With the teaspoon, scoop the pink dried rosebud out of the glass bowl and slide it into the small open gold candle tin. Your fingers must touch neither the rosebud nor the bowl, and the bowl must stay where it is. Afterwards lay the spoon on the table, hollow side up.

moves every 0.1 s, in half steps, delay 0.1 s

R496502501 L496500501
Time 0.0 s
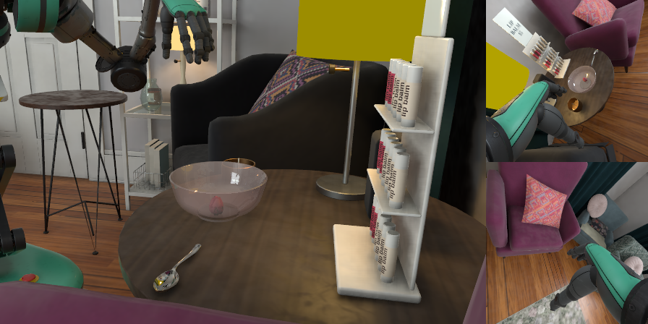C518 R336494324500600500558501418096t515488623i521606624m504606625r487607622l472604602e252490375 L465521478500600501443500582096t515512623i521394624m504394625r487393622l472396602e418533545

Lm500502500
R496504501 Li498500500m500519499r500511501l500502501
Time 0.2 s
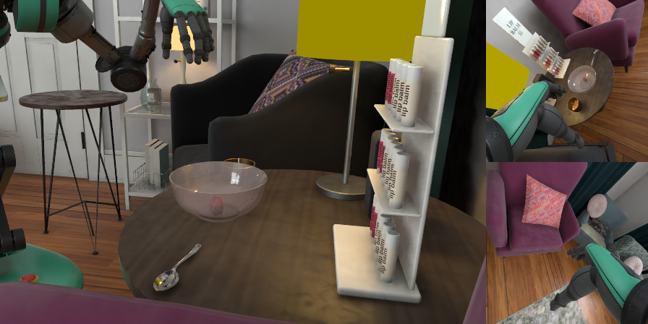C518 R336493324499600500558501418096t515488623i521606624m504606625r487607622l472604602e253490375 L465521478500600500443500582096t515512623i521394624m504394625r487393622l472396602e418533545

Li496500500m500544485r500542494l502524507
Li495500500m501555462r502564467l506554496
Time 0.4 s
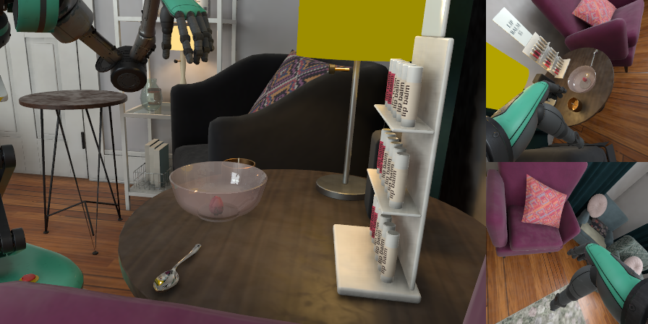C518 R336493324499600500558501418096t515488623i521606624m504606625r487607622l472604602e253490375 L465521478500600500443500582092t515512623i519394624m504416623r487409622l472402605e418533545

Lm502542456r503551448l507561468
Li498500500m502518469r502524456l504538454
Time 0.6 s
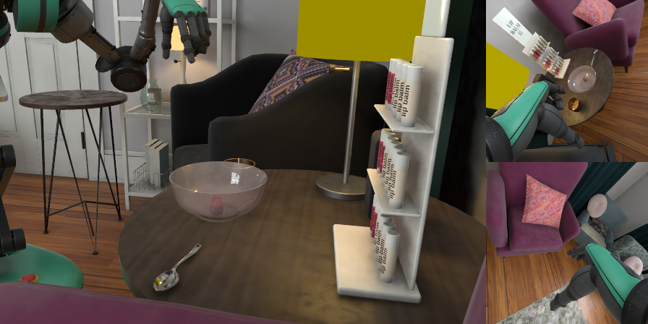C518 R336493324499600500558501418096t515488623i521606624m504606625r487607622l472604602e253490375 L465521478500600500443500582073t515512623i516395624m505452591r489457591l477450598e418533545

Lm501504487r501504479l502512463
Lm501501494l500500484
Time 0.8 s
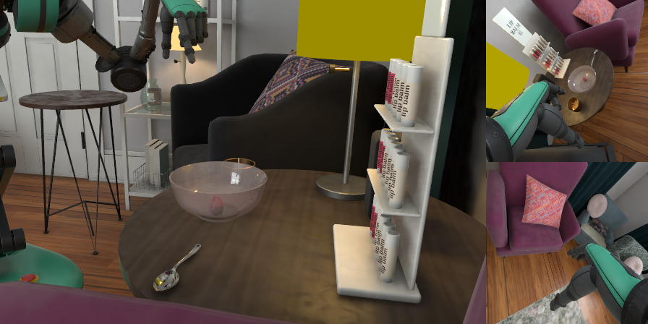C518 R336493324499600500558501418096t515488623i521606624m504606625r487607622l472604602e253490375 L465521478500600500443500582071t515512623i516396624m506456580r490460572l478462570e418533545

Li500501500m500500495r500499495l501500494
L497502496t500494501i500506501
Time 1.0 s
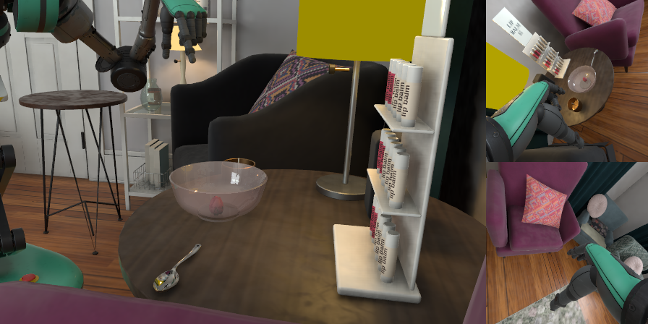C518 R336493324499600500558501418096t515488623i521606624m504606625r487607622l472604602e253490375 L465521478500600500443500582071t515512623i516395624m506456577r490461570l479462561e418533545

L498508492500498500500t500489501i500511501e498492511
L501522475498494500500t500488501i500514498e496482521
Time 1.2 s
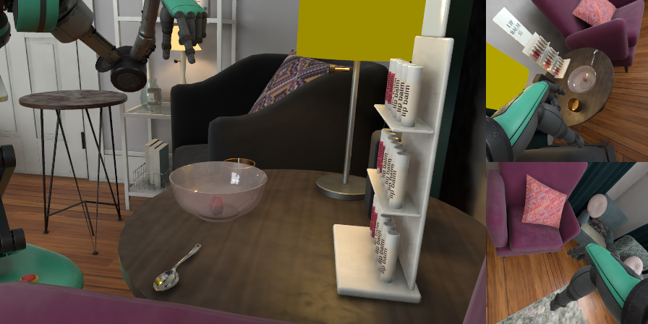C518 R336493324499600500558501418096t515488623i521606624m504606625r487607622l472604602e253490375 L465521477500600500442500581062t515506624i516401625m506456574r490460566l479461559e418533545

L505540452498490498500t500489499i499514492e499484516
L507556435498486498500t500489494i500514485e505490505
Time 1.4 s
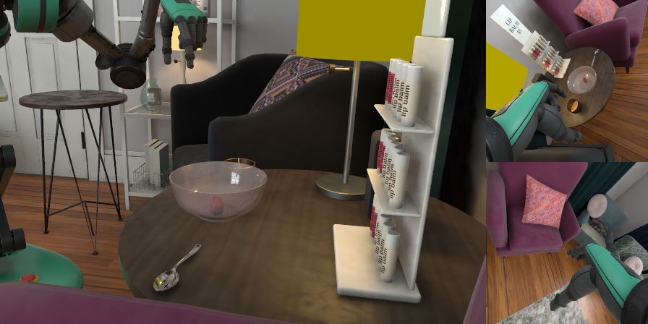C518 R336493324499600500558501418096t515488623i521606624m504606625r487607622l472604602e253490375 L466524474500600500440500580053t515501624i516410624m506456574r490460566l479461559e418531547

L510566427496484499500t500487485i501512485e513498491
L511568422496482499500t500489484i501510491e519504482
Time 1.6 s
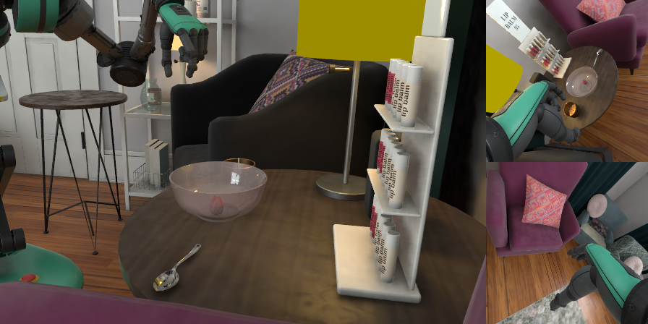C518 R336493324499600500558501418096t515488623i521606624m504606625r487607622l472604602e253490375 L468532465500600499435501576036t516490618i516421611m506456574r490460566l479461559e419530547

L510568418496482499500t500492488i501510497e530500476
L511558412495482497500t501490495i501510500e543490471
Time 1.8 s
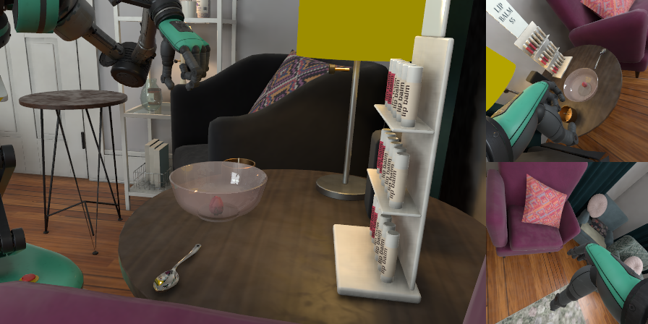C518 R336493324499600500558501418096t515488623i521606624m504606625r487607622l472604602e253490375 L469540456500600498430501571028t516484608i516427608m506456574r490460566l479461559e422530544

L512548408495480497500t502490498i501505500e557484458
L513536402493478497500t502489500i501505500e564482442
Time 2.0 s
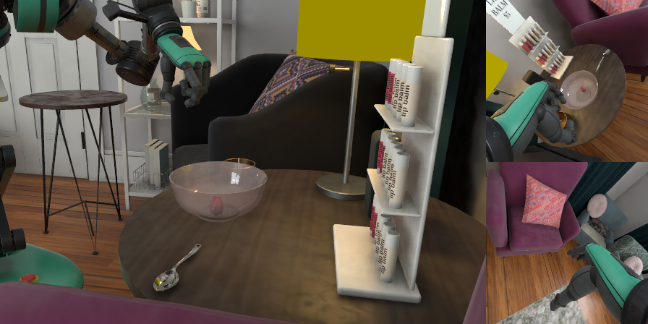C518 R336493324499600500558501418096t515488623i521606624m504606625r487607622l472604602e253490375 L471545446501600497425502566019t517478607i517432608m506456574r490460566l479461559e428528540

L514530397493476497500t500497498i501506497m500500499r500500499l500499499e560490424
L516526397493476497500t499504500i500503500m500501500r500500499l500499500e544512405
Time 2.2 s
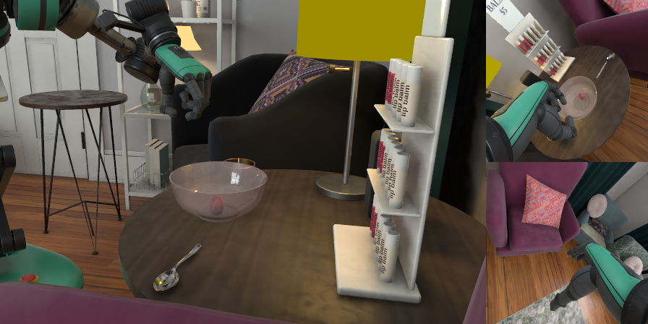C518 R336493324499600500558501418096t515488623i521606624m504606625r487607622l472604602e253490375 L472548438501600496421503561013t517474607i518434608m506456574r490460566l479461559e432527537

L517522394493476497500t500501500m500500501r500501500e525534391
L515524393493476497500t501498500m500500501r500500501l500500501
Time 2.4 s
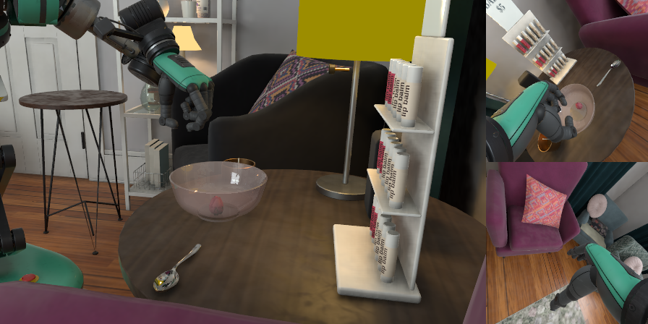C518 R336493324499600500558501418096t515488623i521606624m504606625r487607622l472604602e253490375 L475552425502600495415505552015t517476606i518436608m506457574r490460566l479460559e438530521

L513524393495476497500t501496500
L513522393495478497500t500498499i500502499
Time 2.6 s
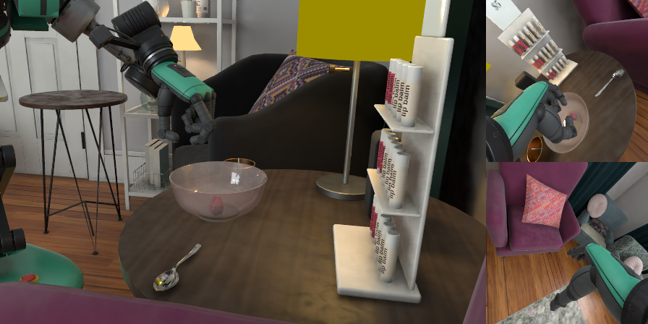C518 R336494324499600500558501418096t515488623i521606624m504606625r487607622l472604602e253490375 L477554413504600494411506544012t518473606i518436608m506457574r490460566l479461560e438534508

L513522393493478497500t501491497i502510495m500500497r500500497l500500498
L512526398495478497500t500498500i500499500m500499500r500500499l501500500
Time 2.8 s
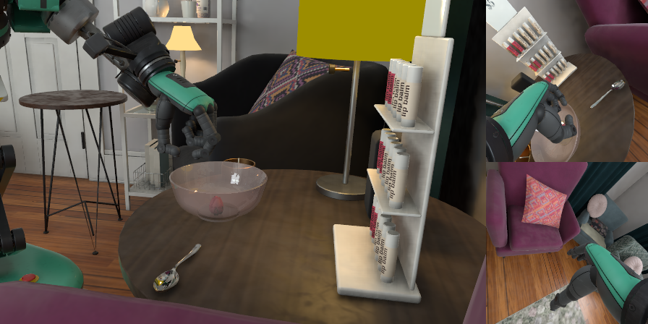C518 R336493324499600500558501418096t515488623i521606624m504606625r487607622l472604602e253490375 L479557402505600492407507537008t518471605i518438607m506457574r490460566l478461559e437536496

L510530408495480497500i500497501m500500501
L506538431495486497500r500500501l500500501
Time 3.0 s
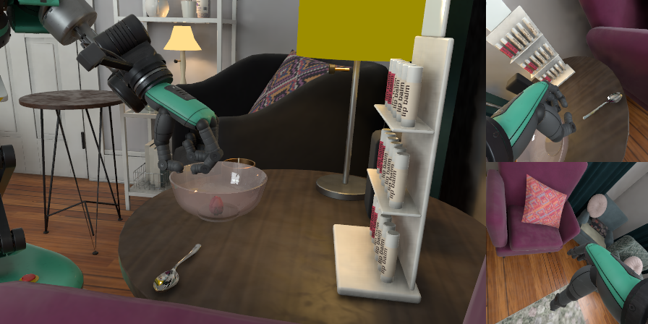C518 R336493324499600500558501418096t515488623i521606624m504606625r487607622l472604602e253490375 L480559394505600492405508532006t518469605i518439606m506456573r490460565l479461559e436536490

L503550463497492496500
L501558485
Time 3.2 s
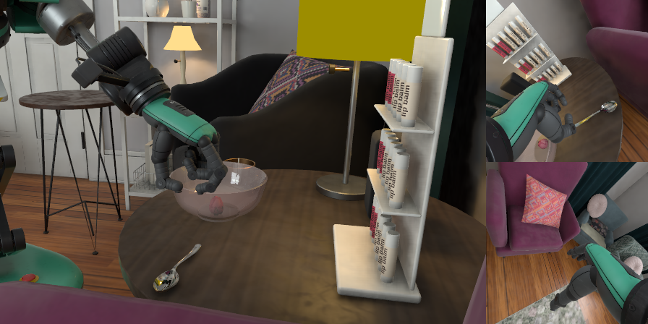C518 R336494324499600500558501418096t515488623i521606624m504606625r487607622l472604602e253490375 L481565387507599491404509527009t518471606i518436608m506457575r490460566l479461559e433537481

L499558496498498498500
L498544498
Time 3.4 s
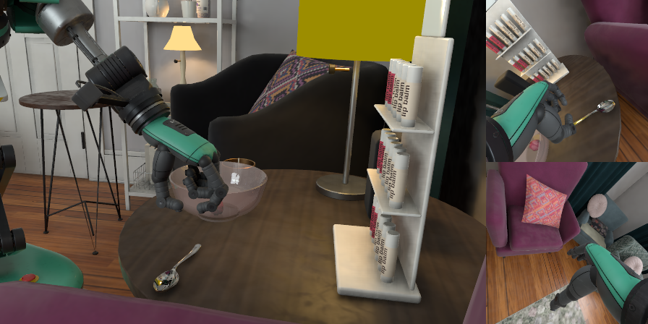C518 R336493324499600500558501418096t515488623i521606624m504606625r487607622l472604602e253490375 L481572387507599491404509527009t518471606i518436608m506457575r490460566l478461559e431538481

L496524499
L496510501
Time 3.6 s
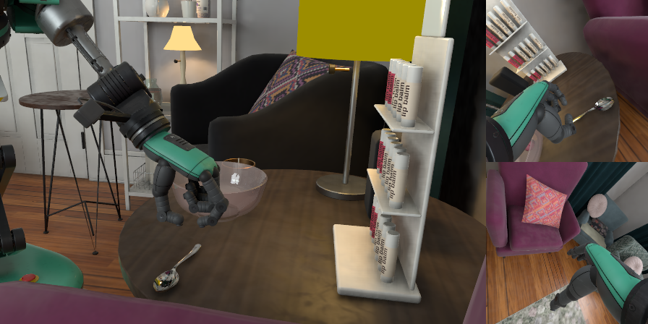C518 R336494324499600500558501418096t515488623i521606624m504606625r487607622l472604602e253490375 L481575387507599491404510526009t518471606i518436608m506457575r490460566l478461559e431539481

L498502500
hold
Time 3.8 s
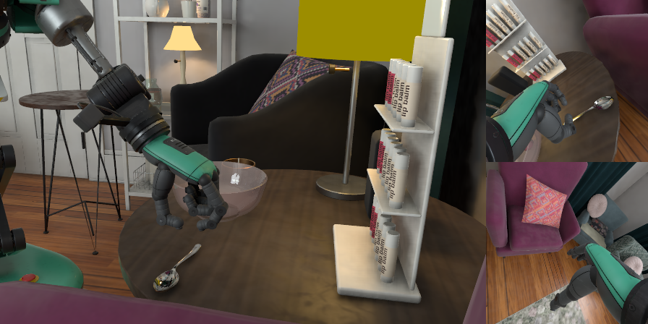C518 R336493324499600500558501418096t515488623i521606624m504606625r487607622l472604602e253490375 L481575387507599491404510526009t518471606i518436608m506457575r490460566l478461559e430539481

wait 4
L494498501
hold
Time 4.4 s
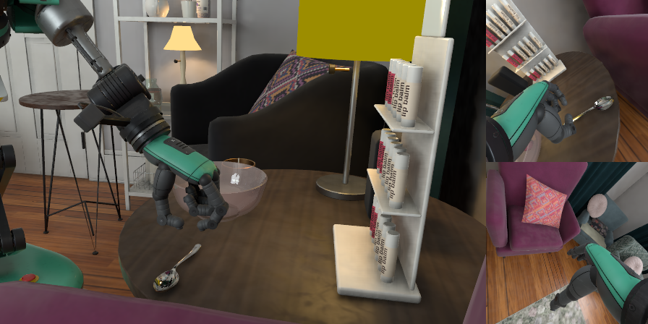C518 R336493324499600500558501418096t515488623i521606624m504606625r487607622l472604602e253490375 L481575387507599490404510526009t518471606i518436608m506457575r490460566l478461559e430539481

hold
L498502502
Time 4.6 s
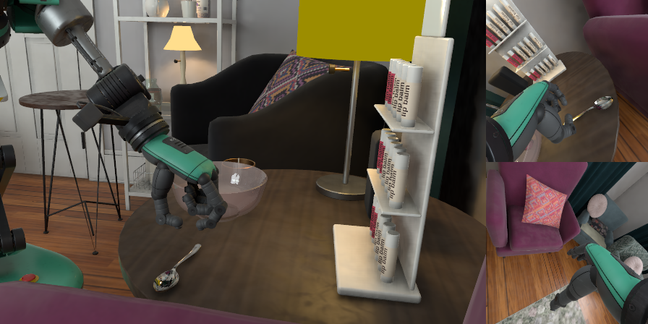C518 R336493324499600500558501418096t515488623i521606624m504606625r487607622l472604602e253490375 L480575387508599490404510526009t518471606i518436608m506457575r490460566l478461559e430539481

L498510502
L496520503
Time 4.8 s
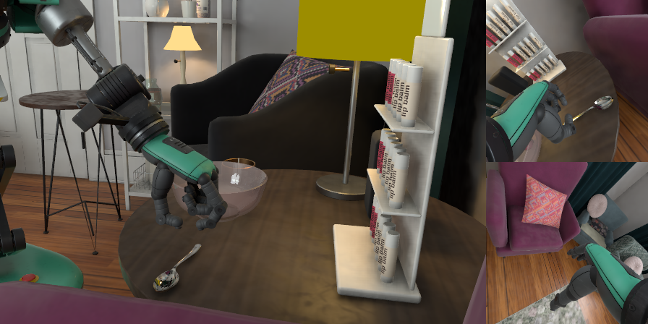C518 R336493324499600500558501418096t515488623i521606624m504606625r487607622l472604602e253490375 L481575387508599490404510526009t518471606i518436608m506457575r490460566l478461559e430539481

L495528503e503498505
L495534505
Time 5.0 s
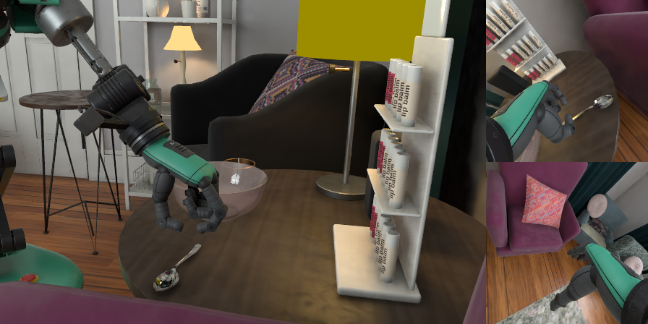C518 R336493324499600500558501418096t515488623i521606624m504606625r487607622l472604602e253490375 L481577387507599490404510526009t518471606i518436608m506457575r490460566l478461559e430540481

L499532506
L497528505
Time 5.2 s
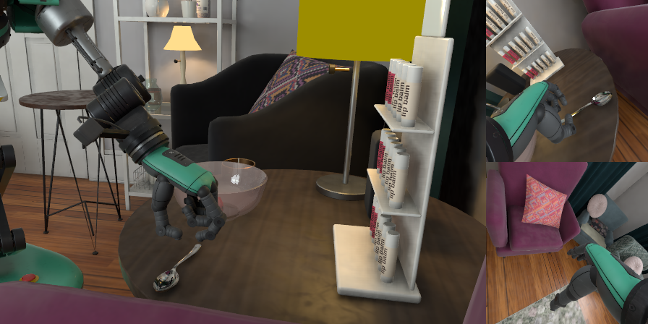C518 R336493324499600500558501418096t515488623i521606624m504606625r487607622l472604602e253490375 L480582388507599491404510526009t518471606i518436608m506457575r490460566l478461559e430540483

L496522501
L496518501
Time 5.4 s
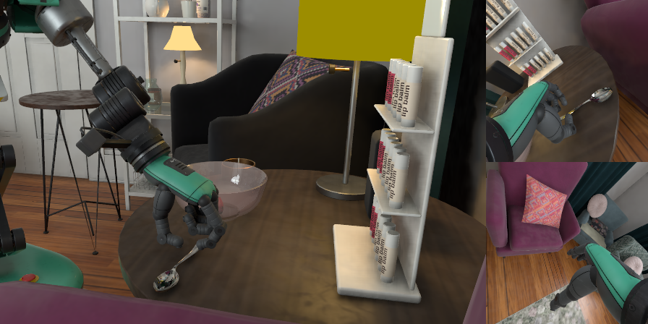C518 R336494324499600500558501418096t515488623i521606624m504606625r487607622l472604602e253490375 L480584388507599490404510526009t518471606i518436608m506457575r490460566l478461559e429541483

L498514500
L498510500
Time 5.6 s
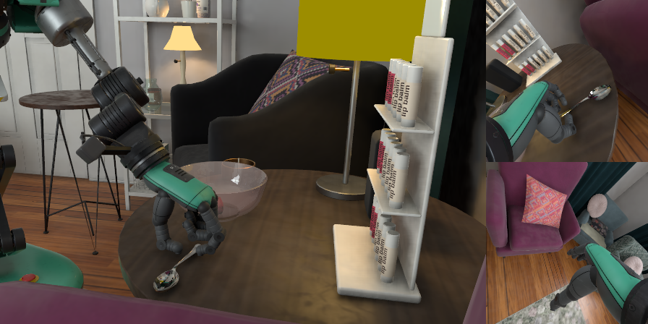C518 R336494324499600500558501418096t515488623i521606624m504606625r487607622l472604602e253490375 L480586388507599491404510526009t518471606i518436608m506457575r490460566l478461559e429541483

hold
hold
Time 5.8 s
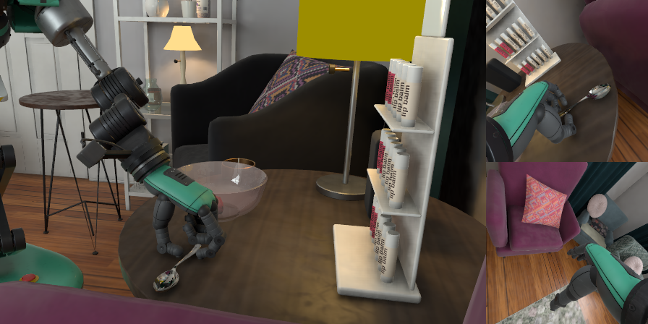C518 R336493324499600500558501418096t515488623i521606624m504606625r487607622l472604602e253490375 L480587388508599490404510527009t518471606i518436608m506457575r490460566l478461559e429541483

hold
Lt500500501
L498502502
L498504502
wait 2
Lt500495500i500505500
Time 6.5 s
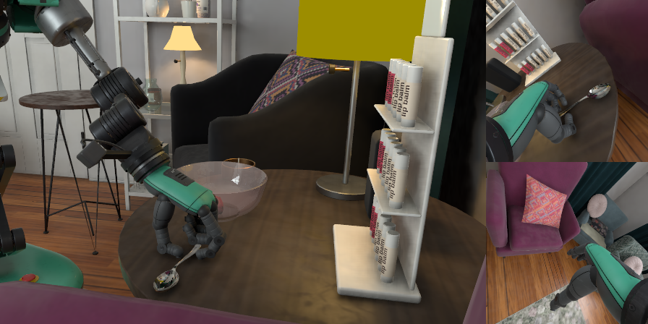C518 R336493324499600500558501418096t515488623i521606624m504606625r487607622l472604602e253490375 L480587388507599490404510526009t518470606i518436608m506457575r490460566l478461559e429541483

hold
Li500505500
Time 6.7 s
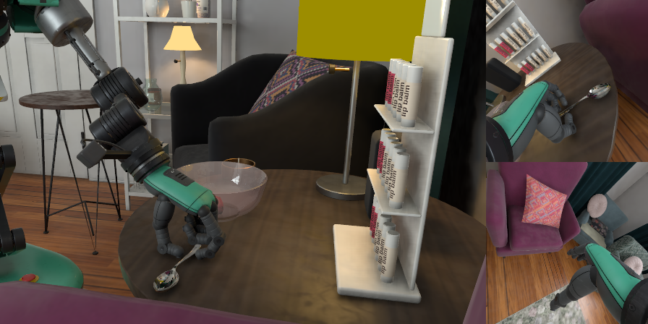C518 R336493324499600500558501418096t515488623i521606624m504606625r487607622l472604602e253490375 L480587388507599490404510526006t518468606i518438608m506457575r490460566l478461559e429541483

Li501505500
Li501505500
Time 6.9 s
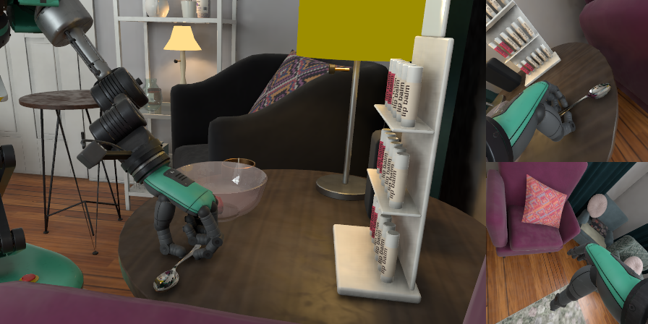C518 R336493324499600500558501418096t515488623i521606624m504606625r487607622l472604602e253490375 L480587388507599490404510526001t518465606i518441608m506457575r490460566l478461559e429541483

Lt500499501i501505500
Lt499498501i500505500
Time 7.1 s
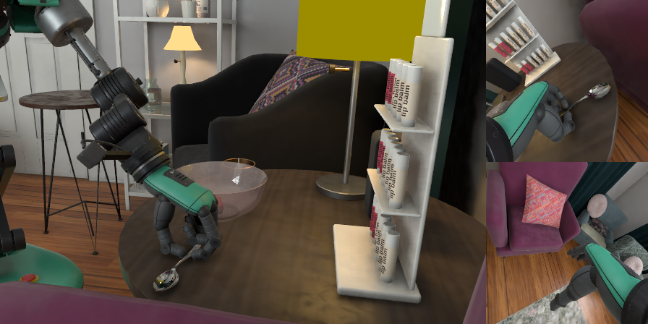C518 R336493324499600500558501418096t515488623i521606624m504606625r487607622l472604602e253490375 L480587388507599490404510526000t518465606i519444608m506457575r490460566l478461559e429541483

Lt500497501i500502500
Lt500500499i500501499m500500499
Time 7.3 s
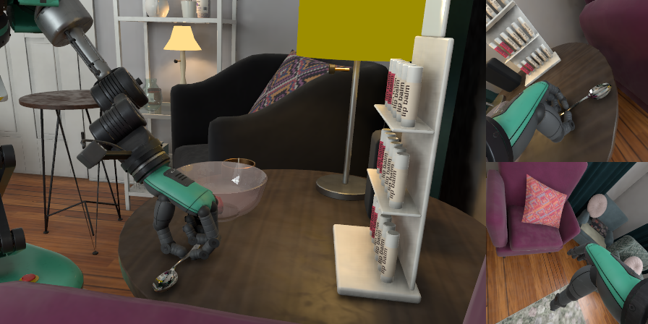C518 R336493324500600500558501418096t515488623i521606624m504606625r487607622l472604602e253490375 L480587388507599490404510526000t518464607i519446609m506457575r490460566l478461559e429541483

Lt501498498i501503497m500500497r500500497l501500498
Lt500498498
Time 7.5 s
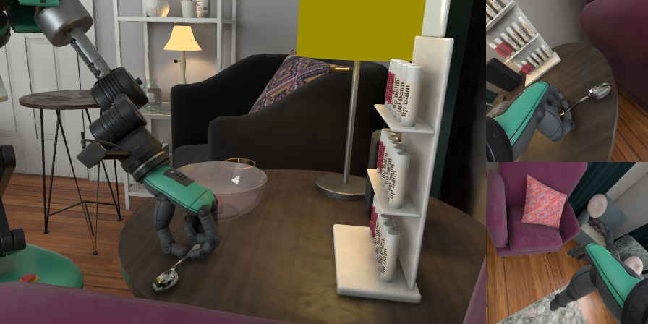C518 R336493324499600500558501418096t515488623i521606624m504606625r487607622l472604602e253490375 L480587388507599490404510526000t518464606i519445608m506457574r490460566l478461559e429541483

Lt500497499i501504498m500500497r500500497l501500497
Li500504499m500500497r500500497
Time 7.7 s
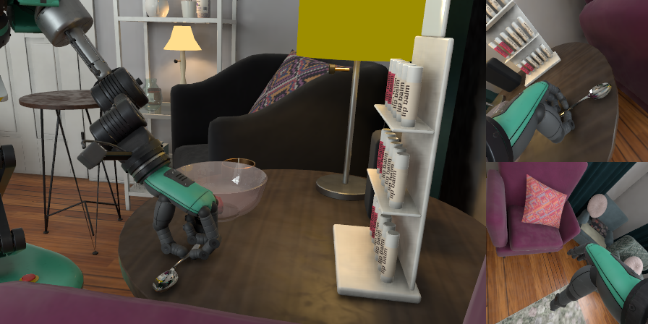C518 R336493324499600500558501418096t515488623i521606624m504606625r487607622l472604602e253490375 L480587388507599490404510526000t518464605i519446607m506457572r490460563l479461557e429541483

Lm500500497r500500497l500500498
Lm500500497r500500497l500500498
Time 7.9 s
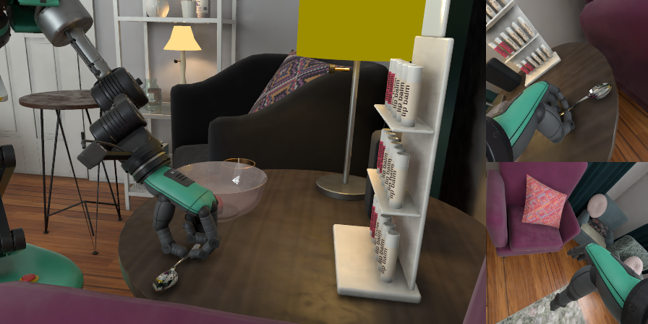C518 R336493324499600500558501418096t515488623i521606624m504606625r487607622l472604602e253490375 L480587388508599490404510526000t518464606i519446607m506457570r490460562l479461556e429541483

L498498500
L496490501m500500497r500499498l500499498
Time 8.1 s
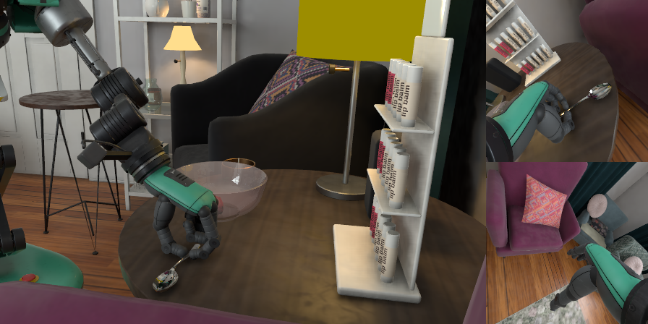C518 R336493324499600500558501418096t515488623i521606624m504606625r487607622l472604602e253490375 L480587388507599491404510526000t518464606i519447608m506456568r490460560l479461555e429541483

L496482501
L498476500t500496499m500500497l500499498
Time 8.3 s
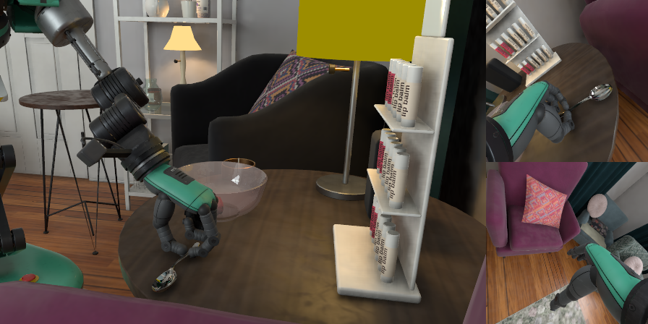C518 R336494324499600500558501418096t515488623i521606624m504606625r487607622l472604602e253490375 L480586388507599491404510526000t518464606i519447608m506456567r490460559l479460554e429541483

L498466500m500499498r500499499
L498458500
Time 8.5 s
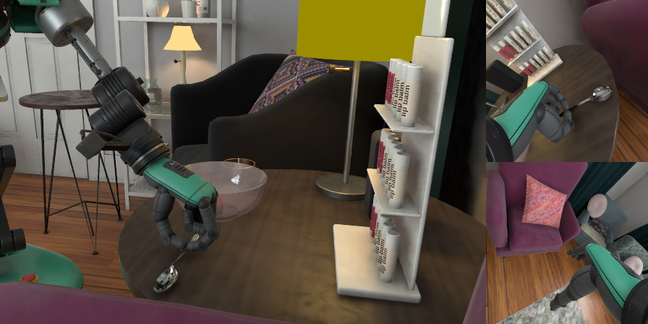C518 R336493324499600500558501418096t515488623i521606624m504606625r487607622l472604602e253490375 L480582388507599491404510526000t517464606i519447608m507456565r490459558l478459553e430541483

L498464500500502500500
L498482500t501495498i501503499r499499499
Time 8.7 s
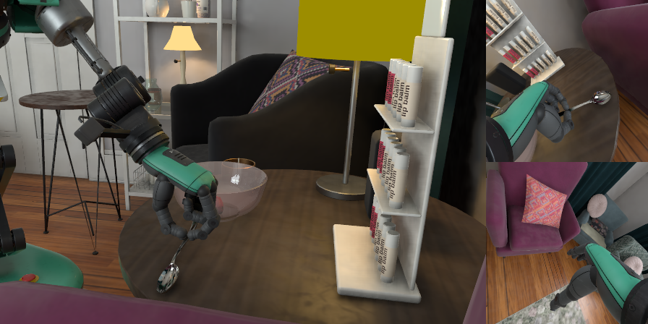C518 R336493324499600500558501418096t515488623i521606624m504606625r487607622l472604602e253490375 L480578388507599490404510527000t517464607i519447607m507456564r490459558l478459552e430540483

hold
hold
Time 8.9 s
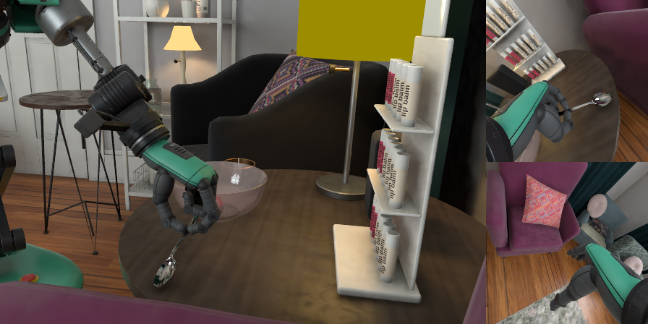C518 R336493324499600500558501418096t515488623i521606624m504606625r487607622l472604602e253490375 L480577388507599490404510527000t517464607i519447608m507456564r490458558l478459552e430540483

hold
L497492505
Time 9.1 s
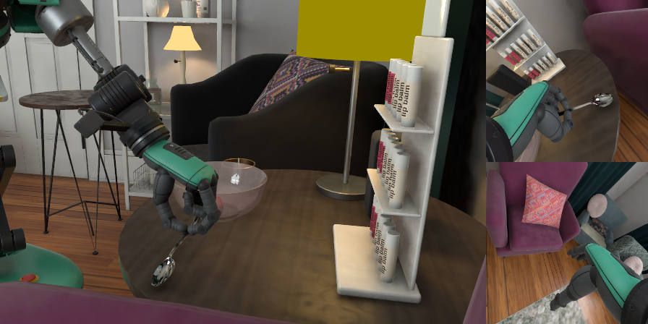C518 R336493324499600500558501418096t515488623i521606624m504606625r487607622l472604602e253490375 L480577388507599491404510527000t517464607i520447608m507456564r490458557l478459552e430540483

L500478508502498500500
L502454518
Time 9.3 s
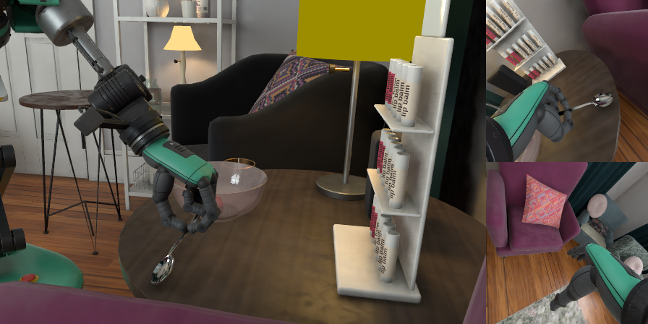C518 R336493324499600500558501418096t515488623i521606624m504606625r487607622l472604602e253490375 L480575389507599491404509527000t517464607i520447608m507456564r490458557l478459552e431539483

L503430526502498500500
L505418534504496501500e528476515
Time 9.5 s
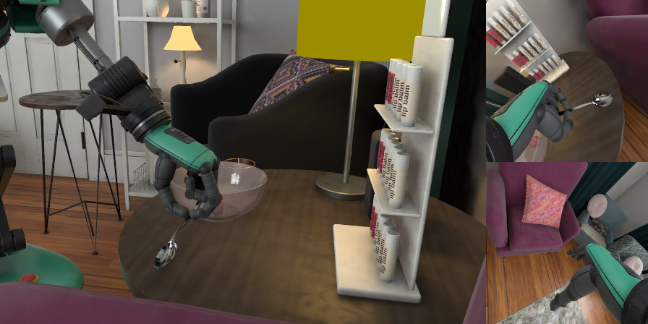C518 R336493324499600500558501418096t515488623i521606624m504606625r487607622l472604602e253490375 L481568392508599492404510526000t517464607i520447608m507456564r490458557l478459552e433538485

L506418540506496501500
L508434551509496502500
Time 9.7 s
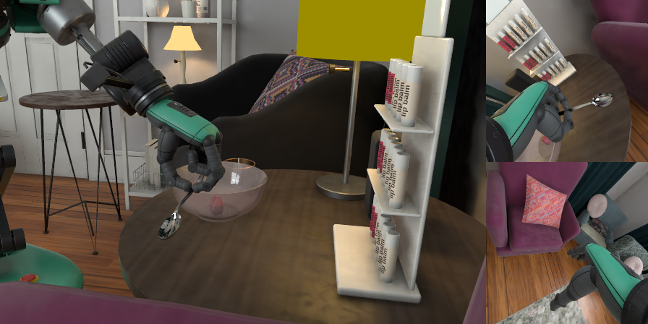C518 R336493324499600500558501418096t515488623i521606624m504606625r487607622l472604602e253490375 L482561395507599493403509524000t517464607i520447608m507456564r490458557l478459552e434537485

L511456565511494504500
L514474577515492503500
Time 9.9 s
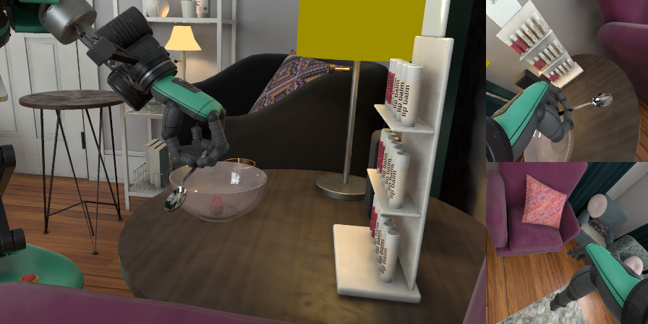C518 R336494324499600500558501418096t515488623i521606624m504606625r487607622l472604602e253490375 L483554402506600497403507522000t517464607i520447608m507456564r490458557l478459552e437534489

L515484585517492505500
L518486586520490506500
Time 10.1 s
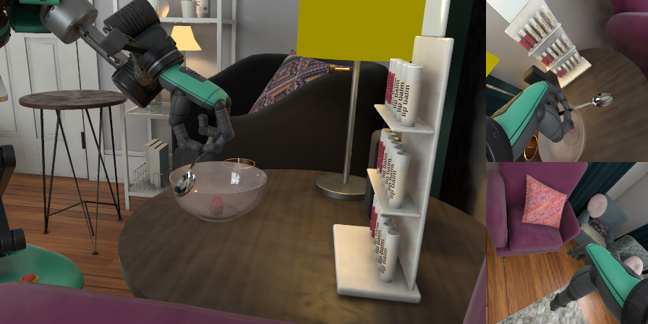C518 R336494324499600500558501418096t515488623i521606624m504606625r487607622l472604602e253490375 L485553409506600502402505520000t517464607i520447608m507456564r490458557l478459552e438534491

L518488586524490505500
L517488584526490507500
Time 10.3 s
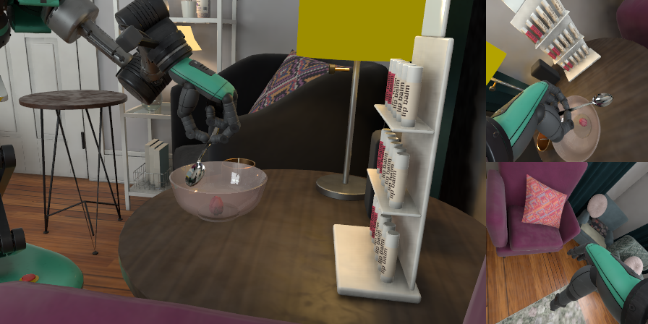C518 R336493324499600500558501418096t515488623i521606624m504606625r487607622l472604602e253490375 L487551419503600509401502517000t517464607i520447608m507456564r490458557l478459552e440533496

L517490584528488507500
L516490580530486508500
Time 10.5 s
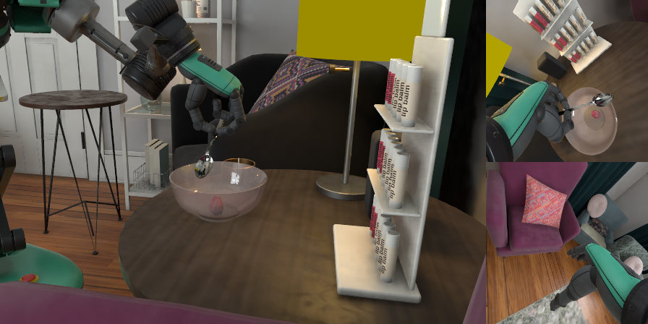C518 R336493324499600500558501418096t515488623i521606624m504606625r487607622l472604602e253490375 L489550430499598521401497512000t517464607i520447608m507456564r490458557l478459552e442530501

L518490576530486508500e520472516
L515496564530488508500e524460518
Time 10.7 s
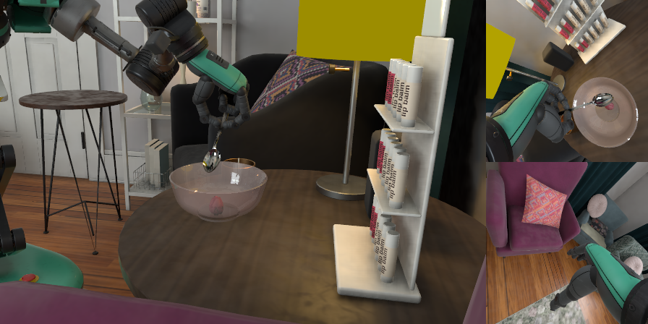C518 R336493324499600500558501418096t515488623i521606624m504606625r487607622l472604602e253490375 L490549437496596528400494507000t517464607i520447608m507456564r490458557l478459552e443529502

L510508551530490506500e533440522
L504524528525494503500e524456507
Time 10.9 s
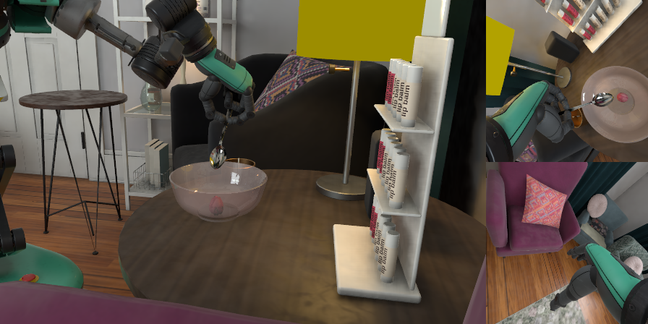C518 R336493324500600500558501418096t515488623i521606624m504606625r487607622l472604602e253490375 L492549445491591541401490502000t517464607i520447608m507456564r490458557l478459552e447521506

L500538508520496500500t502495497e508490488
L497534495514500497500e498506480
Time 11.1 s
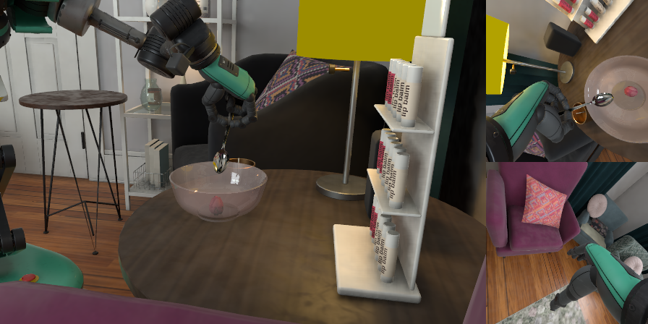C518 R336493324499600500558501418096t515488623i521606624m504606625r487607622l472604602e253490375 L492552447491588546401489500000t517463607i520447608m507456564r490458557l478459552e448519506

L495522497508500498500
hold
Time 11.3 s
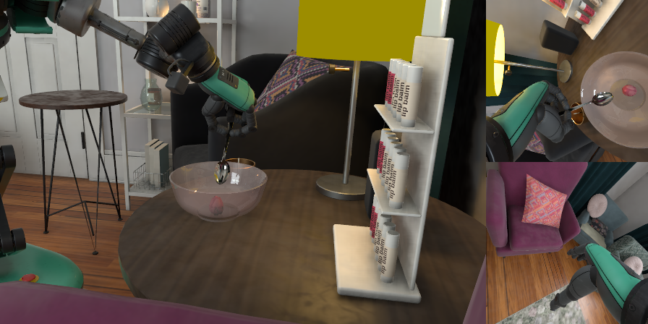C518 R336494324499600500558501418096t515488623i521606624m504606625r487607622l472604602e253490375 L493555446491586550400490499000t518463607i520447608m507456564r490458557l478459552e448520504

R494504501
hold
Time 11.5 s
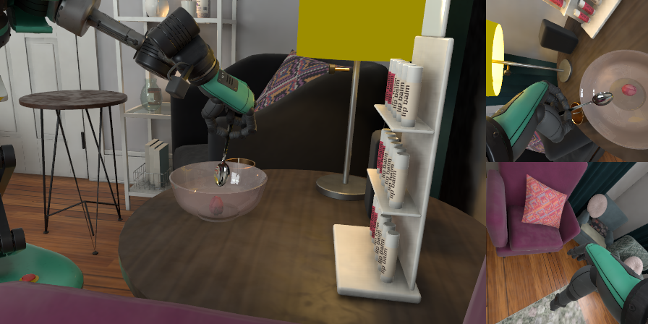C518 R336493324499600500558501418096t515488623i521606624m504606625r487607622l472604602e253490375 L492555446491586551400490499000t518463607i520447608m507456564r490458557l478459552e448520503

L498500498
L498500498502500498500
L495504497503506495500
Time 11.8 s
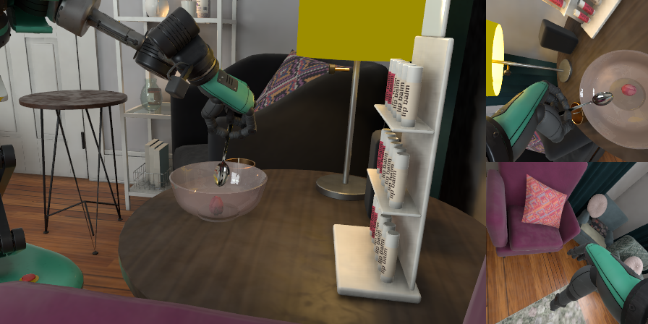C518 R336494324499600500558501418096t515488623i521606624m504606625r487607622l472604602e253490375 L492555446491586551400490499000t518463607i520447608m507456564r490458557l478459552e448520503

L493510495505510495500
L495520495503508495500
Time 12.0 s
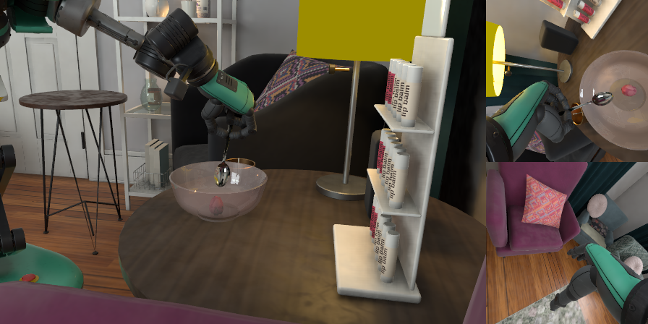C518 R336493324499600500558501418096t515488623i521606624m504606625r487607622l472604602e253490375 L492556446494585552400492502000t518463607i520447608m507456564r490458557l478459552e448521503

L496526493
L496520489
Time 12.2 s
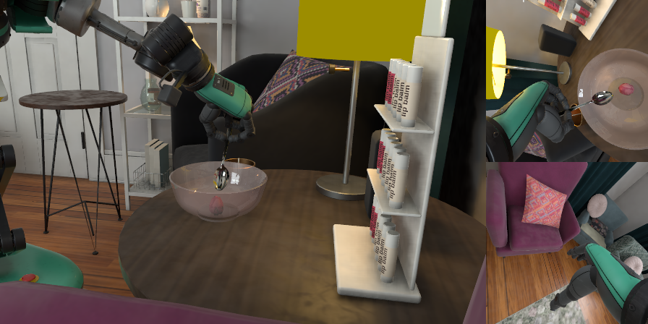C518 R336493324499600500558501418096t515488623i521606624m504606625r487607622l472604602e253490375 L492558445496585553400493504000t518463607i520447608m507456564r490458557l478459552e447522503

L494506481
L492496479
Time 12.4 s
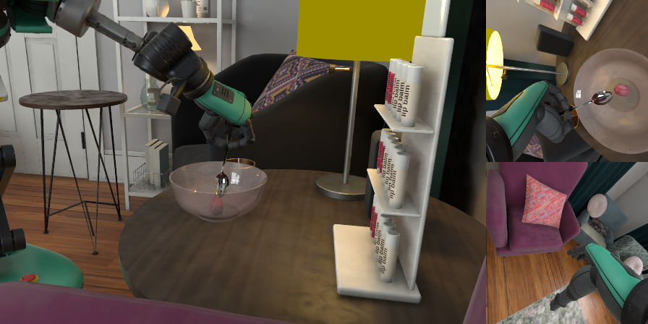C518 R336493324499600500558501418096t515488623i521606624m504606625r487607622l472604602e253490375 L492560444497584553400494504000t518463607i520447608m507456564r490458557l478459552e447522501

L492494479
L492492481
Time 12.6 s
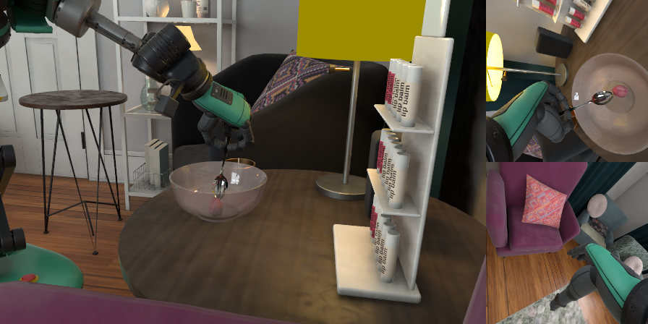C518 R336493324499600500558501418096t515488623i521606624m504606625r487607622l472604602e253490375 L491560441497585553400494504000t518463607i520447608m507456564r490458557l478459552e447523499

L492490481
L494488483
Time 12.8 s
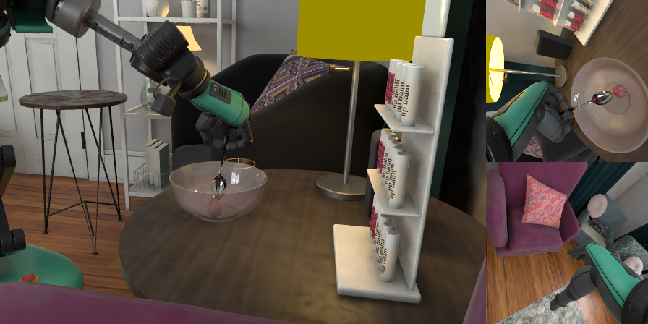C518 R336493324499600500558501418096t515488623i521606624m504606625r487607622l472604602e253490375 L491559440496585553400493504000t518463607i520447608m507456564r490458557l478459552e447523498

L494490481
L492494483
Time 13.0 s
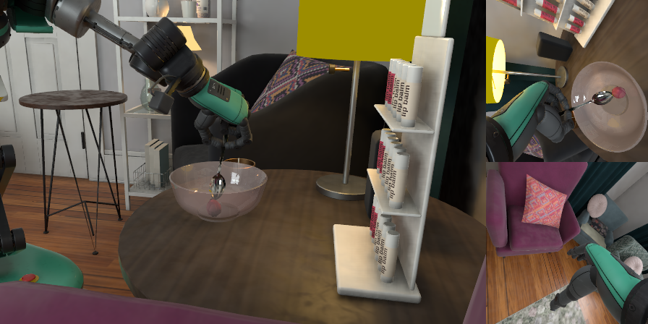C518 R336493324499600500558501418096t515488623i521606624m504606625r487607622l472604602e253490375 L491558438497585553400494504000t518463607i520447608m507456564r490458557l478459552e447522496

L493494487502500500500e503490485
L495496495508502498500e516466491
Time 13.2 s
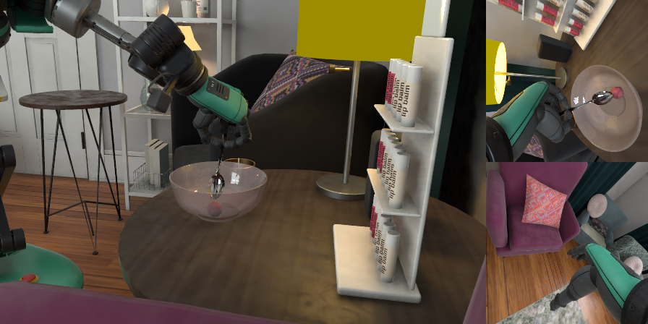C518 R336493324499600500558501418096t515488623i521606624m504606625r487607622l472604602e253490375 L490557435497584553400494504000t518463607i520447608m507456564r490458557l478459552e447522493

L498498509514500497500e526446499
L500500518518498496500e524444499
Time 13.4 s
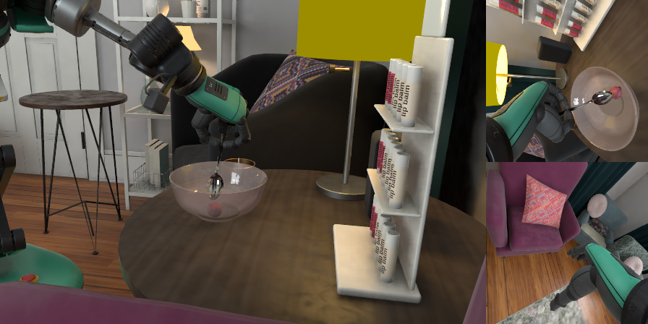C518 R336493324499600500558501418096t515488623i521606624m504606625r487607622l472604602e253490375 L490557435498582557400494504000t518463607i520447608m507456564r490458557l478459552e449516493

L502500520518498496500e518454496
L501498514e509474496
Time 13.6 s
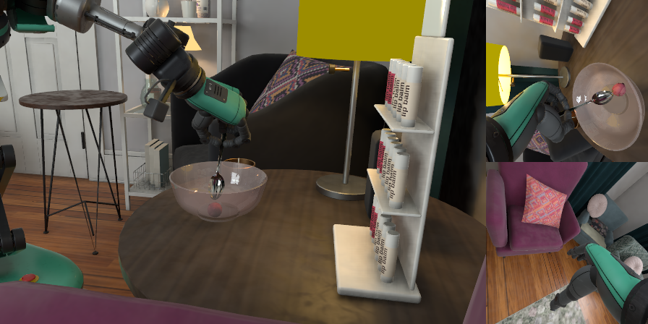C518 R336493324499600500558501418096t515488623i521606624m504606625r487607622l472604602e253490375 L490557437499578562400496503000t518463607i520447608m507456564r490458557l478459552e451511492

L497498507504500499500
hold
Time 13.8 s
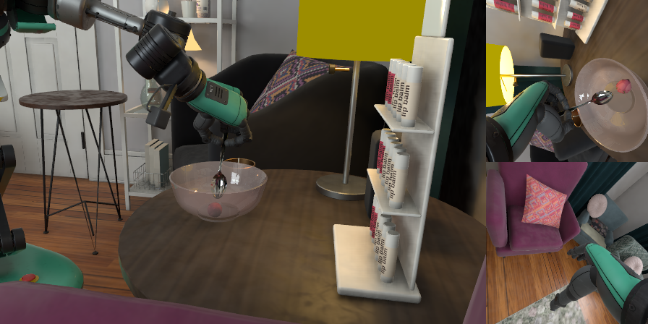C518 R336494324499600500558501418096t515488623i521606624m504606625r487607622l472604602e253490375 L491556439499577564400496503000t518463607i520447608m507456564r490458557l478459552e452510492

L496500501
L496502501500498500500
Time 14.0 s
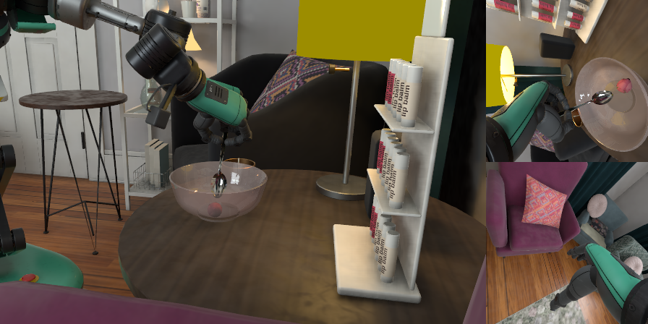C518 R336493324499600500558501418096t515488623i521606624m504606625r487607622l472604602e253490375 L491556438499576564400496503000t518463607i520447608m507456564r490458557l478459552e452510492

L496508499501492504500e502492487
L494512499501488506500e502486479
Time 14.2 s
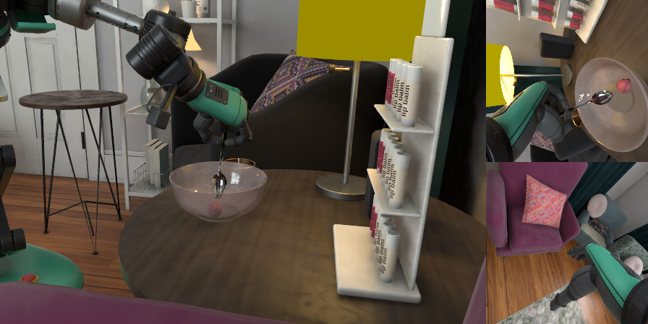C518 R336493324499600500558501418096t515488623i521606624m504606625r487607622l472604602e253490375 L491557438497576565400495501000t518463607i520447608m507456564r490458557l478459552e452509491

L495512495501490504500e498492480
L494514491
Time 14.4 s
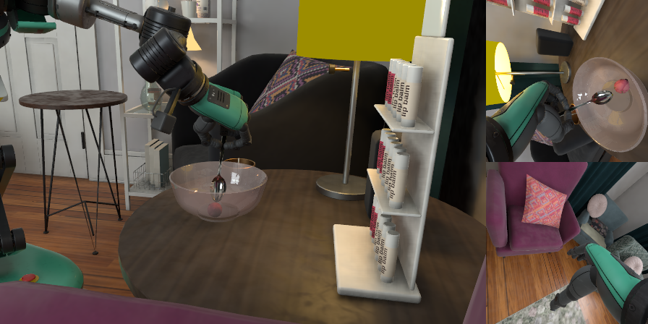C518 R336493324499600500558501418096t515488623i521606624m504606625r487607622l472604602e253490375 L490558438493576565400494497000t518463607i520447608m507456564r490458557l478459552e452508490

L493514487
L495512487498500500500
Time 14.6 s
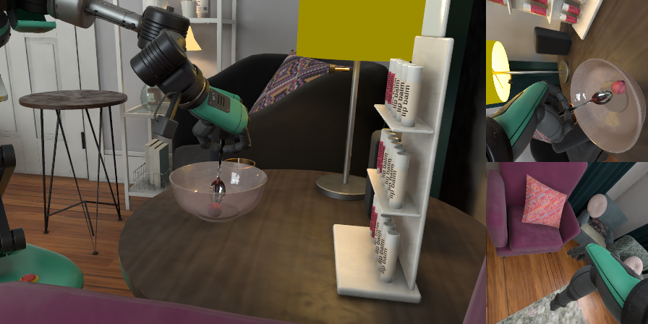C518 R336493324499600500558501418096t515488623i521606624m504606625r487607622l472604602e252490375 L490560437492576565400493496000t518463607i520447608m507456564r490458557l478459552e451508488

L495508487494500501500
L496506491488500500500
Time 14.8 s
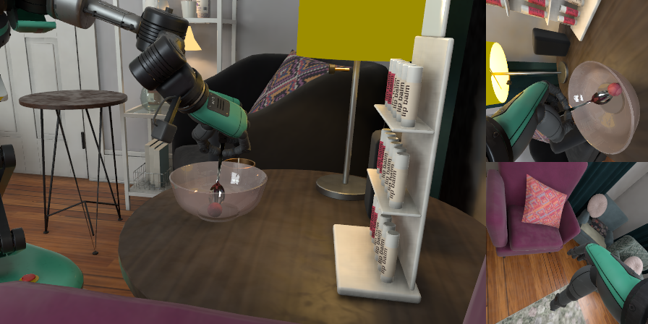C518 R336494324499600500558501418096t515488623i521606624m504606625r487607622l472604602e252490375 L490561436492576564400493496000t518463607i520447608m507456564r490458557l478459552e451509487

L498508500480500502500
L500510508474500503500
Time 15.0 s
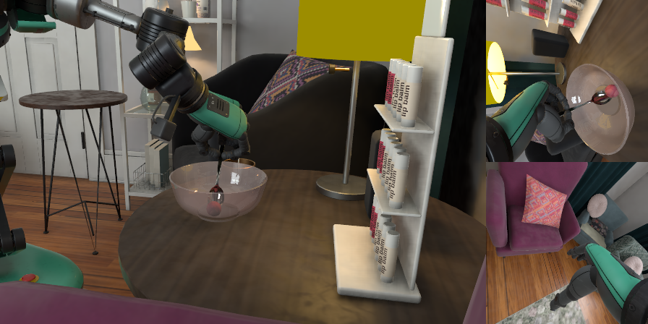C518 R336494324499600500558501418096t515488623i521606624m504606625r487607622l472604602e252490375 L490562435491581558400492497000t518463607i520447608m507456564r490458557l478459552e451509489

L498510513472500504500
L498510511472500504500
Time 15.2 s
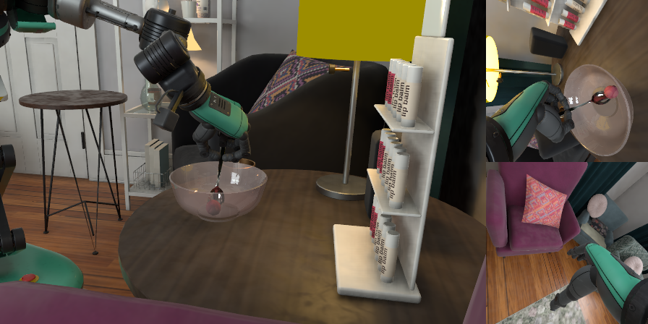C518 R336493324499600500558501418096t515488623i521606624m504606625r487607622l472604602e252490375 L490563435490585552400490497000t518463607i520447608m507456564r490458557l478459552e452509492

L498508509476500503500
L497506507480500502500
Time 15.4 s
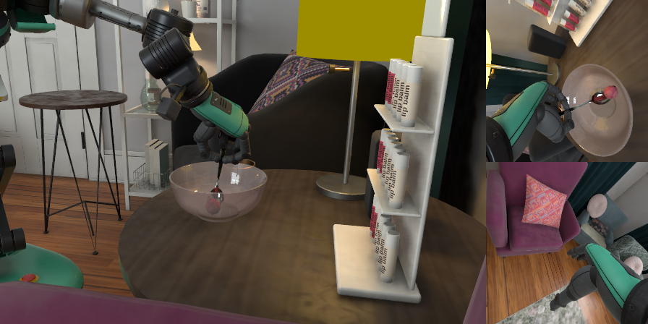C518 R336493324499600500558501418096t515488623i521606624m504606625r487607622l472604602e252490375 L490564436489590543401489498000t518463607i520447608m507456564r490458557l478459552e452509498

L497504505488500502500
hold
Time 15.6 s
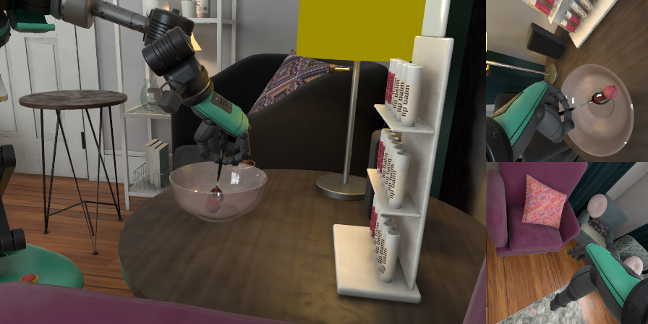C518 R336493324499600500558501418096t515488623i521606624m504606625r487607622l472604602e252490375 L490565436489592537401488499000t518463607i520447608m507456564r490458557l478459552e453509503

hold
hold
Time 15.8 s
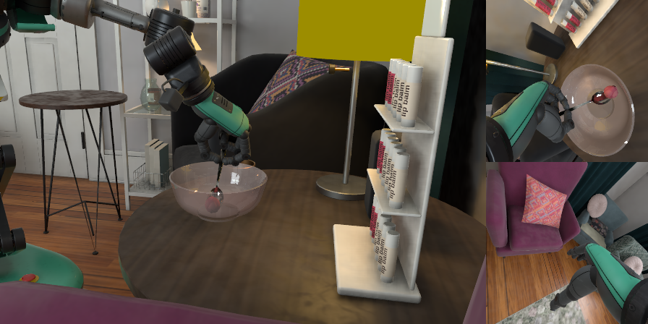C518 R336494324499600500558501418096t515488623i521606624m504606625r487607622l472604602e252490375 L490565436488592537401488499000t518463607i520447608m507456564r490458557l478459552e453509503

L498506502492500502500
L499510504484502501500
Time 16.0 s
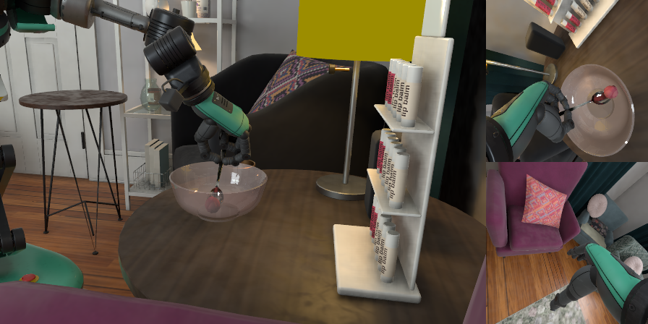C518 R336494324499600500558501418096t515488623i521606624m504606625r487607622l472604602e252490375 L490566436488593535401487500000t518463607i520447608m507456564r490458557l478459552e452508504

L497512507478502500500
L497510505476502501500
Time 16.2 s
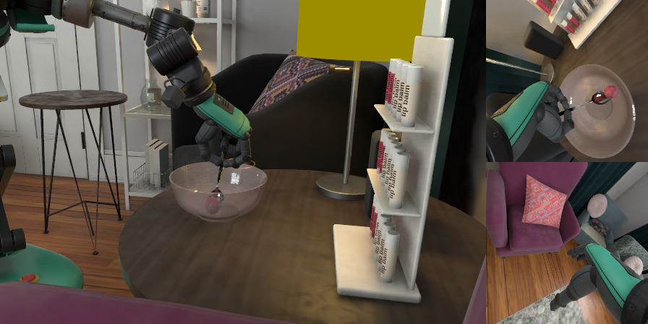C518 R336494324499600500558501418096t515488623i521606624m504606625r487607622l472604602e252490375 L490567437488595530401487501000t518463607i520447608m507456564r490458557l478459552e452508506

L496508501476500503500
L495506497476500505500
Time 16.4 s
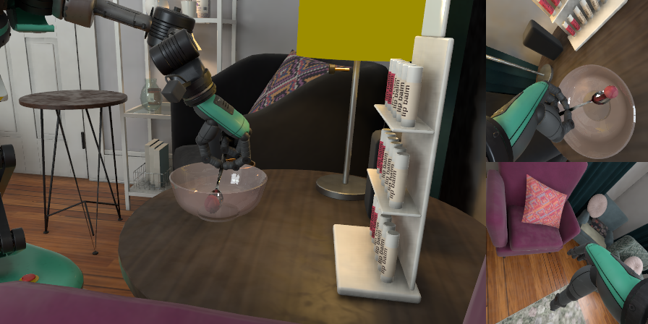C518 R336493324499600500558501418096t515488623i521606624m504606625r487607622l472604602e252490375 L490568437488597521401487503000t518463607i520447608m507456564r490458557l478459552e452507510

L497502496478500502500
L497496496478500502500
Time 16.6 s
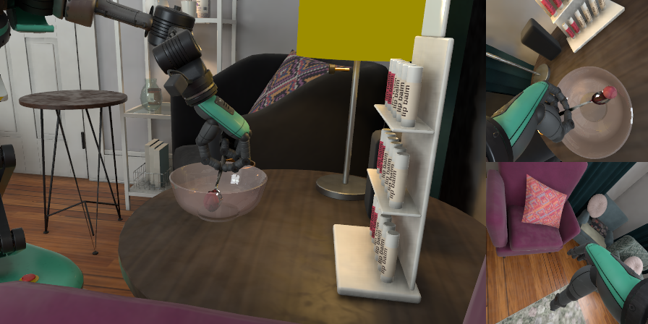C518 R336494324499600500558501418096t515488623i521606624m504606625r487607622l472604602e252490375 L490569436486598513401486504000t518463607i520447608m507456564r490458557l478459552e452507514

L495492497476500503500
L496492499476500505500
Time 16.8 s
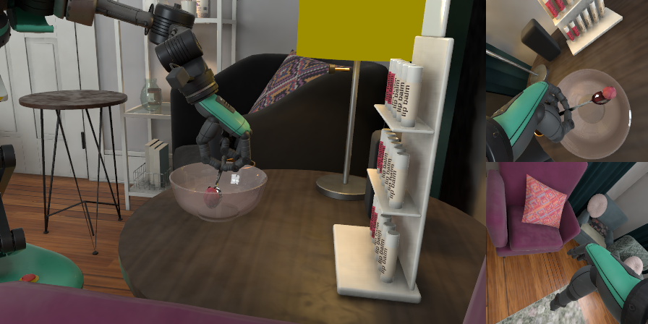C518 R336494324499600500558501418096t515488623i521606624m504606625r487607622l472604602e252490375 L490568435486599505401485505000t518463607i520447608m507456564r490458557l478459552e452505517

L496492501476500503500
L496492501474500503500
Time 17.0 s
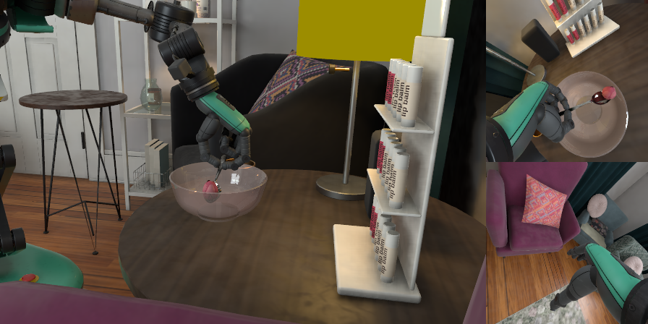C518 R336493324499600500558501418096t515488623i521606624m504606625r487607622l472604602e252490375 L490567435484599496401484506000t518463607i520447608m507456564r490458557l478459552e451503521

L496492503472500504500
L498488502470500504500
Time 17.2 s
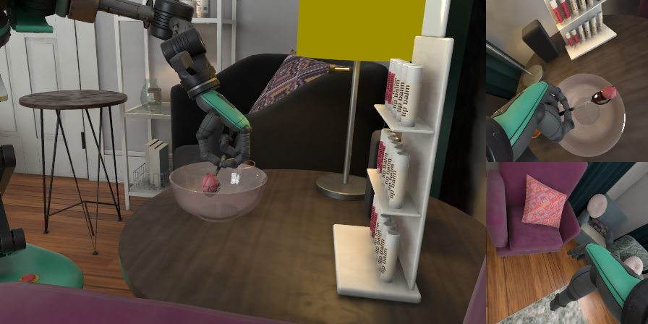C518 R336494324499600500558501418096t515488623i521606624m504606625r487607622l472604602e252490375 L489566434483597484402484508000t518463607i520447608m507456564r490458557l478459552e450500527

L498484502474500503500
L496482503478500504500
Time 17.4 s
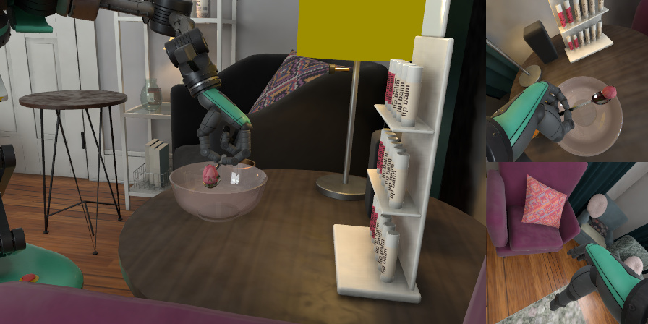C518 R336493324499600500558501418096t515488623i521606624m504606625r487607622l472604602e252490375 L490565434482595474402484510000t518463607i520447608m507456564r490458557l478459552e449496530

L496488501486500503500
hold
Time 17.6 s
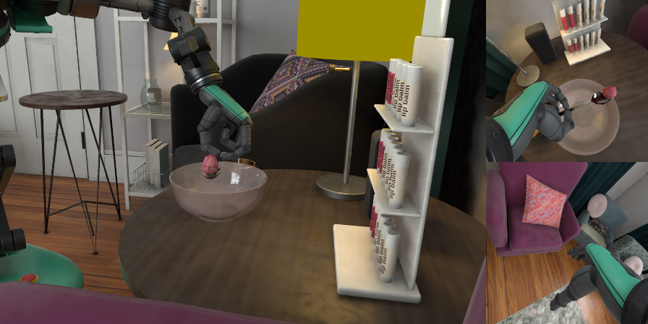C518 R336493324499600500558501418096t515488623i521606624m504606625r487607622l472604602e252490375 L490563434481593469402483511000t518463607i520447608m507456564r490458557l478459552e448494532

L496500501
hold
hold
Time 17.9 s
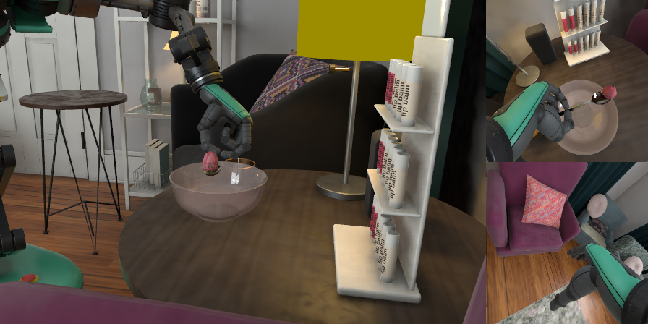C518 R336494324499600500558501418096t515488623i521606624m504606625r487607622l472604602e252490375 L490563434481593469402483511000t518463607i520447608m507456564r490458557l478459552e448494533

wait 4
L499500506
L503500516500502500500
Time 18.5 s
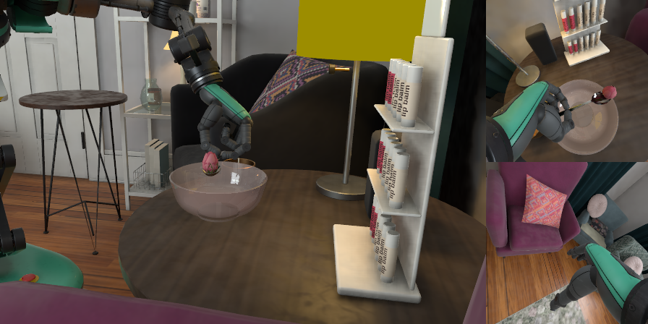C518 R336494324499600500558501418096t515488623i521606624m504606625r487607622l472604602e252490375 L490563434481593469402483511000t518463607i520447608m507456564r490458557l478459552e448494533

L509498535502506500500
L517498554502508500500
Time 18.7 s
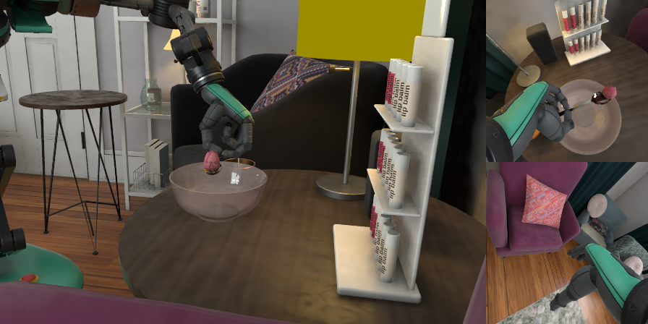C518 R336494324499600500558501418096t515488623i521606624m504606625r487607622l472604602e252490375 L491563438480593470402483513000t518463607i520447608m507456564r490458557l478459552e447491535

L523496561502508502500
L525496564502510502500
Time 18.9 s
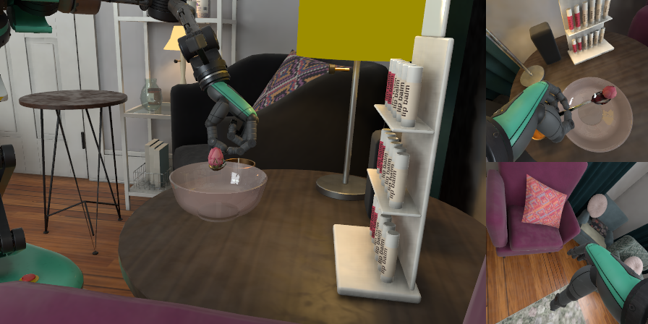C518 R336493324499600500558501418096t515488623i521606624m504606625r487607622l472604602e252490375 L494563444479593471403483516000t518463607i520447608m507456564r490458557l478459552e445487538

L525498564502510500500
L523498565504510499500
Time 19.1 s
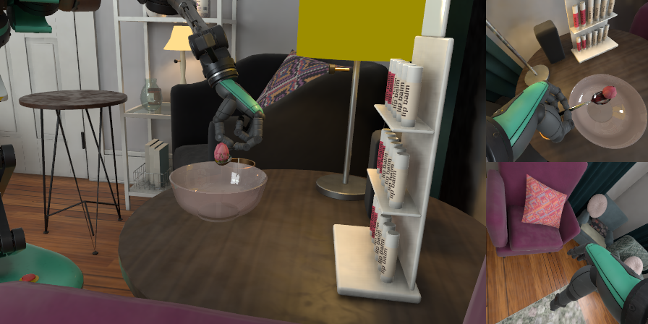C518 R336493324499600500558501418096t515488623i521606624m504606625r487607622l472604602e252490375 L497562451478594472403483519000t518463607i520447608m507456564r490458557l478459552e443482541

L523496565504508501500e489488515
L523496565502508502500
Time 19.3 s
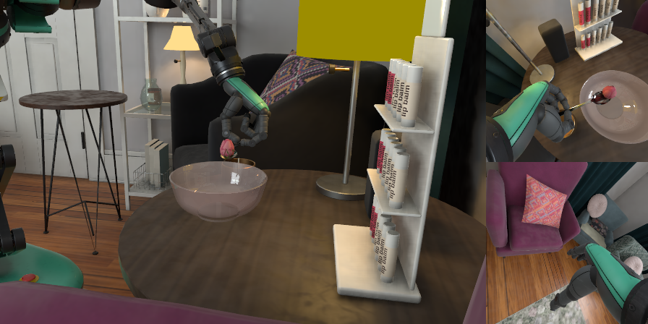C518 R336493324499600500558501418096t515488623i521606624m504606625r487607622l472604602e252490375 L499562457477594475404482522000t518463607i520447608m507456564r490458557l478459552e442480542

L523496563502510500500
L523498565502510500500
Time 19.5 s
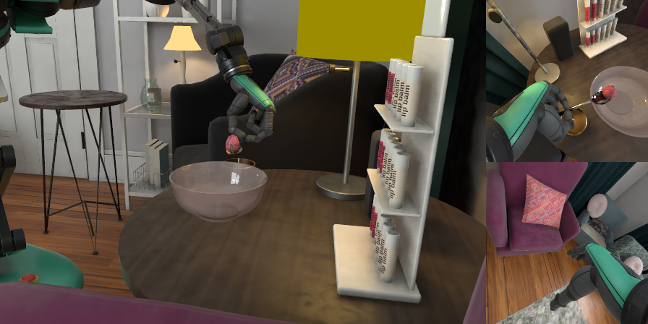C518 R336493324499600500558501418096t515488623i521606624m504606625r487607622l472604602e253490375 L502562466476594476405482526000t518463607i520447608m507456564r490458557l478459552e439476545

L523500561502508502500
L521502553502508502500
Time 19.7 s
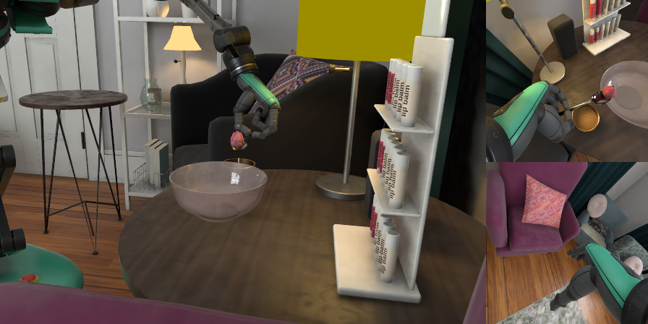C518 R336493324500600500558501418096t515488623i521606624m504606625r487607622l472604602e253490375 L505562473474594478406481528000t518464607i520447608m507456564r490458557l478459552e438474546

L515508544502506500500
L511514534502506500500
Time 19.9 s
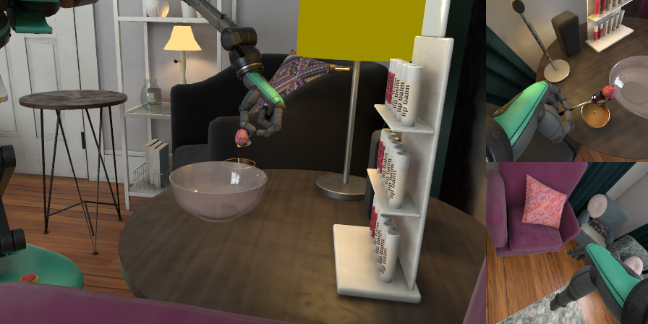C518 R336493324499600500558501418096t515488623i521606624m504606625r487607622l472604602e253490375 L507562477474594479407481530000t518464607i520447608m507456564r490458557l478459552e438474547

L508518529
L508518527502504500500
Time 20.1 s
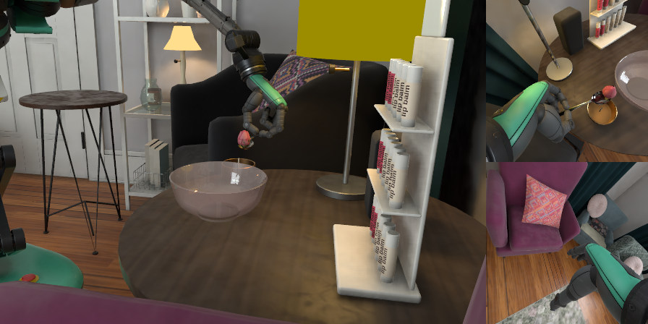C518 R336493324499600500558501418096t515488623i521606624m504606625r487607622l472604602e253490375 L509564481473594480407480532000t518464607i520447608m507456564r490458557l478459552e437474547

L508516527502504500500
L507514523504504497500
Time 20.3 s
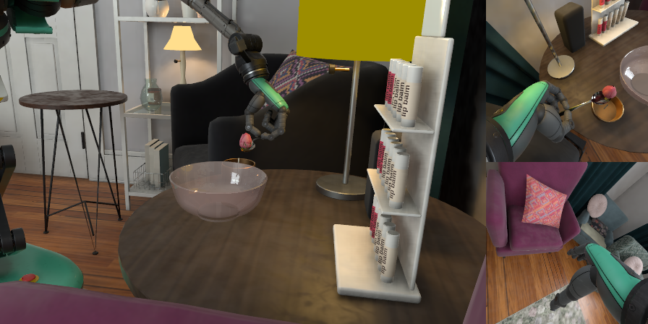C518 R336493324499600500558501418096t515488623i521606624m504606625r487607622l472604602e253490375 L510566483473594481408480533000t518464607i520447608m507456564r490458557l478459552e437474547

L503508516511502494500
L497500507521502492500
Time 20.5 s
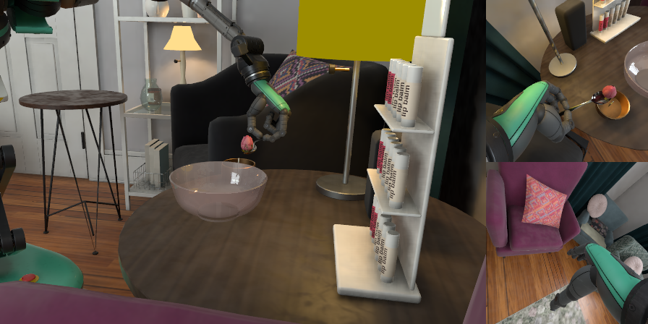C518 R336493324499600500558501418096t515488623i521606624m504606625r487607622l472604602e253490375 L511567486474595485408481534000t518464607i520447608m507456564r490458557l478459552e438475547

L494488499528500488500
L493482493532500485500
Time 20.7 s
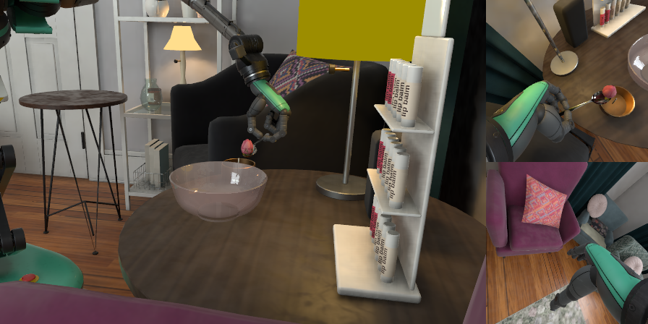C518 R336493324499600500558501418096t515488623i521606624m504606625r487607622l472604602e253490375 L511566487478597495407481532000t518464607i520447608m507456564r490458557l478459552e438474546

L492478489534500485500
L491478487534500485500
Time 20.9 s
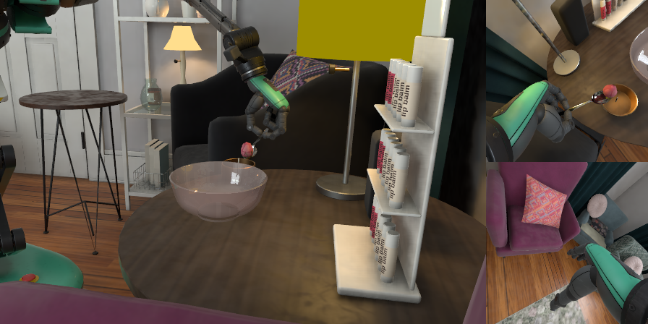C518 R336493324499600500558501418096t515488623i521606624m504606625r487607622l472604602e253490375 L510564486483598507406482530000t518464607i520447608m507456564r490458557l478459552e439474545

L491478486532500485500
L491478486532500485500
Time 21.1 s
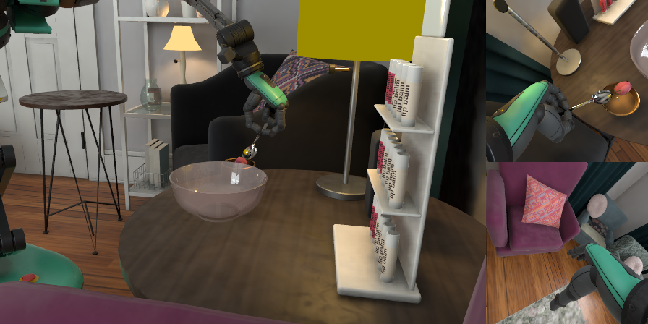C518 R336493324499600500558501418096t515488623i521606624m504606625r487607622l472604602e253490375 L510562485488598518405483528000t518464607i520447608m507456564r490458557l478459552e440475544

L491480484534500485500
L488482480534500485500
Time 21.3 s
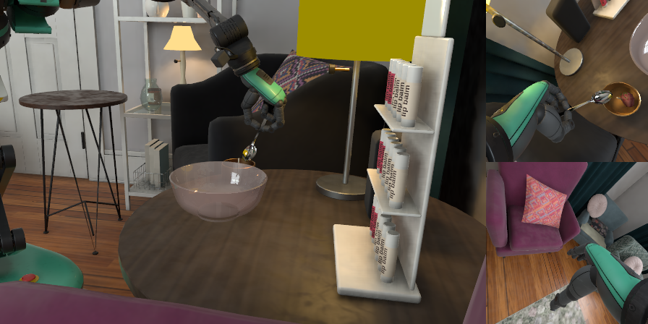C518 R336493324499600500558501418096t515488623i521606624m504606625r487607622l472604602e253490375 L510560484492596527405485526000t518464607i520447608m507456564r490458557l478459552e441476544

L487486478532500487500
L488488480530500488500
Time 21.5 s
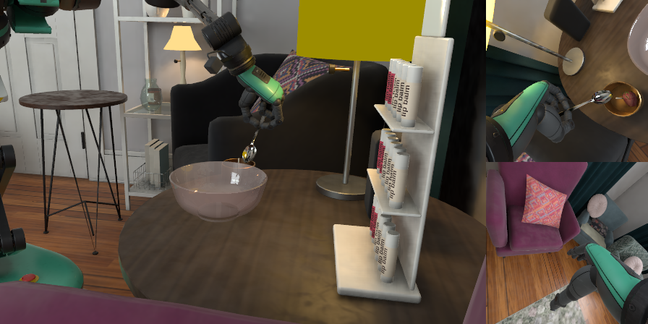C518 R336493324499600500558501418096t515488623i521606624m504606625r487607622l472604602e253490375 L509558481498591541404487524000t518464607i520447608m507456564r490458557l478459552e444483540

L491490486521500492500
L492494491511500496500
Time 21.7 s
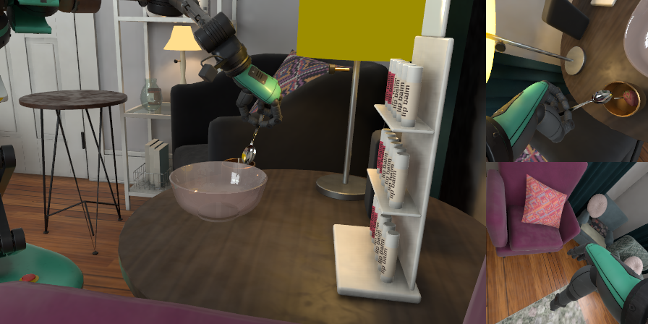C518 R336494324499600500558501418096t515488623i521606624m504606625r487607622l472604602e253490375 L508557480500588548403488523000t518464607i520447608m507456564r490458557l478459552e445486538

L494498499505500497500
L496498501
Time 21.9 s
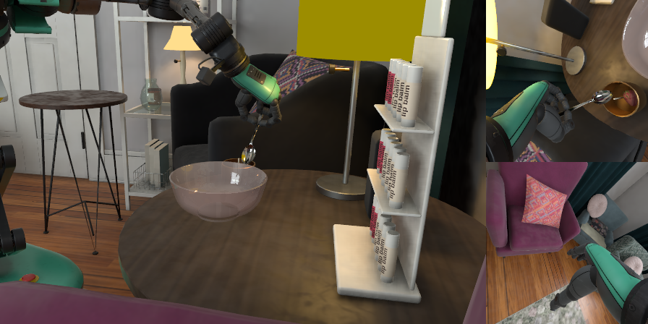C518 R336493324499600500558501418096t515488623i521606624m504606625r487607622l472604602e253490375 L508556480502586551403489522000t518464607i520447608m507456564r490458557l478459552e446488537

hold
hold
L500492498498502500500
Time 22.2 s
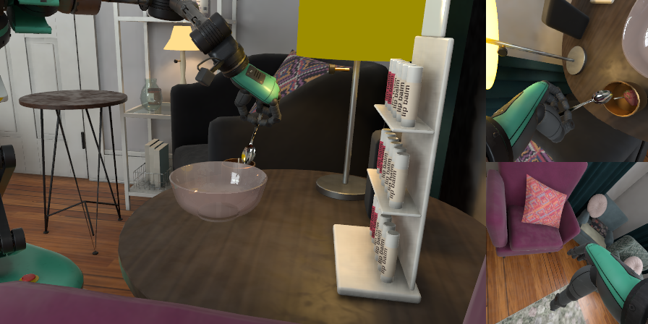C518 R336493324499600500558501418096t515488623i521606624m504606625r487607622l472604602e253490375 L508556480502586551403489522000t518464607i520447608m507456564r490458557l478459552e446488537

L502482498494502501500
L509474492486502503500
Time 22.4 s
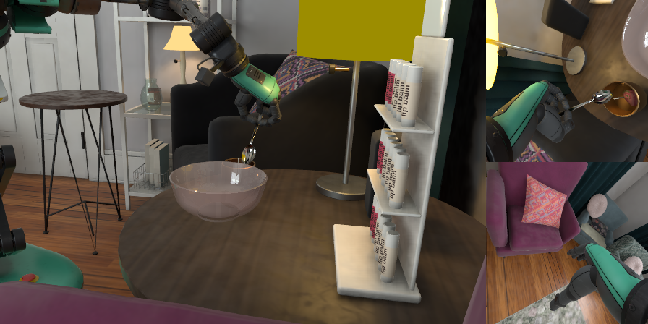C518 R336494324499600500558501418096t515488623i521606624m504606625r487607622l472604602e253490375 L508555479502587550403489523000t518464607i520447608m507456564r490458557l478459552e446487537

L518476486480502504500
L527496480473498508500
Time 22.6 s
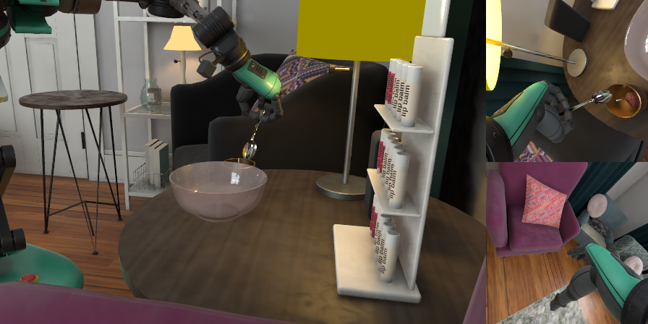C518 R336493324499600500558501418096t515488623i521606624m504606625r487607622l472604602e253490375 L510552478501589545404489525000t518464607i520447608m507456564r490458557l478459552e445486538

L530516478467494511500
L528530478468494513500
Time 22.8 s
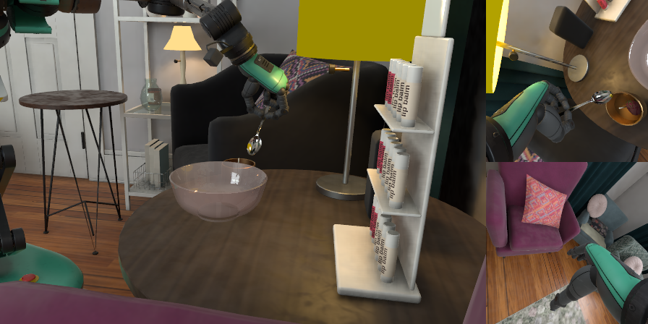C518 R336493324500600500558501418096t515488623i521606624m504606625r487607622l472604602e253490375 L513553475498593535404488525000t518464607i520447608m507456564r490458557l478459552e446487537

L523536481467494511500
L514546491467496511500
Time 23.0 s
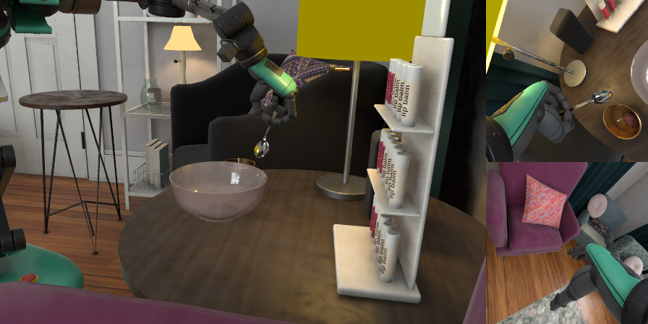C518 R336494324499600500558501418096t515488623i521606624m504606625r487607622l472604602e253490375 L516557473492597524404486524000t518464607i520447608m507456564r490458557l478459552e446488537

L508554500467496509500
L503558504467496509500
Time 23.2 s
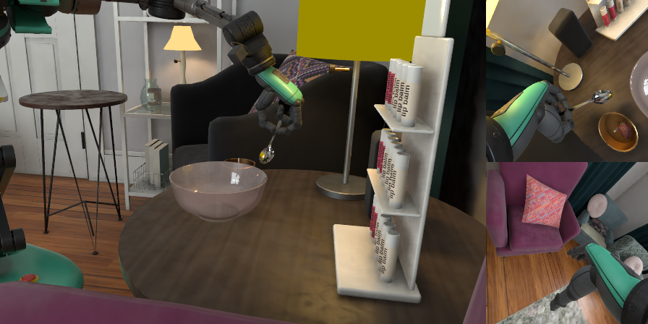C518 R336494324499600500558501418096t515488623i521606624m504606625r487607622l472604602e253490375 L517561471489598515404485524000t518464607i520447608m507456564r490458557l478459552e446488537

L503560504469498510500
L503560504469498510500
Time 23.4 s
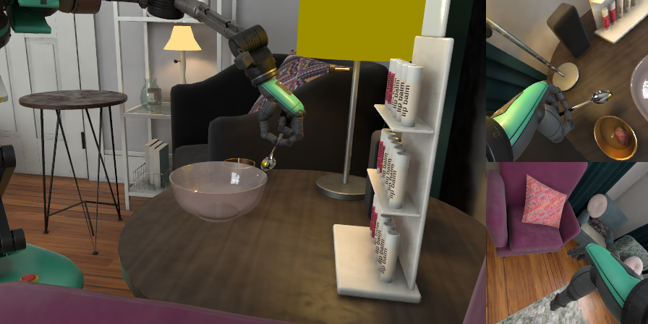C518 R336493324499600500558501418096t515488623i521606624m504606625r487607622l472604602e253490375 L518567471485599503404485525000t518464607i520447608m507456564r490458557l478459552e446487538

L501556504471498508500
L498542502478498500500
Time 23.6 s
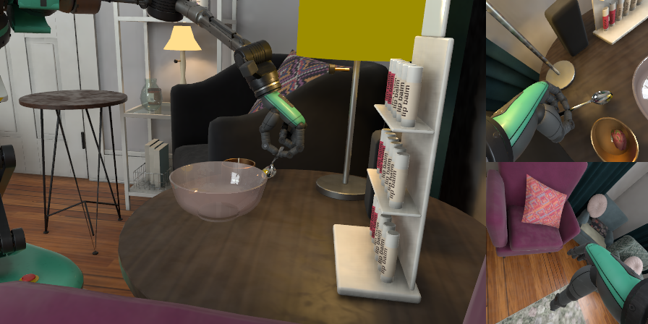C518 R336494324499600500558501418096t515488623i521606624m504606625r487607622l472604602e253490375 L519575471481598490405484526000t518464607i520447608m507456564r490458557l478459552e446489537

L496530501483500495500
L494524501486500493500
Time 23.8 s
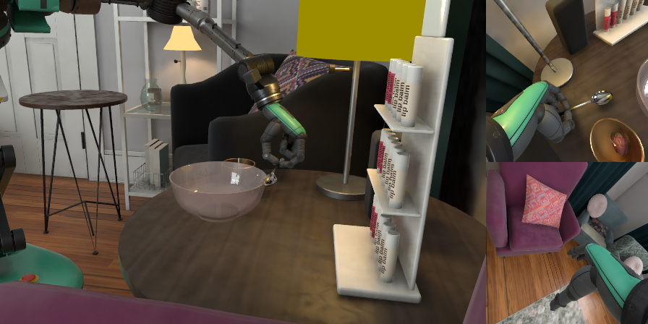C518 R336493324499600500558501418096t515488623i521606624m504606625r487607622l472604602e253490375 L519579471481597483405486527000t518464607i520447608m507456564r490458557l478459552e446489538

L492522502488500492500
L490520500490502492500
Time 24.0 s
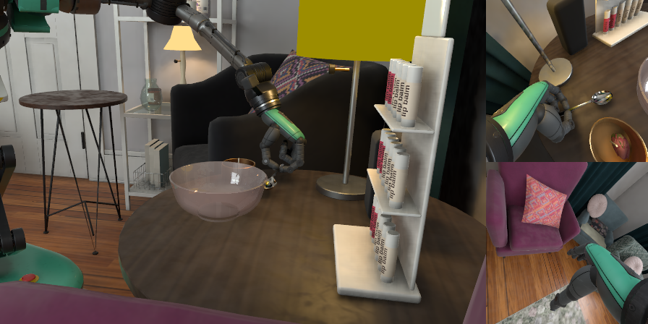C518 R336493324499600500558501418096t515488623i521606624m504606625r487607622l472604602e253490375 L519582471483596478405490528000t518464607i520447608m507456564r490458557l478459552e446489538

L490520500491502494500
L491516498491502496500
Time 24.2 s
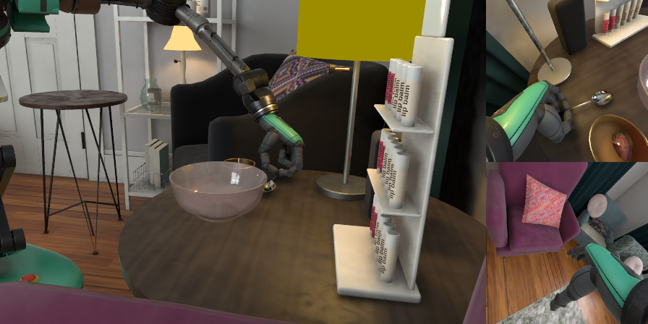C518 R336493324499600500558501418096t515488623i521606624m504606625r487607622l472604602e253490375 L519584471485596475405493530000t519463606i520447608m507456564r490458557l478459552e445490538

L491510498495500495500t499498499i500504498
hold
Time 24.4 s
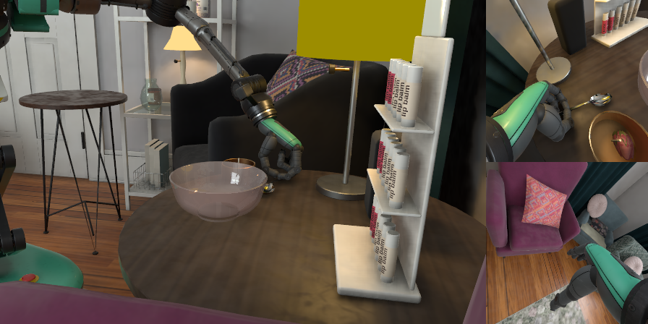C518 R336493324499600500558501418096t515488623i521606624m504606625r487607622l472604602e253490375 L519586471487595472405496530000t519460605i520449607m507456564r490458557l478459552e445490538

hold
L489502498500500500500
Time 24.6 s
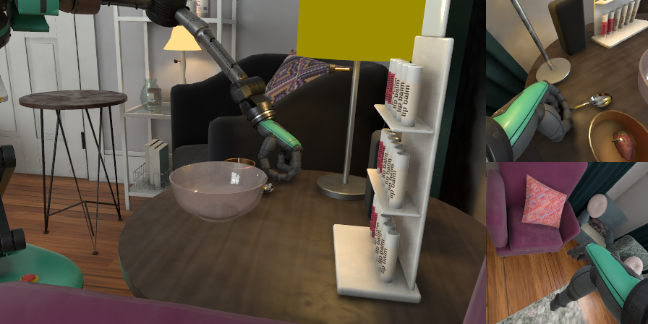C518 R336493324500600500558501418096t515488623i521606624m504606625r487607622l472604602e253490375 L519586471488595471405497530000t518461605i519449607m507456564r490458557l478459552e445490538

hold
hold
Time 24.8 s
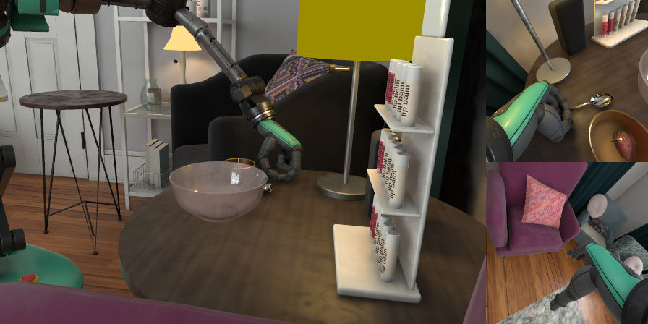C518 R336493324499600500558501418096t515488623i521606624m504606625r487607622l472604602e253490375 L519586471488595471405497530000t518461605i519449607m507456564r490458557l478459552e445490538

hold
Lt499500500i500499500m500500502r500500502l500500501
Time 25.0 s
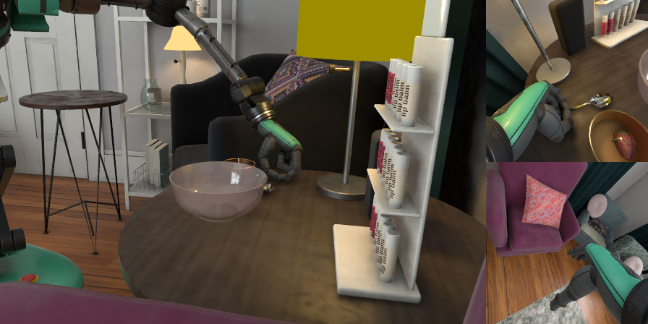C518 R336494324499600500558501418096t515488623i521606624m504606625r487607622l472604602e253490375 L519586471488595471405497530000t518461605i519449607m507456564r490458557l478459552e445490538

Lt499505501i499492501
Lt499508503i498488501m500501505r500500505l500501504
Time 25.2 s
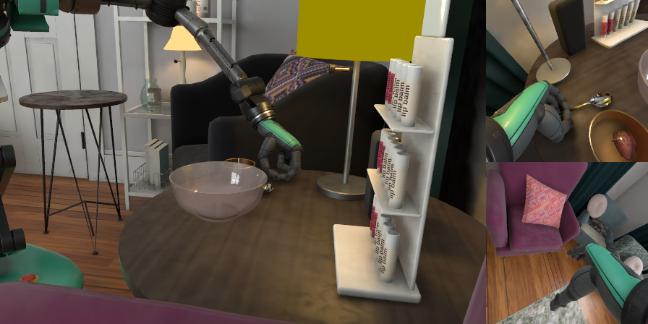C518 R336494324499600500558501418096t515488623i521606624m504606625r487607622l472604602e253490375 L519586471488595471405497530000t518461605i519449607m507456565r490458558l478459552e445490538

Lt500509502i499488501r500501504
Li498491501m500500503
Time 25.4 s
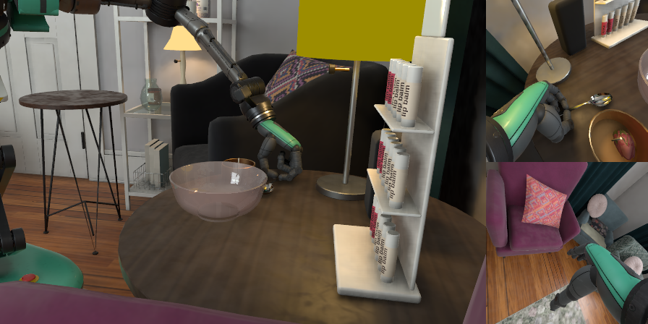C518 R336494324499600500558501418096t515488623i521606624m504606625r487607622l472604602e253490375 L519586471487595471405497530003t517466607i518441607m507456568r490458561l478460555e445490538

Lt500502499i499497500m500500506r500500502l501500502
Lr500500502
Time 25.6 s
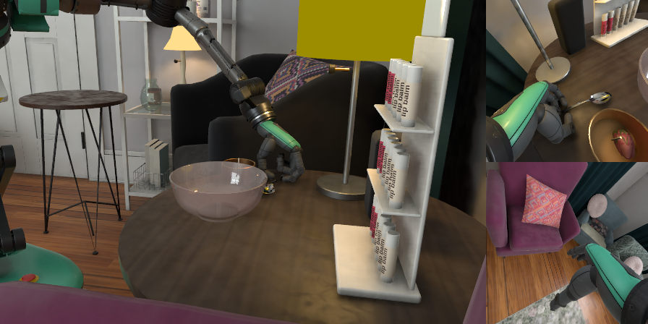C518 R336493324499600500558501418096t515488623i521606624m504606625r487607622l472604602e253490375 L519586471487595471405496530009t518470607i518436608m507456570r490459563l478460556e445490538

Li500501500r500500502l501500502
hold
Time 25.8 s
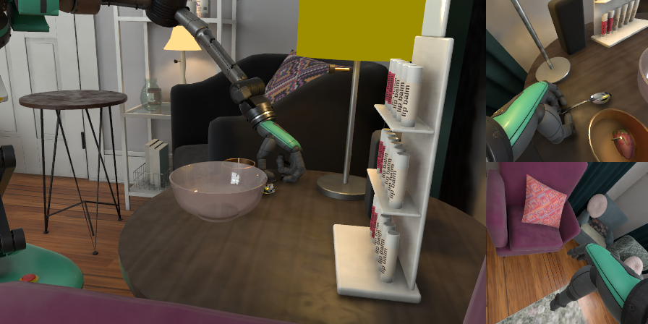C518 R336493324499600500558501418096t515488623i521606624m504606625r487607622l472604602e253490375 L519586471487595471405497530008t517470606i518436608m507457574r490459564l479460558e445490538

Lr500501501l500500501
Lr500501501l500500501
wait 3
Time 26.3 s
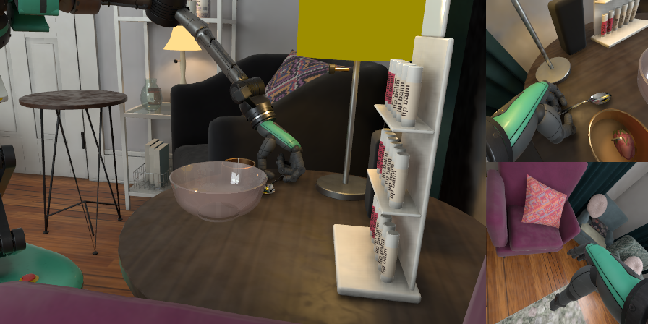C518 R336493324499600500558501418096t515488623i521606624m504606625r487607622l472604602e253490375 L519586471487595471405497530008t517470606i518436608m507457575r490460566l478460559e445490538

L493498497
Ll500501500
hold
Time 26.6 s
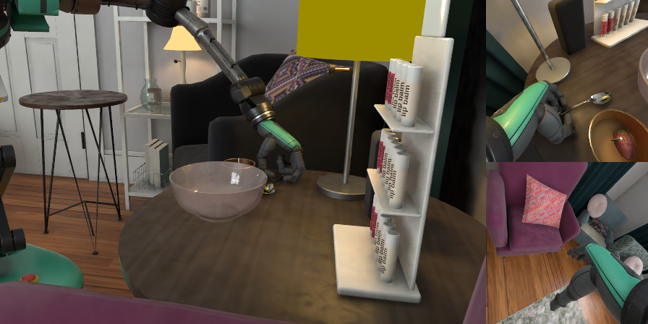C518 R336493324499600500558501418096t515488623i521606624m504606625r487607622l472604602e253490375 L519586471487595471405497530008t517470606i518436608m507457575r490460566l478460559e445490538

hold
L493494497
L493486497
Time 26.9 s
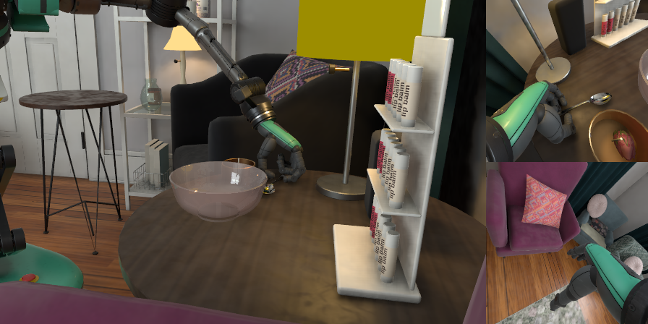C518 R336493324499600500558501418096t515488623i521606624m504606625r487607622l472604602e253490375 L519586471487595471405496530008t517470606i518436608m507457575r490460566l478461559e445490538

L491472498
L491460498t500503501i500497500
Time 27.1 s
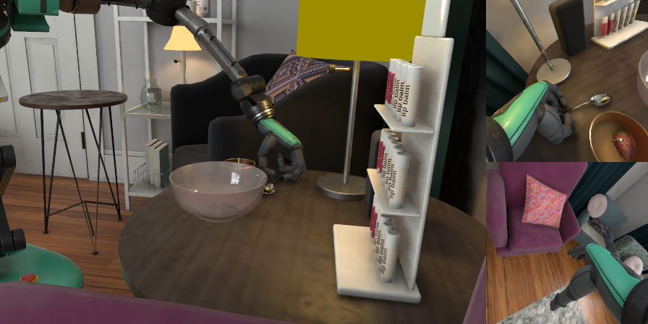C518 R336493324499600500558501418096t515488623i521606624m504606625r487607622l472604602e253490375 L519583471487595471405497530008t517470606i518436608m507457575r490460566l478461559e445488538

L493444497t499509501i499492500
L493430497t498512502i498487500
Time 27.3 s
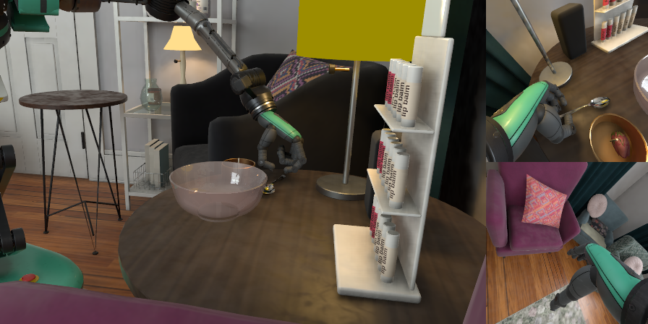C518 R336493324499600500558501418096t515488623i521606624m504606625r487607622l472604602e253490375 L519577471488595471405497530013t517473607i517433608m507457575r490460566l478461559e444485539

L492420500t498514506i498484507
L487418498t497514510i498486510e490482512
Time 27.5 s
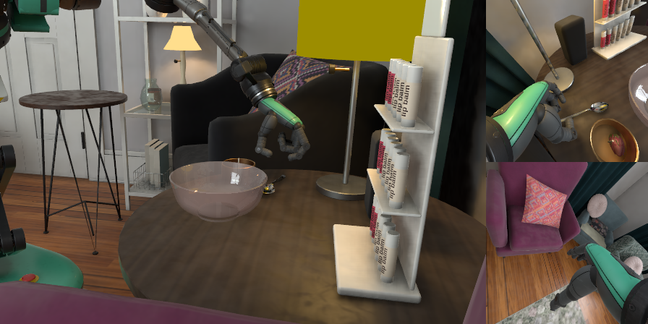C518 R336493324499600500558501418096t515488623i521606624m504606625r487607622l472604602e253490375 L519571471488595471405497530023t516480608i516426608m507457575r490460566l478461559e444482540

L472424493e488480513
L452436487e486470511
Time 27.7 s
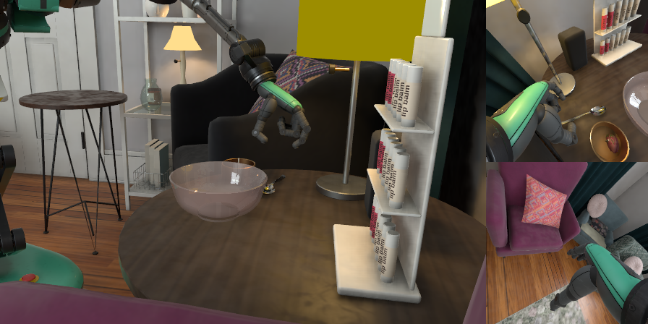C518 R336493324499600500558501418096t515488623i521606624m504606625r487607622l472604602e253490375 L518562470488595471405497530037t514488615i515416616m507456575r490460566l478461559e442477542

L438446486e486468509
L436448485502500500500t501501500
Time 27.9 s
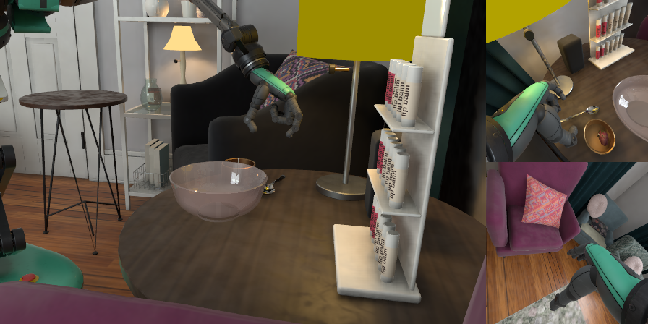C518 R336493324499600500558501418096t515488623i521606624m504606625r487607622l472604602e253490375 L511554469488595471405497530041t513492617i515414618m507456575r490460566l478461559e438468545

L446462486
L463476491t501500500
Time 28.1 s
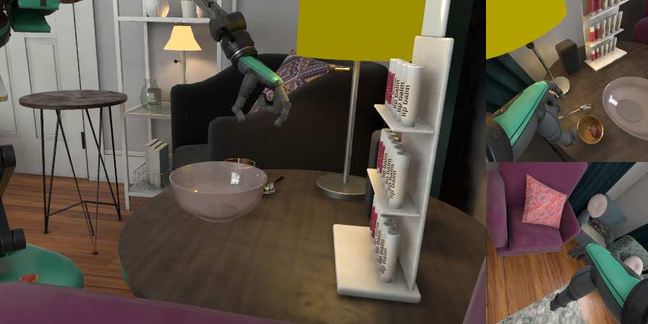C518 R336493324499600500558501418096t515488623i521606624m504606625r487607622l472604602e253490375 L505550467488595472405497530041t514492617i515414618m507456575r490460566l478461559e435464546

L481492496
hold
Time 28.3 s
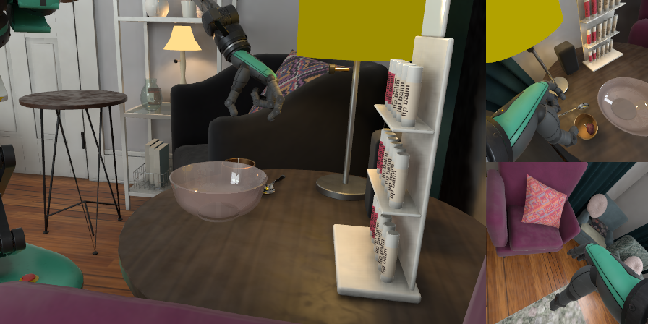C518 R336494324499600500558501418096t515488623i521606624m504606625r487607622l472604602e253490375 L504548467488595472405497530041t515492617i515414618m507456575r490460566l478461559e434463546

hold
L496500499
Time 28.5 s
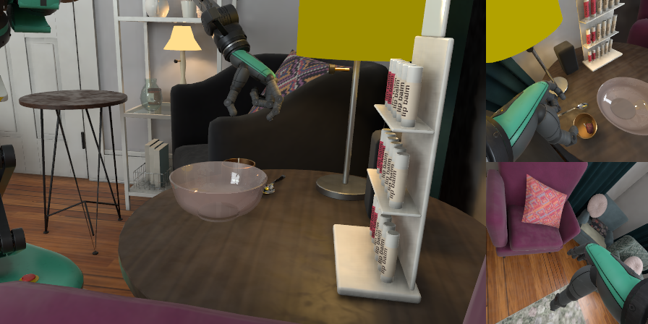C518 R336494324499600500558501418096t515488623i521606624m504606625r487607622l472604602e253490375 L504548467488595472405497530041t515492617i515414618m507456575r490460566l478461559e434463547

hold
hold
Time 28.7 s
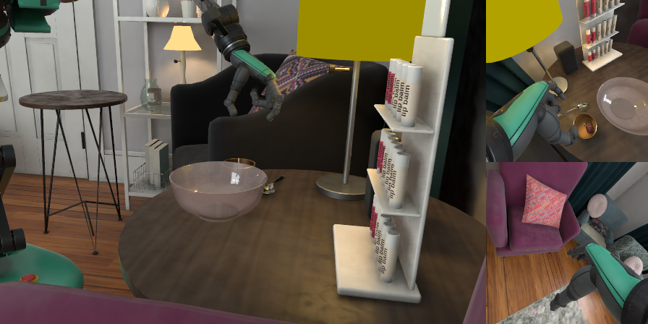C518 R336493324499600500558501418096t515488623i521606624m504606625r487607622l472604602e253490375 L504548467488595472405497530041t515492617i515414618m507456575r490460566l478461559e434463547

hold
hold
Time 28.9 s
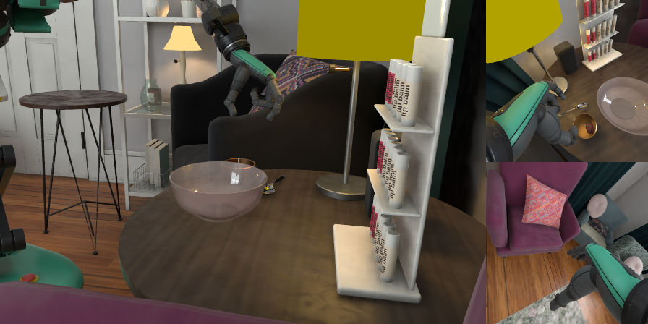C518 R336493324499600500558501418096t515488623i521606624m504606625r487607622l472604602e253490375 L504548467488595472405497530041t515492617i515414618m507456575r490460566l478461559e434463547

hold
hold
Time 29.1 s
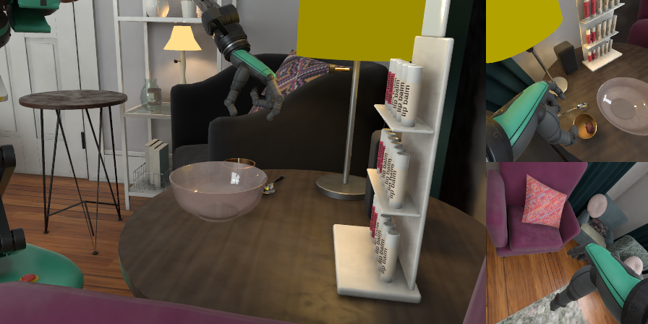C518 R336493324499600500558501418096t515488623i521606624m504606625r487607622l472604602e253490375 L504548467488595472405497530041t515492617i515414618m507456575r490460566l478461559e434463547

hold
hold
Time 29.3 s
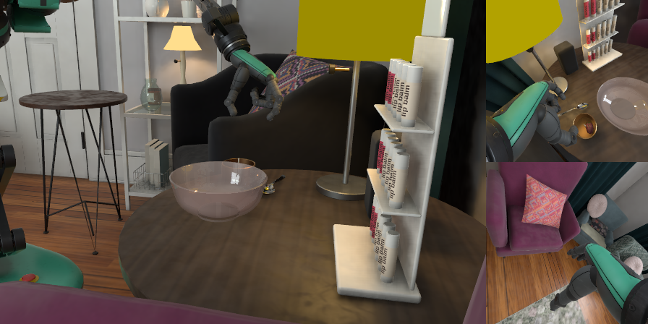C518 R336493324499600500558501418096t515488623i521606624m504606625r487607622l472604602e253490375 L504548467488595472405497530041t515492617i515414618m507456575r490460566l478461559e434463547

done
